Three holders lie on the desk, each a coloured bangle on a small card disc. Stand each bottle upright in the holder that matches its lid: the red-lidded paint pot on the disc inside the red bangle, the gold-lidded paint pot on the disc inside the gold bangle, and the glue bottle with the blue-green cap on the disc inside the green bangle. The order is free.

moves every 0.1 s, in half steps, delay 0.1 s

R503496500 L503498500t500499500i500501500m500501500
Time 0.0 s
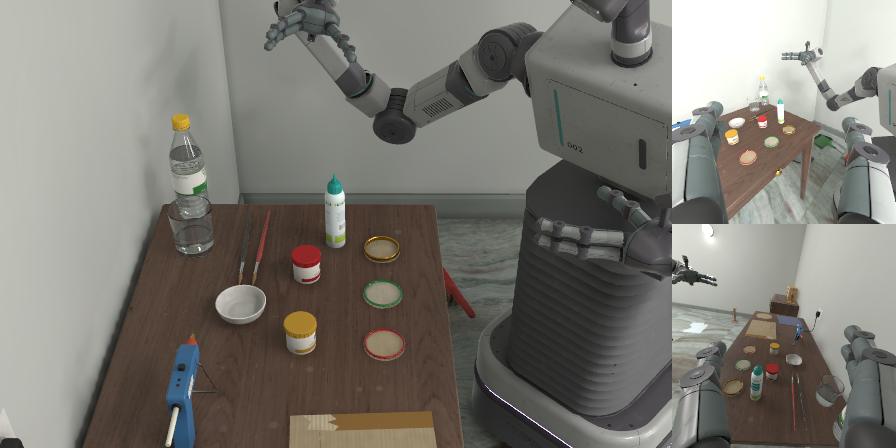C537 R484658587495507400403478503126t500425646i512574647m488574647e529736661 L578665471431507572572508569126t500575645i512426647m488426647e668734467

L492502506498498497500t500494500i500506500m500506500
L475510516494498492500t500488500i500512500m500512500
L451522531489496485500t500488500i500512500m500512500
L430532544487492479500t500490500i500511500m500511500
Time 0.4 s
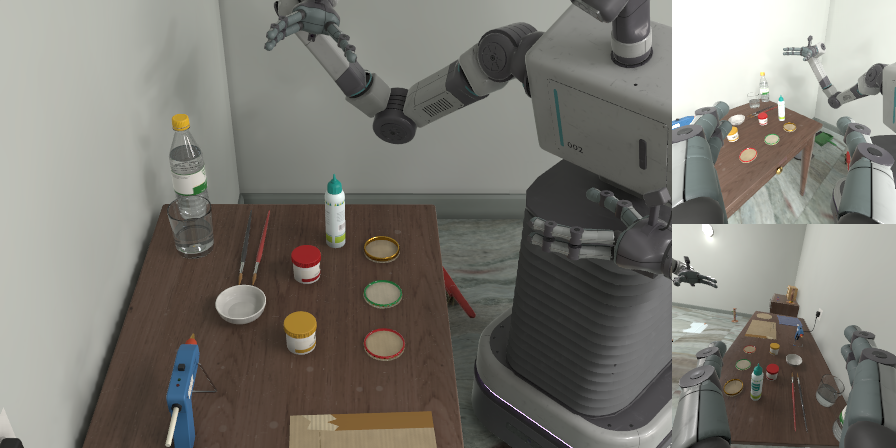C537 R484658587495507400403478503126t500425646i512574647m488574647e529736661 L574666473430512571572507569115t500567646i512435647m488435647e667733466

L418538550484490475500t500493500i500511500m500511500
L415538553481490474500t500495500i500511500m500511500
L410542556480488473500t500495500i500511500m500511500
L409542554482488471500t500494500i500510500m500510500e437470492
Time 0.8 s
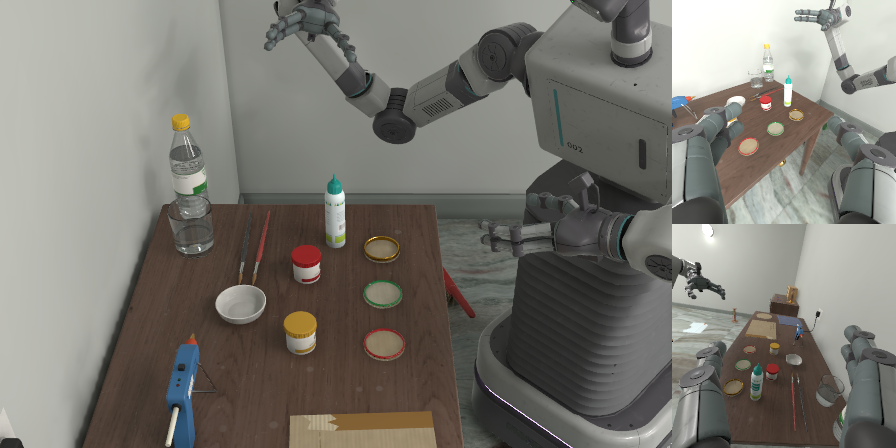C537 R484658587495507400403478503126t500425646i512574647m488574647e529736661 L557675483430532564568503573093t500558646i512448647m488448647e662728463

L409542554482488471500t500493500i500504500m500504500
L409542554483490473500t500492500i500504500m500504500
L410542556481490474500i500500499m500500499
L409542554480488473500t500494500i500509499m500509499
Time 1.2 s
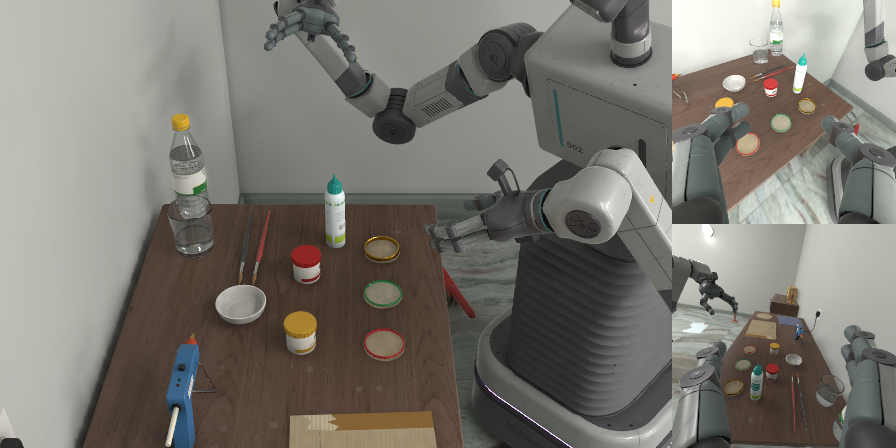C537 R484658587495507400403478503126t500425646i512574647m488574647e529736661 L537685494435553554563499578079t500550646i512454647m488454647e648721462

L409542554480488473500t500501500i500501500m500501500
L407542556482488471500t500497499
L410542553483490473500t500489499i500507500m500507500
L409542554481490474500t500497500i500499500m500499500
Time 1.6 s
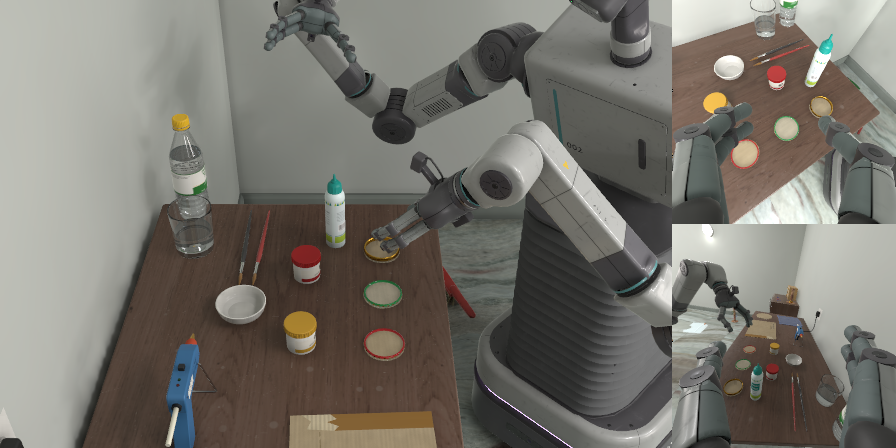C537 R484658587495507400403478503126t500425646i512574647m488574647e529736661 L518695505444573540557498582073t500547646i512457647m488457647e630711466

L411544555481490474500
L413548554481488474500t500504500
L418554550482488476500
L421562548482490476500
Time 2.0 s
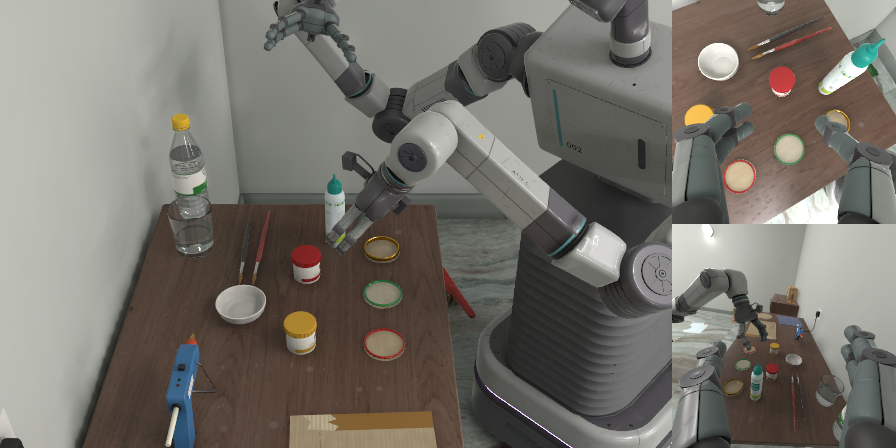C537 R484658587495507400403478503126t500425646i512574647m488574647e529736661 L499706515457587526550499586070t500544646i512457647m488457647e610700478

L437562536486494481500
L460552524493496490500
L479536513
L494514505
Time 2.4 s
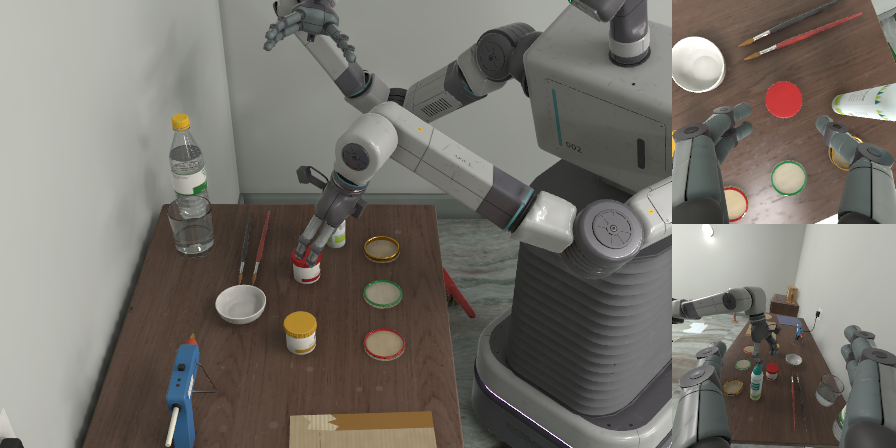C537 R483659587495507400403478503126t500425646i512574647m488574647e529736661 L487719522467593517547500589071t500545645i512457647m488457647e598694493

hold
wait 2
R503498500
hold
L506494501
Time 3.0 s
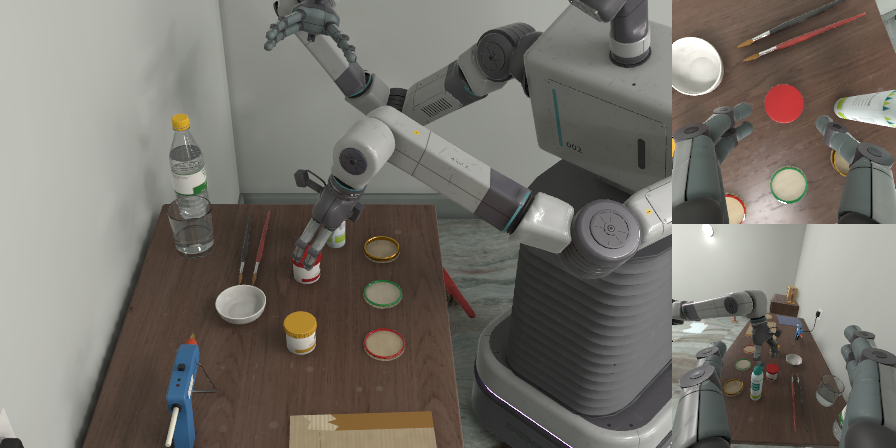C537 R484659587495507400403478503126t500425646i512574647m488574647e529736661 L487720522467593517546500589071t500545645i512457647m488457647e597694494

hold
L506494501
hold
hold
L497512502t500499500i500501500m500501500
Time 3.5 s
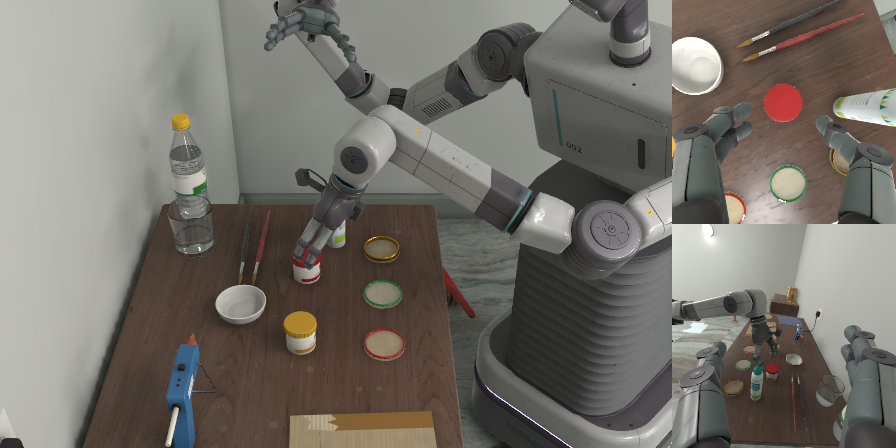C537 R484659587495507400403478503126t500425646i512574647m488574647e529736661 L487719523466593517546500589071t500545645i512457647m488457647e597694494

L490528507t500497500i500503500m500503500
L485540511t500498500i500502500m500502500
L485540511501500502500t500494500i500505500m500505500e491504521
L488536507t500496500e493502518
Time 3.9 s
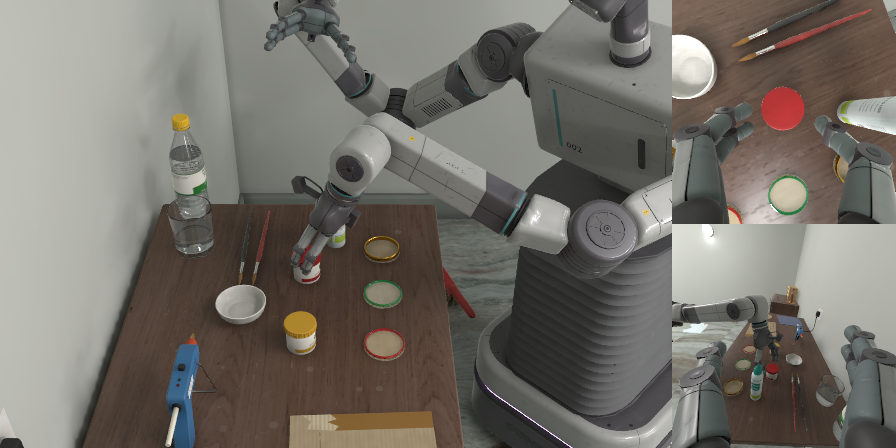C537 R484659587495507400403478503126t500425646i512574647m488574647e529736661 L485725524467593517547500588068t500543645i512458647m488458647e596696497

L494526505t500491500i500509500m500509500
L498516504t500488500i500512500m500512500
L500506503t500488500i500512500m500512500
Lt500488500i500512500m500512500
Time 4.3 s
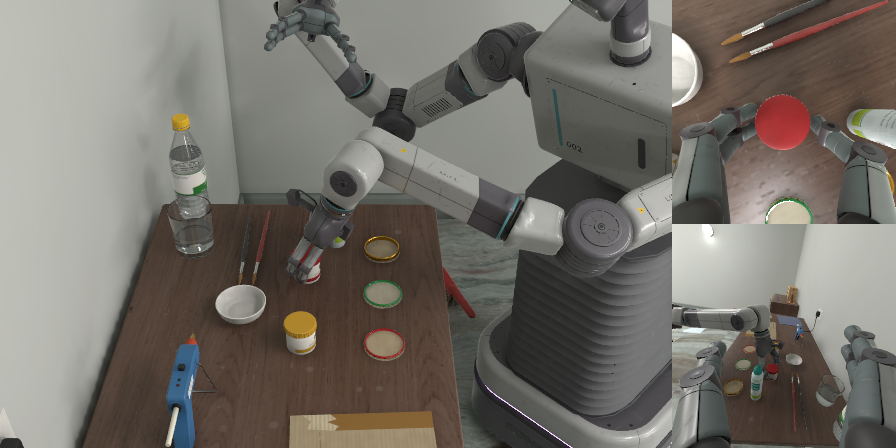C537 R484659587495507400403478503126t500425646i512574647m488574647e529736661 L482731525466592518546500589052t500535646i512466647m488466647e596697499

Lt500488500i500512500m500512500
Lt500497499i500501499m500502499
Lt500493497i500504498m500504498
L504496499t500488495i500507497m500508497
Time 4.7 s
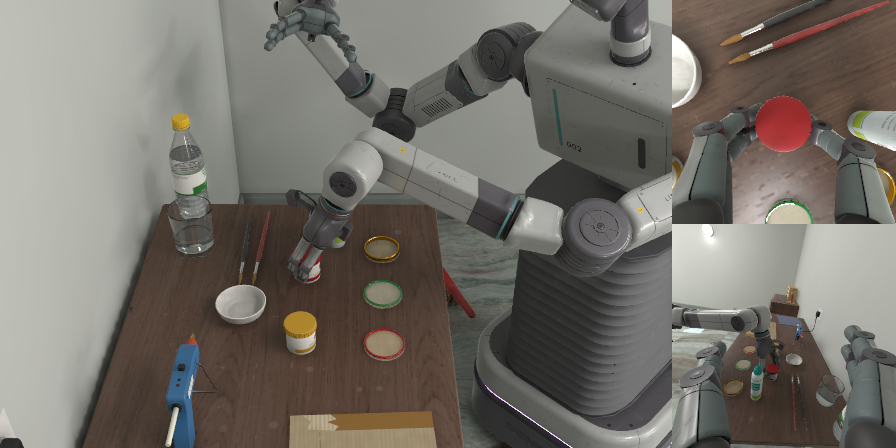C537 R484658587495507400403478503126t500425646i512574647m488574647e529736661 L482731525466592518546500589039t500528647i512473648m488473648e596697499

L504478499t500487496i500509498
L508458494i500510498m500510498
L521444477500490500500
L537450458500478500500
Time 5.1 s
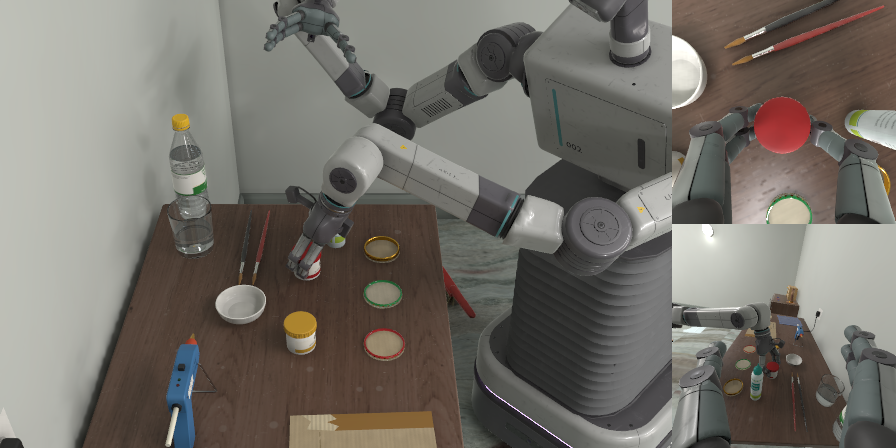C537 R484659587495507400403478503126t500425646i512574647m488574647e529736661 L482728525466592518546500589038t500527645i512473647m488472647e596696498

L547464446500468500500
L552478439500464500500
L554490435500462500500e537522448
L556496437500462500500e539520452
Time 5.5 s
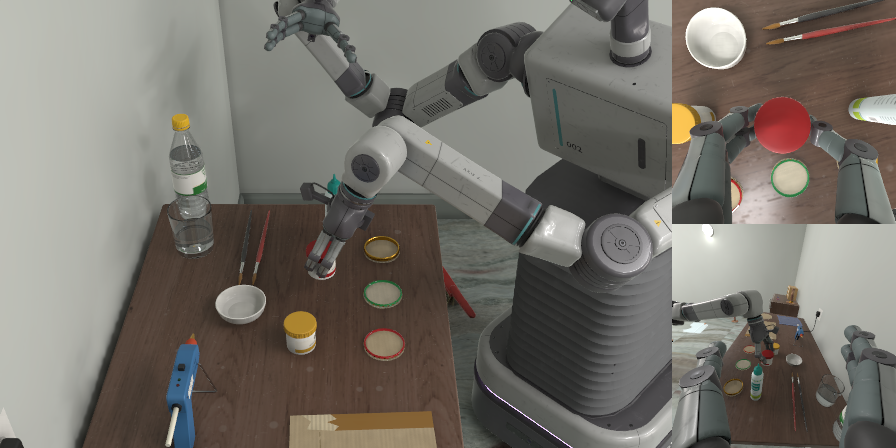C537 R484659587495507400403478503126t500425646i512574647m488574647e529736661 L491721514463592511528500596038t500527645i512473647m488472647e602698488

L554498438502464499500e538520460
L554496438502464499500e537520466
L553498437500462500500e535520467
L552500435499460498500e535518470
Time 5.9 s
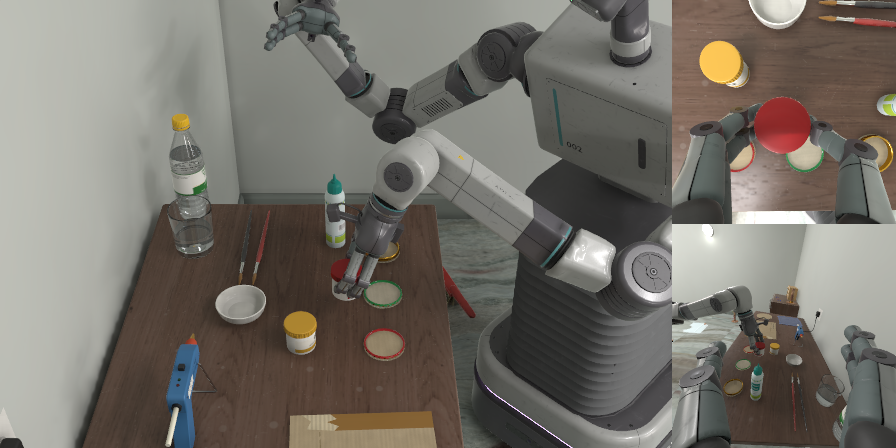C537 R484658587495507400403478503126t500425646i512574647m488574647e529736661 L501720501462592501502499600038t500527645i512473647m488472647e611703479

L553504437499462498500e534518472
L551508441500464500500e535518477
L542518452500476500500
L530524466500490500500
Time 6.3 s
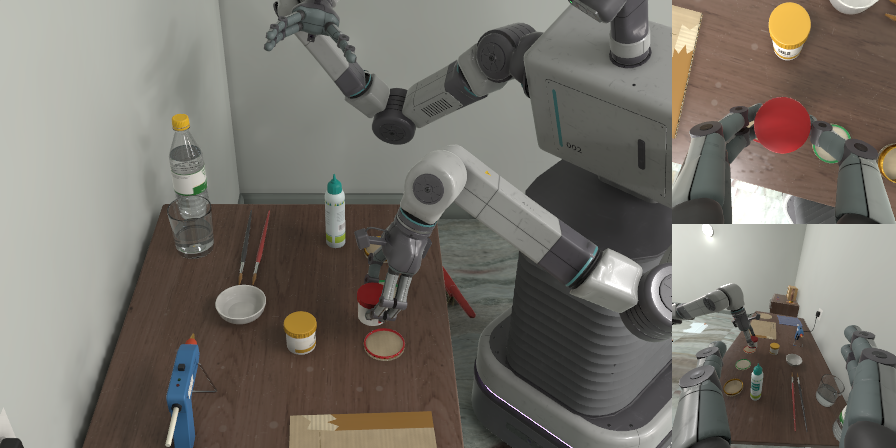C537 R484658587495507400403478503126t500425646i512574647m488574647e529736661 L512722488463592490474500597038t500527645i512473647m488472647e619707472

L517518483
L505504494
L503496500
hold
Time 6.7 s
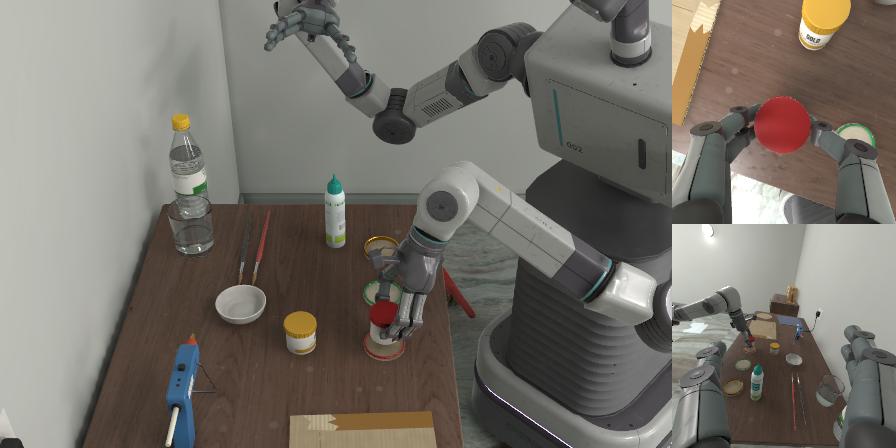C537 R484659587495507400403478503126t500425646i512574647m488574647e529736661 L515726483463592489470500595038t500527645i512473647m488472647e623710470

L503498500
L502508499499500498500
L501518502498500497500
L501520502498500497500
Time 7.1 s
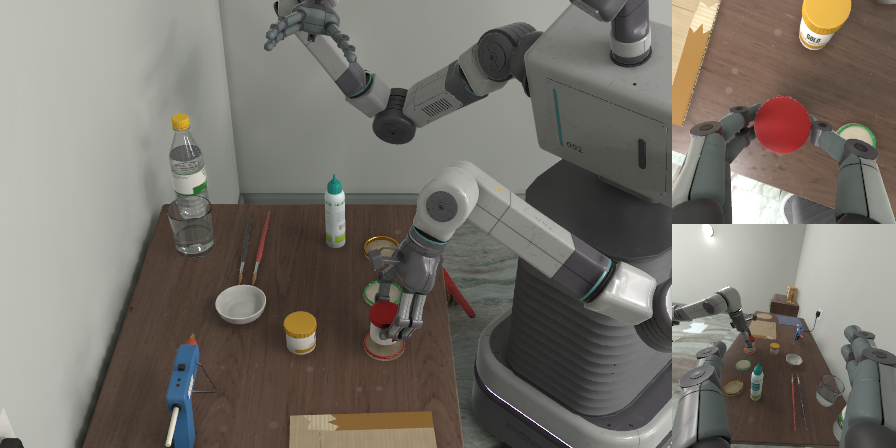C537 R484658587495507400403478503126t500425646i512574647m488574647e529736661 L515726483464593489470500595038t500527645i512473647m488472647e623710470

L501518502t500491498i500507498m500508498
L502510499t500497499i500502499m500503499
L503504500t500501500i500499500m500499500
Lt500501500i500499500
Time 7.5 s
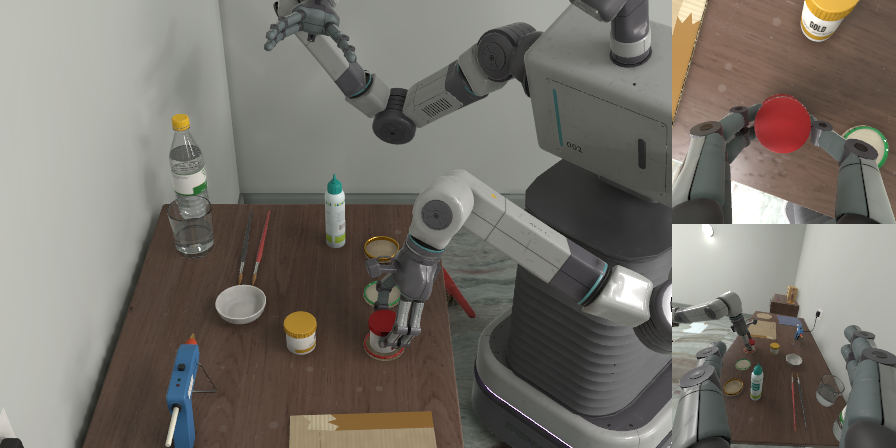C537 R484659587495507400403478503126t500425646i512574647m488574647e529736661 L515731483465593488470502595039t500528645i512473646m488472647e623712471

L503500500t500502500i500498500m500498500
Lt500502500i500498500m500497500
Lt500506500i500494500m500494500
Lt500511500i500490500m500489500
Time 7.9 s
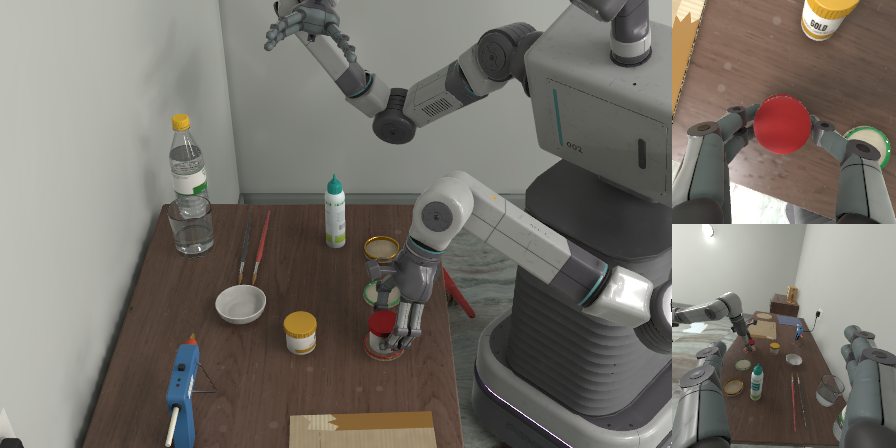C537 R484659587495507400403478503126t500425646i512574647m488574647e529736661 L515731483465593488470502595044t500530645i512470647m488469647e623712471

Lt500514500i500487500m500487500
Lm500490500
L504492499
L506490501m500498500
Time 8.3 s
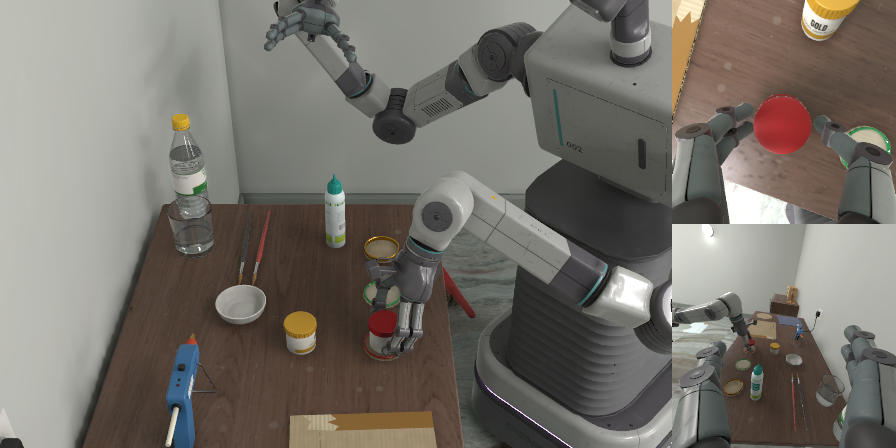C537 R484659587495507400403478503126t500425646i512574647m488574647e529736661 L515731483465593488470502595069t500544645i512458647m488457647e623712471

L508482501
L511474505
L516452505
L516436508e490472493
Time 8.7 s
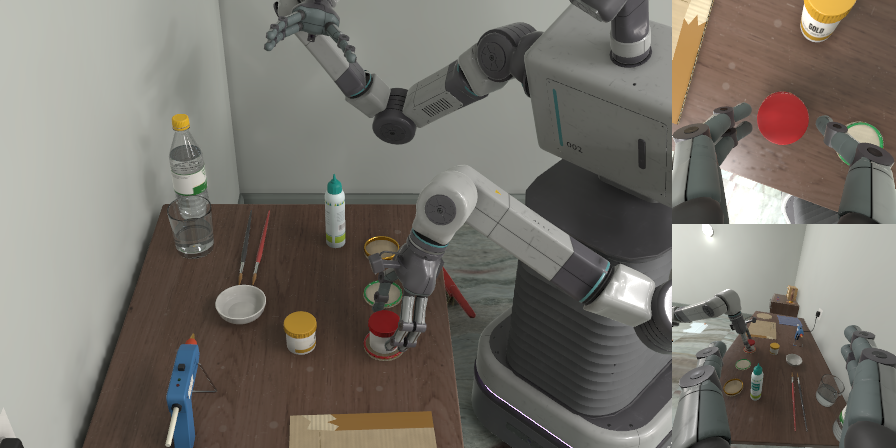C537 R484659587495507400403478503126t500425646i512574647m488574647e529736661 L516728483465593488470501595071t500545645i512457647m488456647e623711470

L486432508500502503500
L450444507500504503500
L420464506501504504500
L408482503501504504500
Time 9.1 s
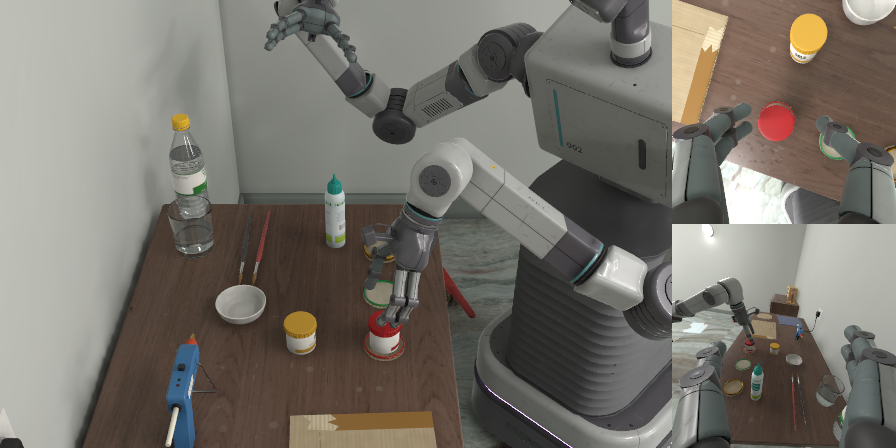C537 R484658587495507400403478503126t500425646i512574647m488574647e529736661 L511716485464592488472501596072t500545645i512457647m488456647e618705471

L408498500499504506500
L417504499499504506500
L433512497499502506500
L453518497
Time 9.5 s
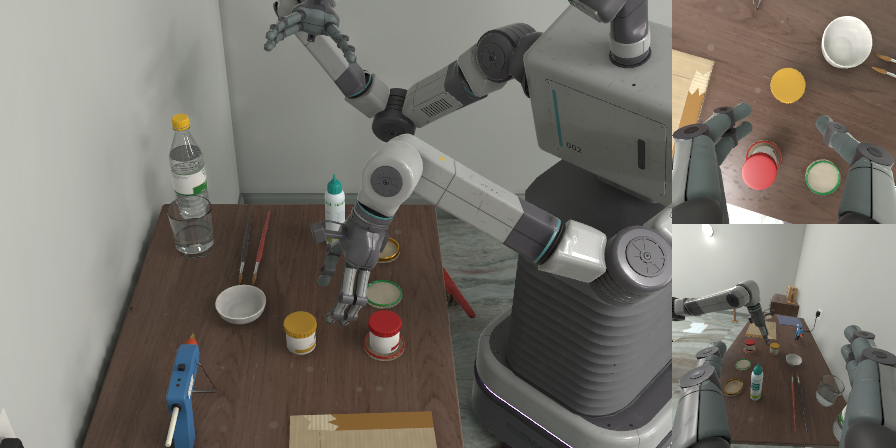C537 R484659587495507400403478503126t500425646i512574647m488574647e529736661 L492716485461592489474500597072t500545645i512457647m488456647e606697481

L478514497
L493504498
hold
hold
L497514500500502503500t500499500
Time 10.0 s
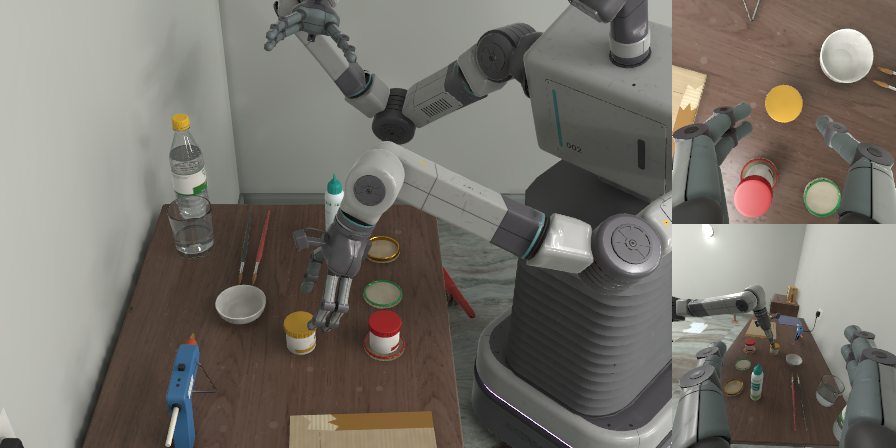C537 R484658587495507400403478503126t500425646i512574647m488574647e529736661 L487718484460591489474500597072t500545645i512457647m488456647e602695486

L490530497t500497500i500503500m500503500e496504508
L485542496t500498500i500501500m500501500
L482540496t500494500i500505500m500504500
L486538498t500496500m500504500
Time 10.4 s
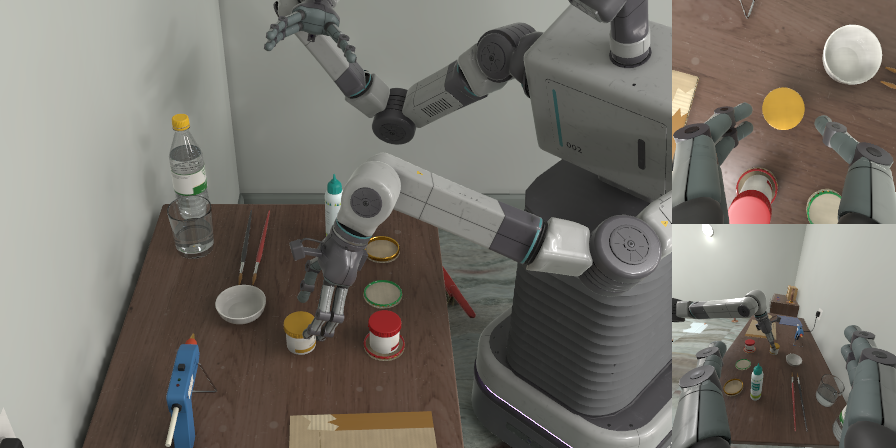C537 R484659587495507400403478503126t500425646i512574647m488574647e529736661 L484724484459591489475500597068t500543645i512458647m488457647e602696487

L490528497t500491500i500509500m500509500
L496514498t500488500i500512500m500512500
L500506497t500488500i500512500m500512500
L502502499t500488500i500512500m500512500
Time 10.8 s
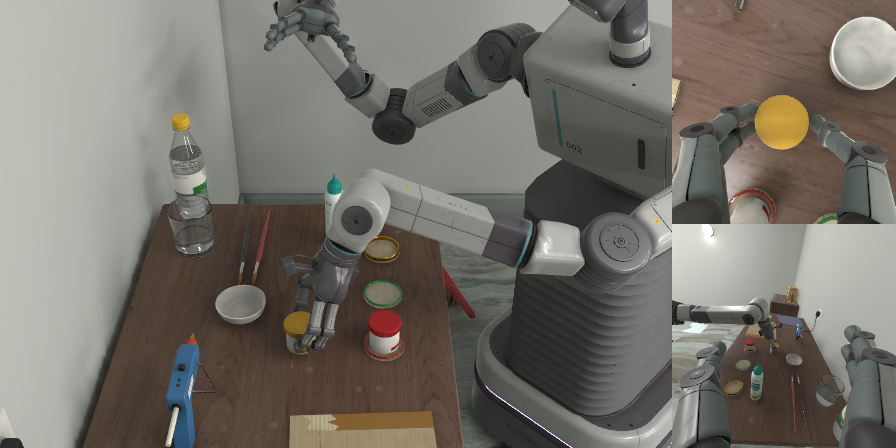C537 R484659587495507400403478503126t500425646i512574647m488574647e529736661 L481731483459591489475500597053t500535645i512465647m488465647e600697490

L503498500t500488500i500512500m500513500
Lt500499500i500502500m500501500
Lt500495498i500503498m500504498
L504496502t500490496i500507497m500507497
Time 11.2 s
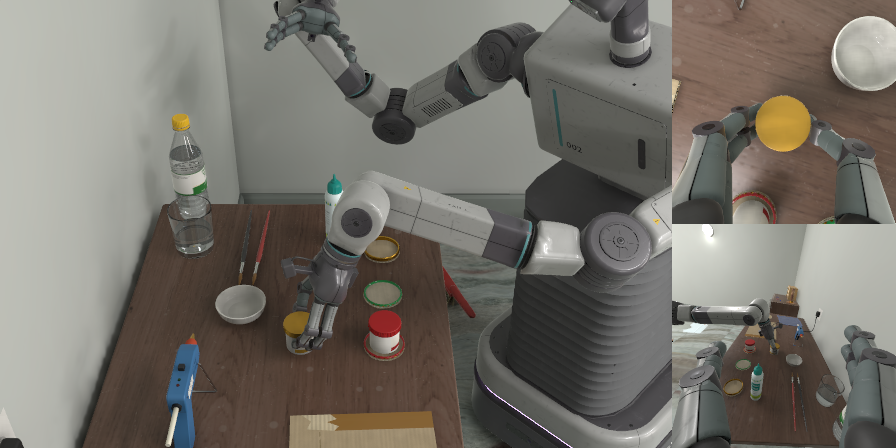C537 R484658587495507400403478503126t500425646i512574647m488574647e529736661 L481731483459591489475500597039t500528647i512473648m488472648e600697490

L505478504t500487495i500509497m500509497
L509458509501502502500t500488496
L521444532501504502500t500488497i500509498m500510498
L537446557500508500500t500488497e510500483
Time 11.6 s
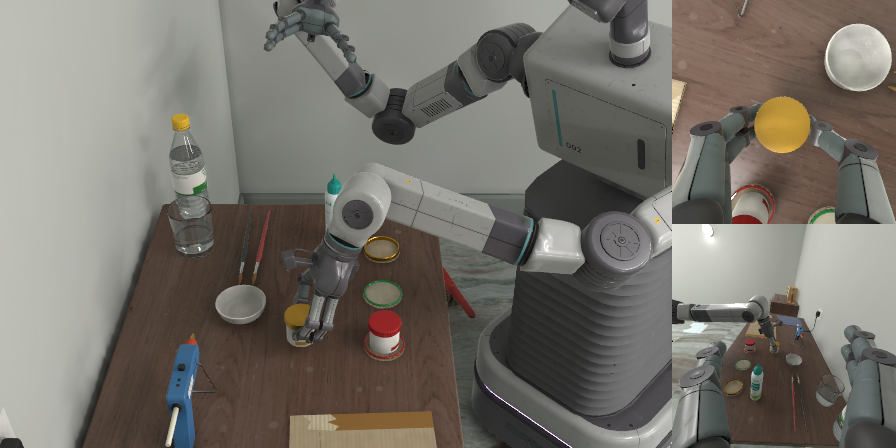C537 R484659587495507400403478503126t500425646i512574647m488574647e529736661 L482726484459591490476500597037t500527645i512473646m488472647e600696489

L549462578500512500500e517514480
L555480589500514500500e518526484
L557492592500516500500e516532491
L557498595500516500500e512532496
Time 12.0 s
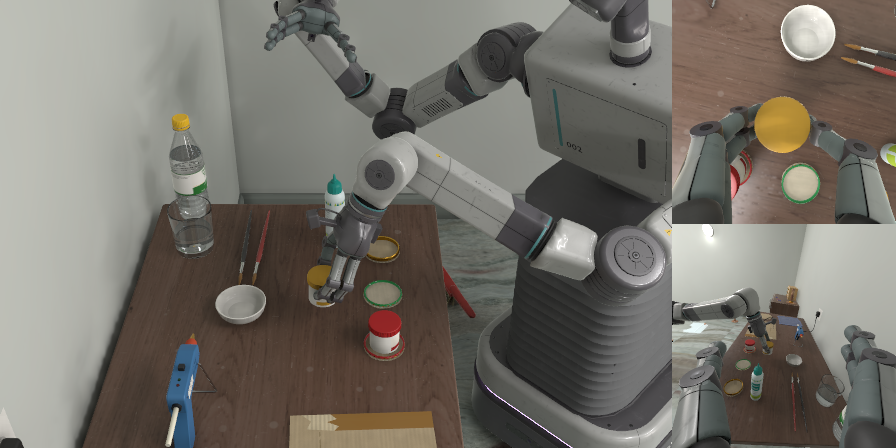C537 R484658587495507400403478503126t500425646i512574647m488574647e529736661 L492720501458590493484500599037t500527645i512473646m488472647e604699485

L558498596502516499500e510530500
L557498595500516497500e505526504
L557498595500516497500e503524508
L557500595500516500500e503522510
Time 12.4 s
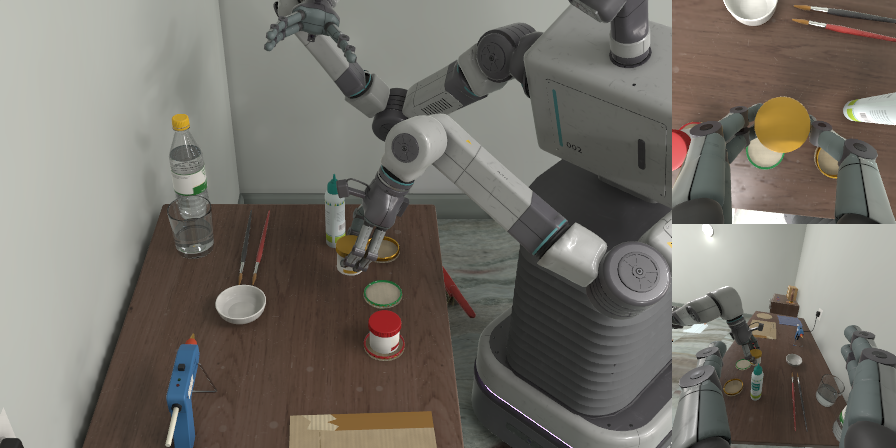C537 R484659587495507400403478503126t500425646i512574647m488574647e529736661 L503720521458591498495500600037t500527645i512473646m488472647e607706484

L556502593500516500500e504522512
L551510584500514500500e501522514
L540520565502510499500e501522512
L527524540
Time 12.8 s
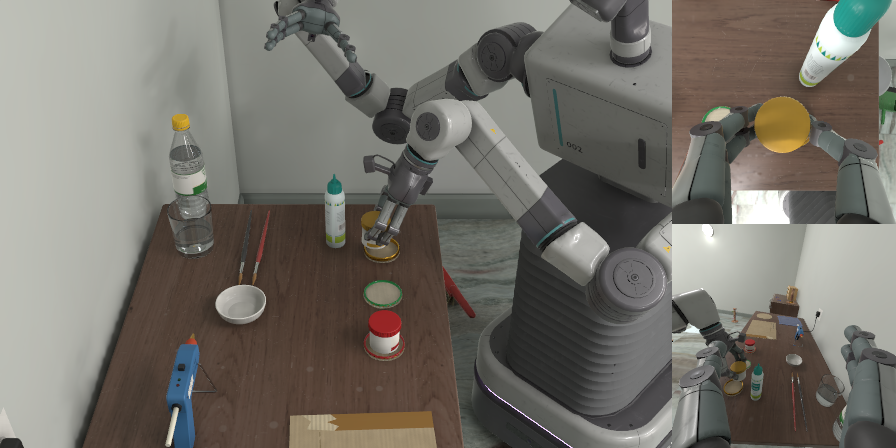C537 R484658587495507400403478503126t500425646i512574647m488574647e529736661 L514722539457590502506500600037t500527645i512473646m488472647e608711486

L514516519
hold
L503498500
hold
hold
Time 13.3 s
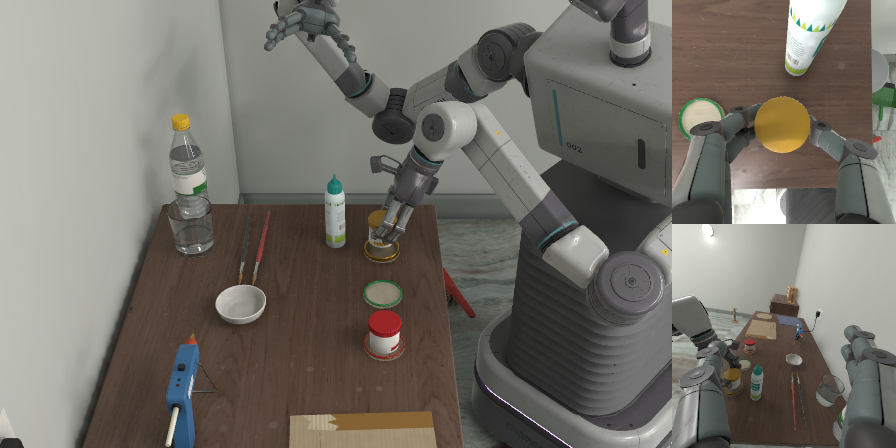C537 R484658587495507400403478503126t500425646i512574647m488574647e529736661 L516725543458591503507500600037t500527645i512473646m488472647e609713487

hold
hold
L502496499
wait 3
L503506500499500498500
L503516500
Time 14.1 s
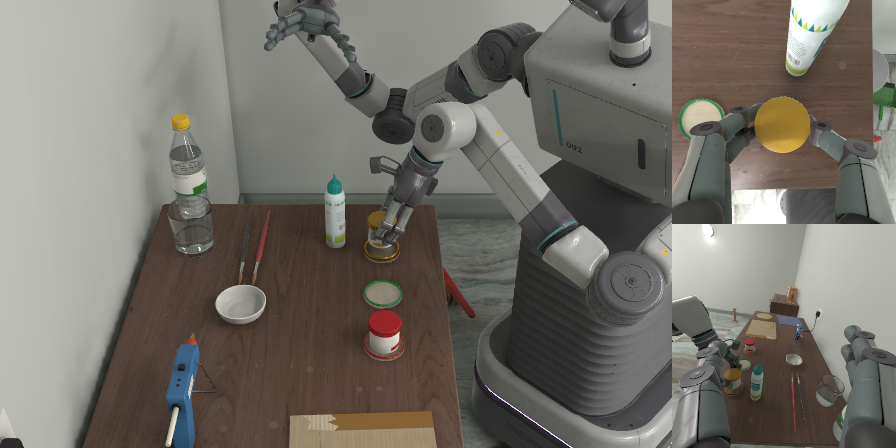C537 R484659587495507400403478503126t500425646i512574647m488574647e529736661 L516725543458591503507500600037t500527645i512473646m488472647e609713487

L503522500499500498500
L502518499t500491497i500507498m500508498
L502510499t500497499i500502499m500503499
L503504500t500501500i500499500m500499500
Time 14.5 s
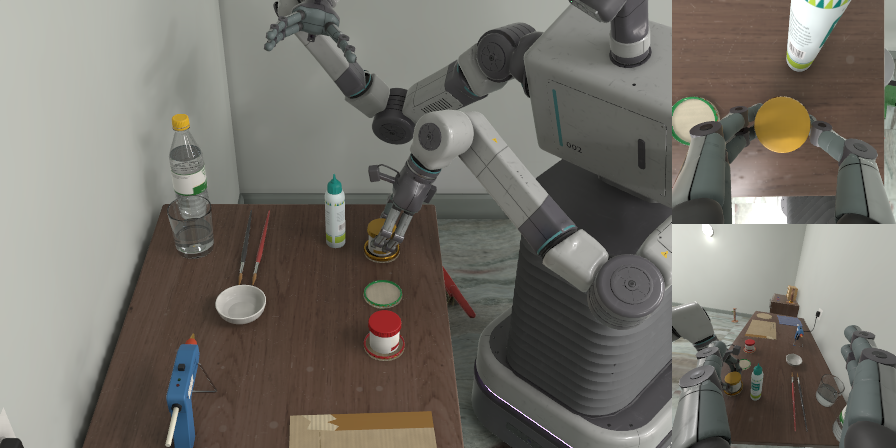C537 R484659587495507400403478503126t500425646i512574647m488574647e529736661 L516730543459591502507500600037t500527645i512473646m488472647e609715487

Lt500501500m500498500
Lt500502500i500498500m500498500
Lt500502500i500498500m500498500
Lt500506500i500494500m500494500
Lt500511500i500489500m500490500
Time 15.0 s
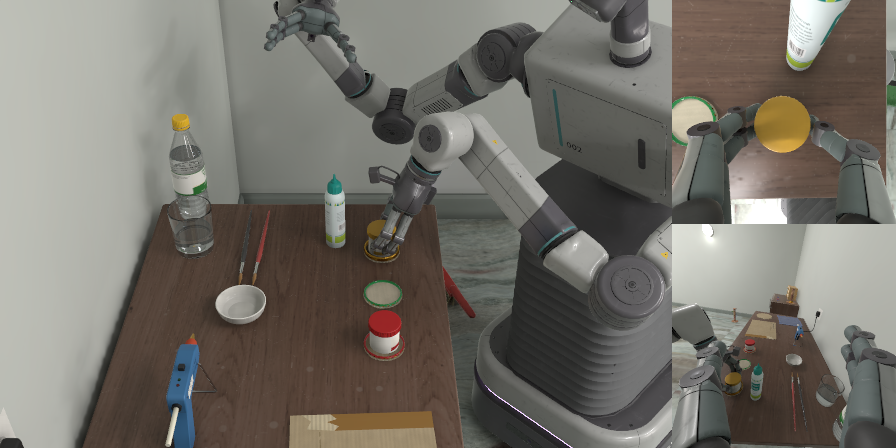C537 R484659587495507400403478503126t500425646i512574647m488574647e529736661 L516731543459591502507500600043t500530645i512470646m488469647e610716487

Lt500514500i500486500m500487500
Lt500511500
L504494499
L506490498t500503500m500498500
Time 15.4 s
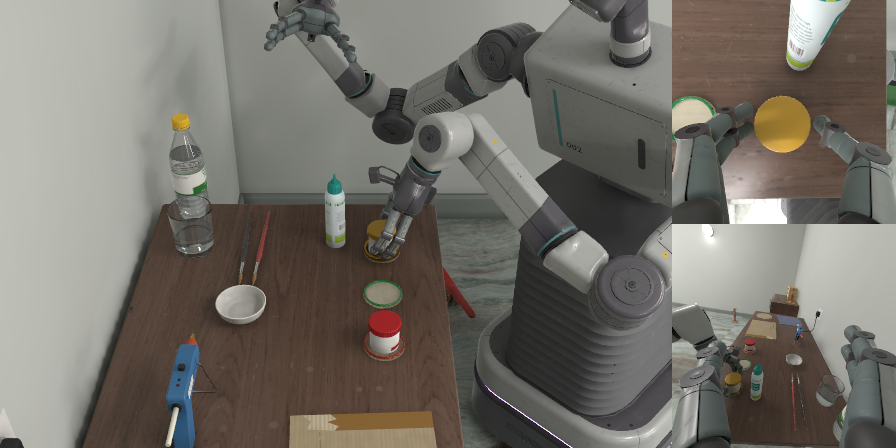C537 R484659587495507400403478503126t500425646i512574647m488574647e529736661 L516731543459591502507500600069t500543645i512457646m488457647e610716487

L512478499
L516464501
L520436500
L518412501499500498500t500497500i500503500m500503500e479454498
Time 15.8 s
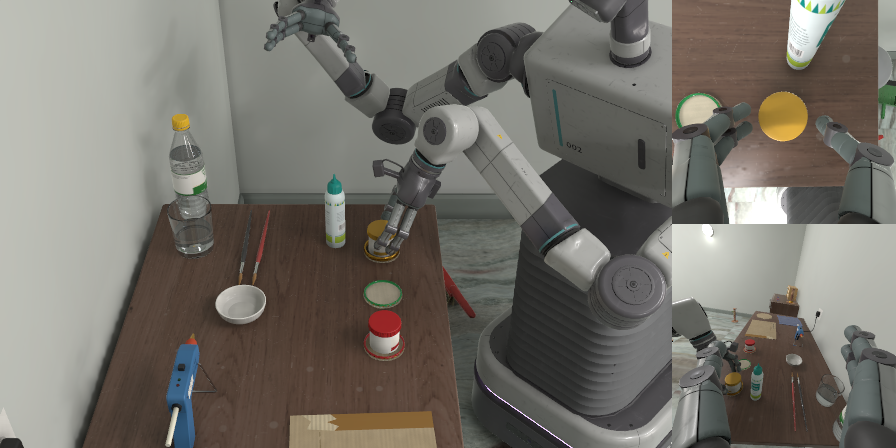C537 R484659587495507400403478503126t500425646i512574647m488574647e529736661 L518726543459591502507500600072t500545645i512456646m488456647e609715487

L494400509499502496500t500498500i500502500m500501500e464414499
L465400516499502496500t500494500i500505500m500504500e454386509
L441406521501502494500t500497500e454370519
L431420521t500495500i500504500m500504500e458380533
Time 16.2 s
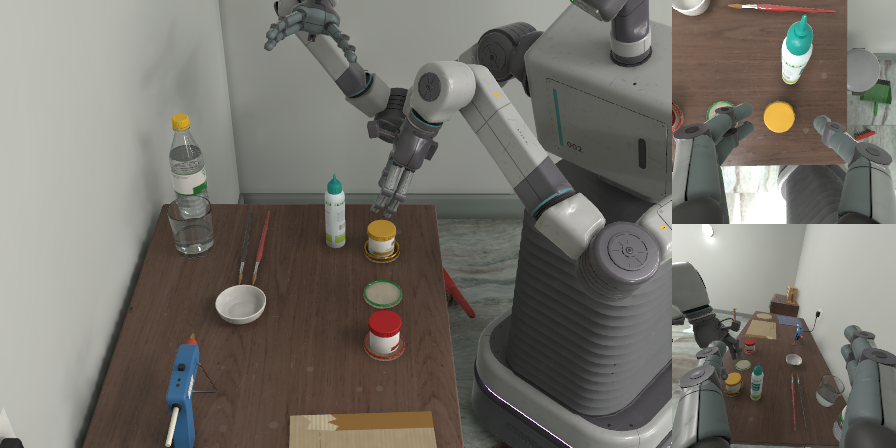C537 R484658587495507400403478503126t500425646i512574647m488574647e529736661 L514706545461592502508501600066t500541645i512459646m488458647e603699487

L436448517500502497500t500499500i500501500m500502500e466418542
L449476512e477452537
L474492504t500501500e490476520
hold
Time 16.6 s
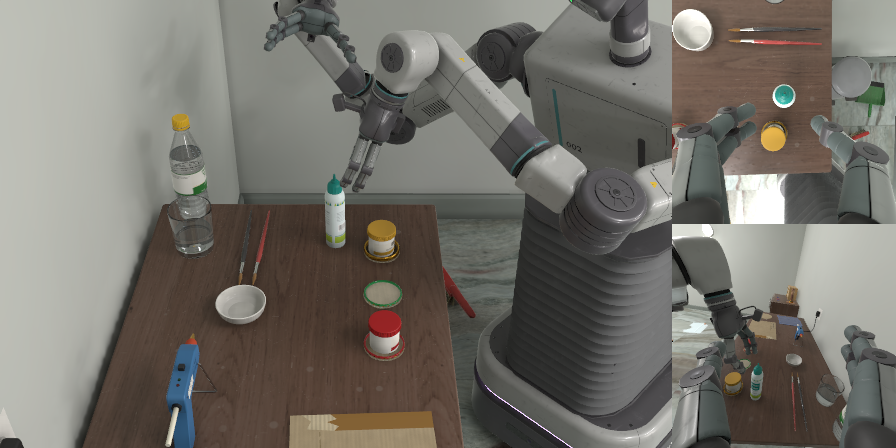C537 R484659587495507400403478503126t500425646i512574647m488574647e529736661 L502698548464593503509500600061t500539645i512461646m488461647e596681494

L503496500
hold
L500502500t500498500i500502500m500503500
L494518502t500497500
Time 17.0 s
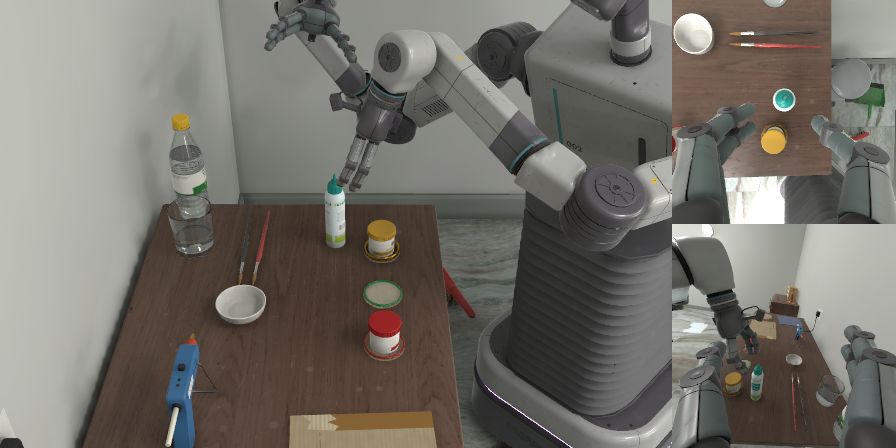C537 R484659587495507400403478503126t500425646i512574647m488574647e529736661 L501698548463593503509500600062t500540645i512461646m488461647e596679494

L485538503501500502500t500498500m500502500
L481552504t500496500i500505500m500505500
L480558503i500503500m500503500
L483550500t500498500i500502500m500502500
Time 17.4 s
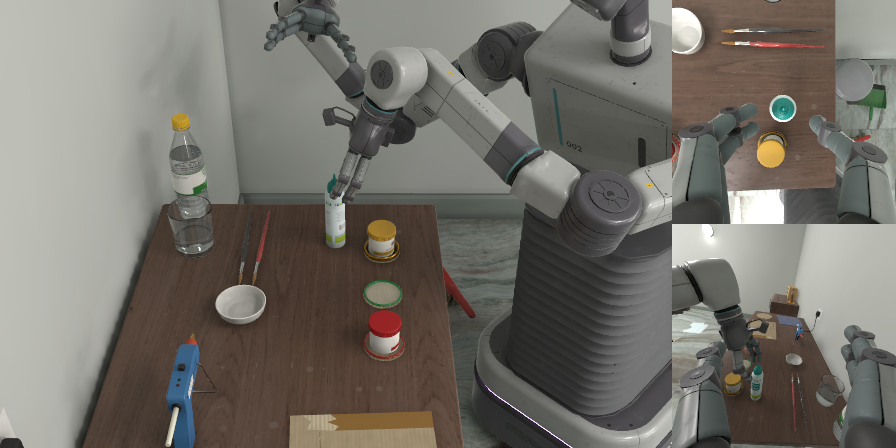C537 R484659587495507400403478503126t500425646i512574647m488574647e529736661 L498706549463593503509500600055t500536645i512464646m488465647e595683496

L487540502t500494500i500506500m500506500
L494522502t500489500i500511500m500511500
L498510501t500488500i500512500m500512500
Lt500488500i500512500m500513500
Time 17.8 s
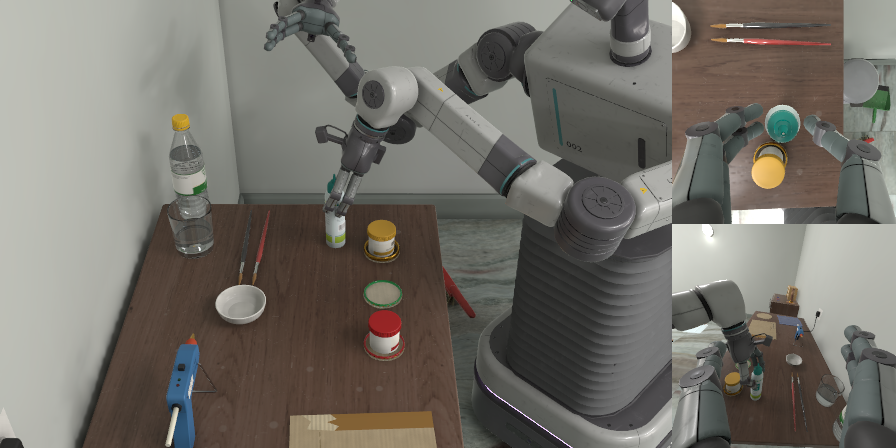C537 R484659587495507400403478503126t500425646i512574647m488574647e529736661 L495714549463593503509500600040t500529646i512471647m488472647e595687497

Lt500488500i500512500m500513500
Lt500500499i500508500m500501500
Lt500496498i500502499m500503498
L503496500t500491496i500503497m500506496
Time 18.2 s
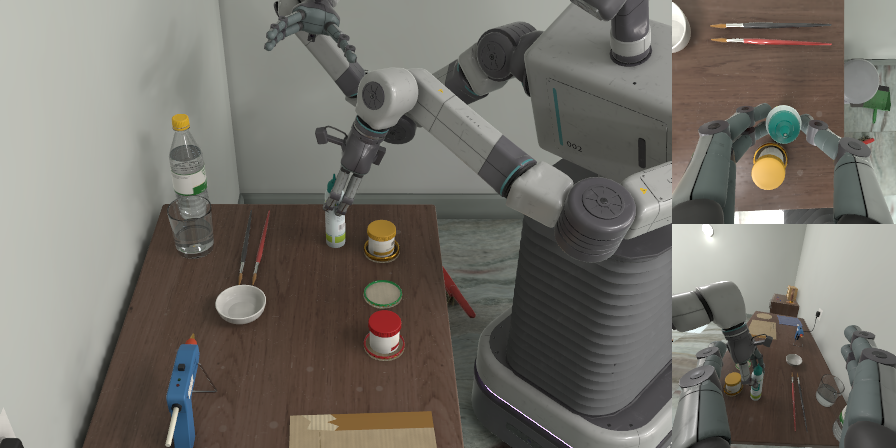C537 R484658587495507400403478503126t500425646i512574647m488574647e529736661 L495714549463593503509500600030t500525646i512479648m488477648e595687497

L502480499t500489496m500507497e497486502
L505460494t500491497m500505498e497476500
L518446474500496500500i500504499m500506499
L533446451500490500500t500493498i500505499
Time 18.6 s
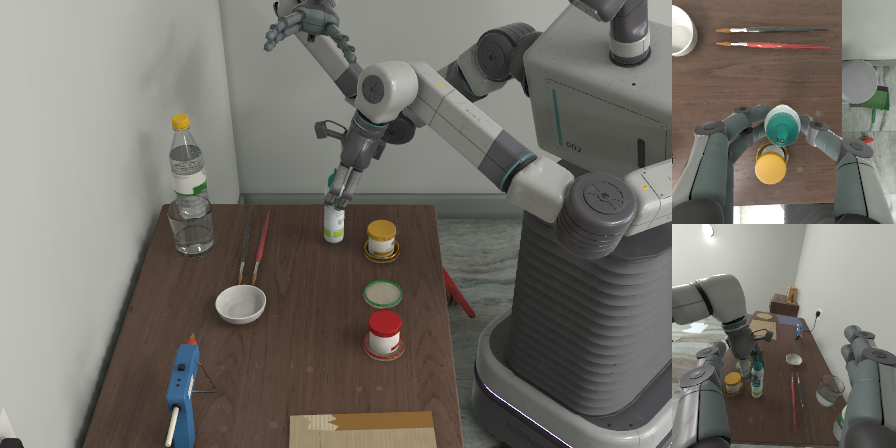C537 R484659587495507400403478503126t500425646i512574647m488574647e529736661 L495710548463593503509500600029t500523645i512477646m488477647e595685497

L544460428500486500500t500492498i500506499m500508498
L551478418500486500500t500491498i500507499m500509498
L554492411500484500500t500490497i500507498e543512434
L554498411500484500500e547512436
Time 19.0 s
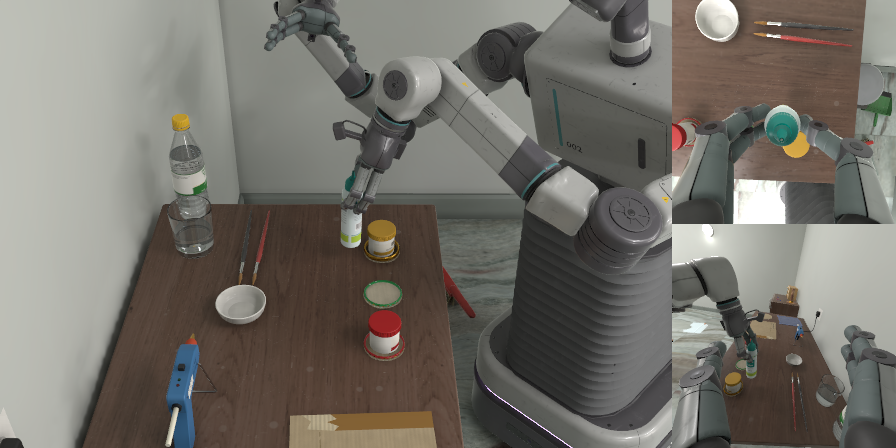C537 R484659587495507400403478503126t500425646i512574647m488574647e529736661 L504703533463593500499500600029t500523645i512478646m488477647e600684487

L552504415500484500500e549516442
L549508422500486500500
L536518441499490498500
L524524462
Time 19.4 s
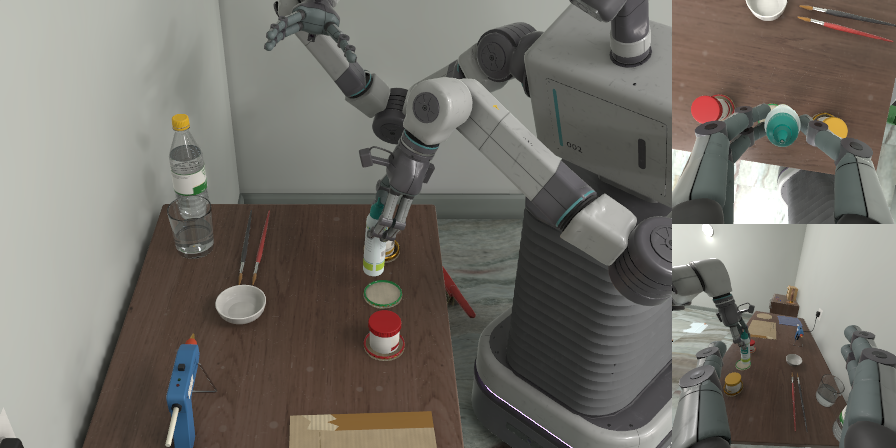C537 R484658587495507400403478503126t500425646i512574647m488574647e529736661 L514705516462593496488500599028t500523645i512478646m488477647e611688474

L511518485
L506504495
hold
L503496500
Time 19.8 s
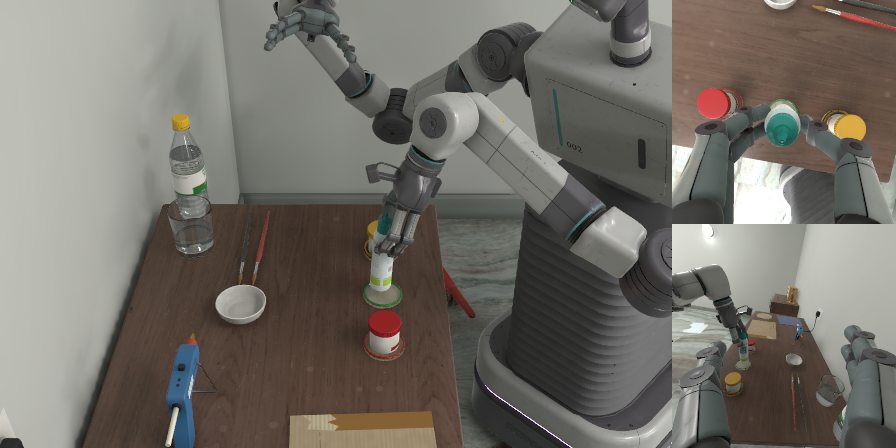C537 R484659587495507400403478503126t500425646i512574647m488574647e529736661 L516709513463593495487500599028t500523645i512478646m488477647e614691471

L502498499
L502508499499500498500
L503516500498500494500
L503520500
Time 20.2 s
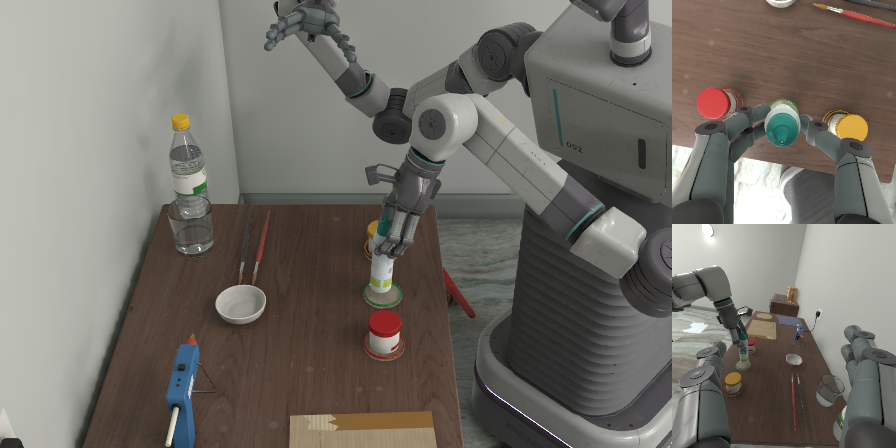C537 R484659587495507400403478503126t500425646i512574647m488574647e529736661 L515710512464593495487501599028t500523645i512478646m488477647e614691471

L503516500t500493498i500505499m500507498
L503512500t500498499i500502499m500502499
L503504500t500501500i500499500m500499500
Lt500501500i500499500
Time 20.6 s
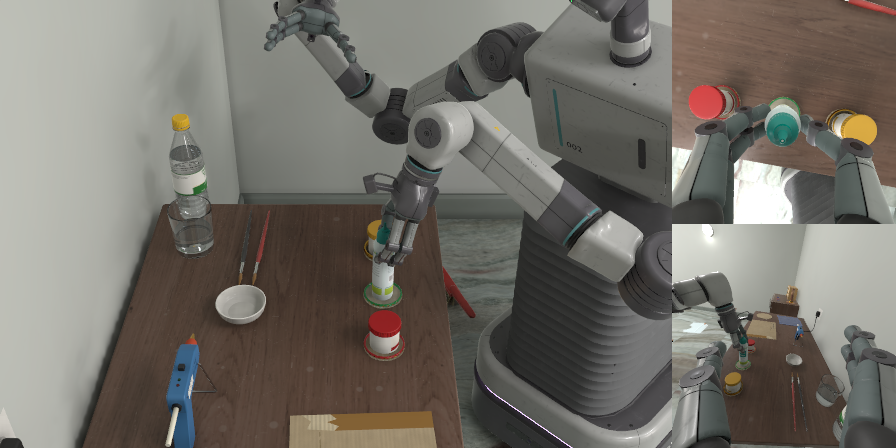C537 R484659587495507400403478503126t500425646i512574647m488574647e529736661 L515714512466594494487501599030t500524645i512477646m488477647e614692471

L503498500499500498500t500502500i500498500m500498500
Lt500502500i500497500m500497500
L503498500500500500500t500506500i500494500m500494500
Lt500511500i500489500m500489500
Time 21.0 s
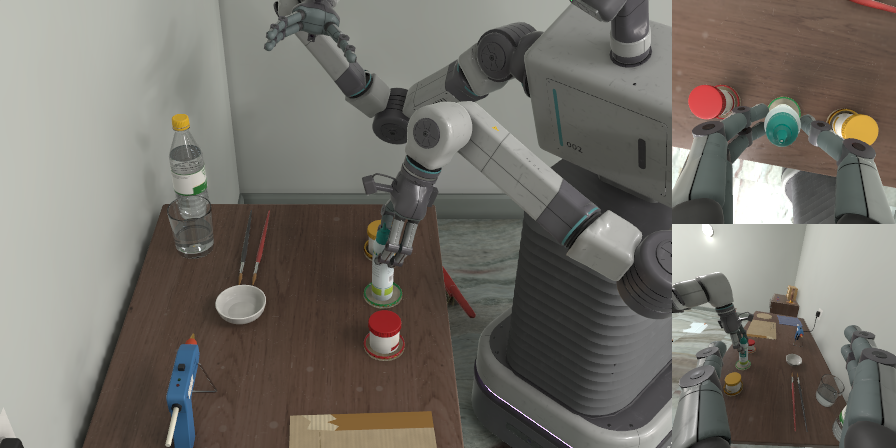C537 R484659587495507400403478503126t500425646i512574647m488574647e529736661 L515714512467594494487502599035t500526645i512475646m488474647e614692472

Lt500513500i500487500m500487500
L506488501t500502500i500497500m500498500
L510476500t500504500i500496500m500497499
L517454503t500507500i500493500m500493499
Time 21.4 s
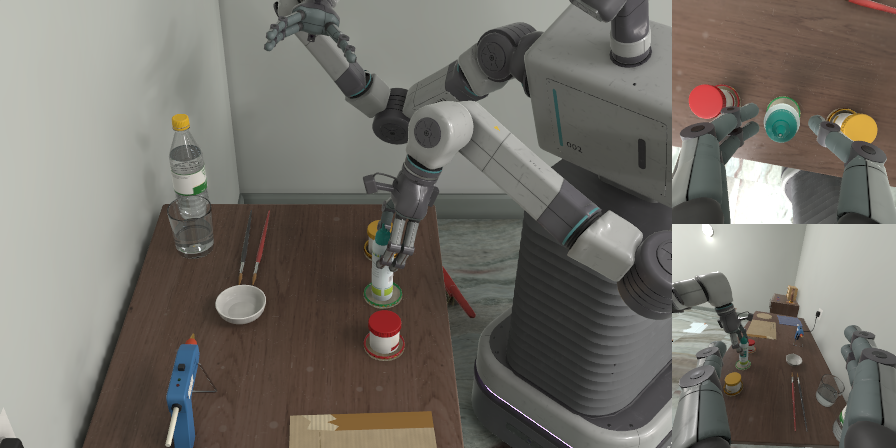C537 R484659587495507400403478503126t500425646i512574647m488574647e529736661 L516713513466594494487502599054t500536646i512465646m488465647e614692471

L525432504t500514500i500486500m500486500e499466496
L538414507t500517500i500483500m500483500e501454492
L549406506e514432482
L558412508i500493500e528414474
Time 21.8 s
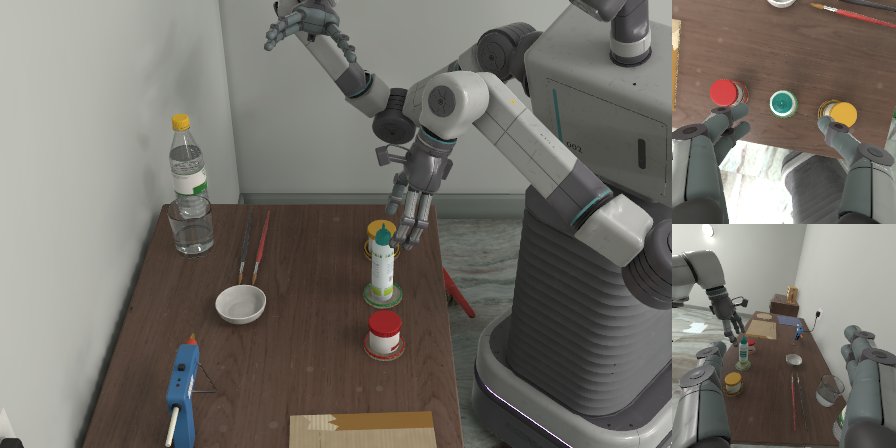C537 R484659587495507400403478503126t500425646i512574647m488574647e529736661 L521699514466594494487502599081t500550646i512451647m488451647e615686470

L569414509e540406470
L569434509e541426475
L558448508e534446482
L538464504e523464491
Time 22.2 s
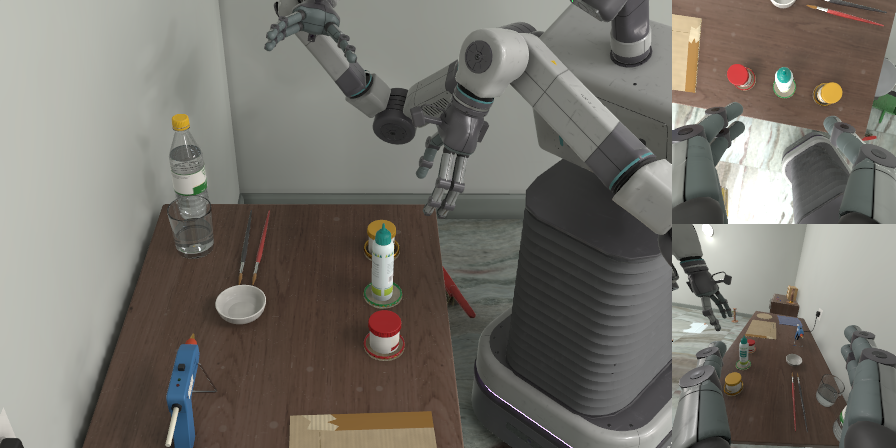C537 R484659587495507400403478503126t500425646i512574647m488574647e529736661 L534684515466594494487502599090t500554646i512447647m488447647e622669464

L520482503e510480497
L508494501e500496500
hold
R503496500
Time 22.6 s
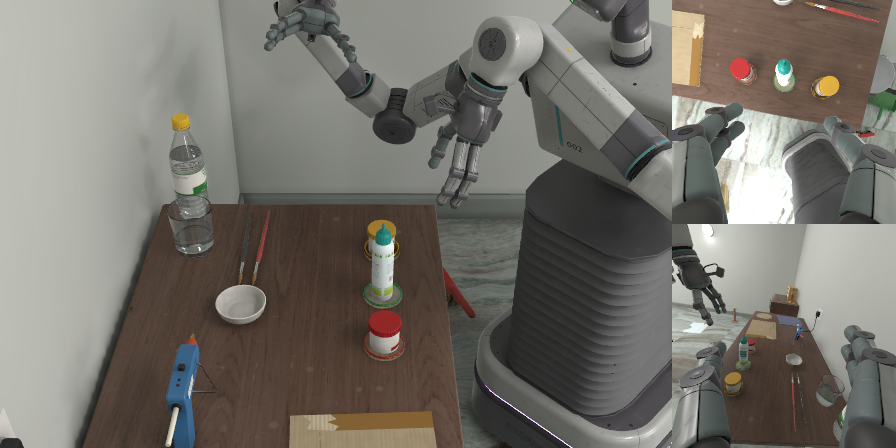C537 R484659587495507400403478503126t500425646i512574647m488574647e529736661 L538681516466594494487502599090t500554646i512447647m488447647e626664463

hold
hold
hold
hold
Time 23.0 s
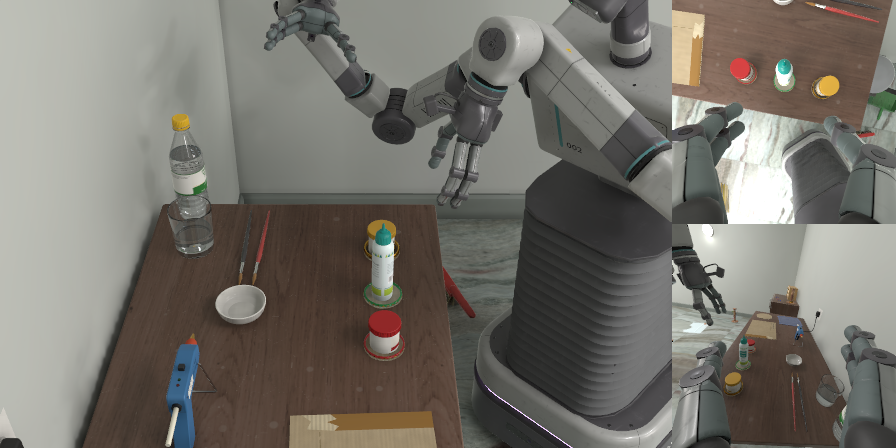C537 R484658587495507400403478503126t500425646i512574647m488574647e529736661 L538681516466594494487502599090t500554646i512447647m488447647e626664463

hold
hold
hold
hold
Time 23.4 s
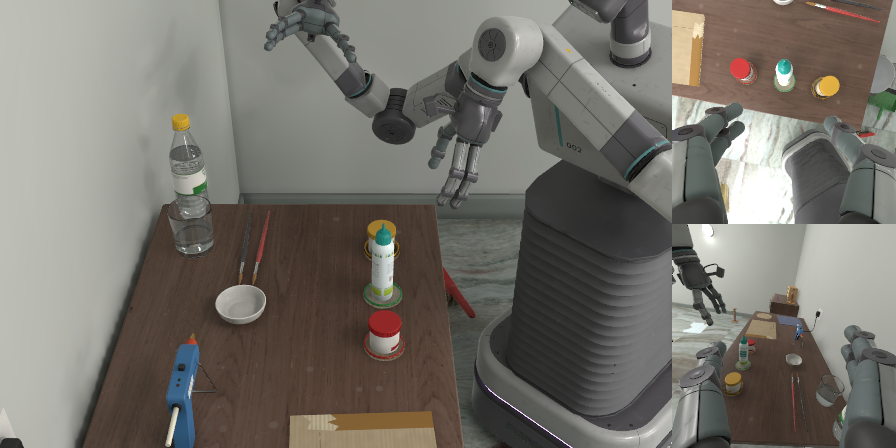C537 R484659587495507400403478503126t500425646i512574647m488574647e529736661 L538681516466594494487502599090t500554646i512447647m488447647e626664463

hold
hold
hold
hold
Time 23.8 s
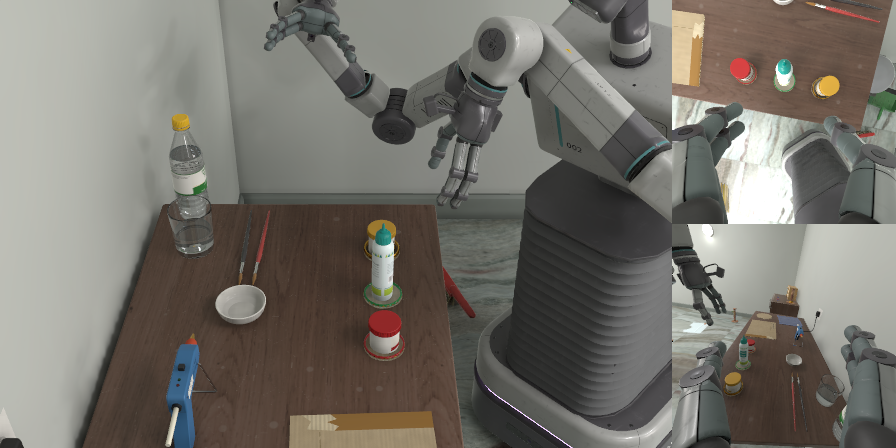C537 R484658587495507400403478503126t500425646i512574647m488574647e529736661 L538681516466594494487502599090t500554646i512447647m488447647e626664463

done
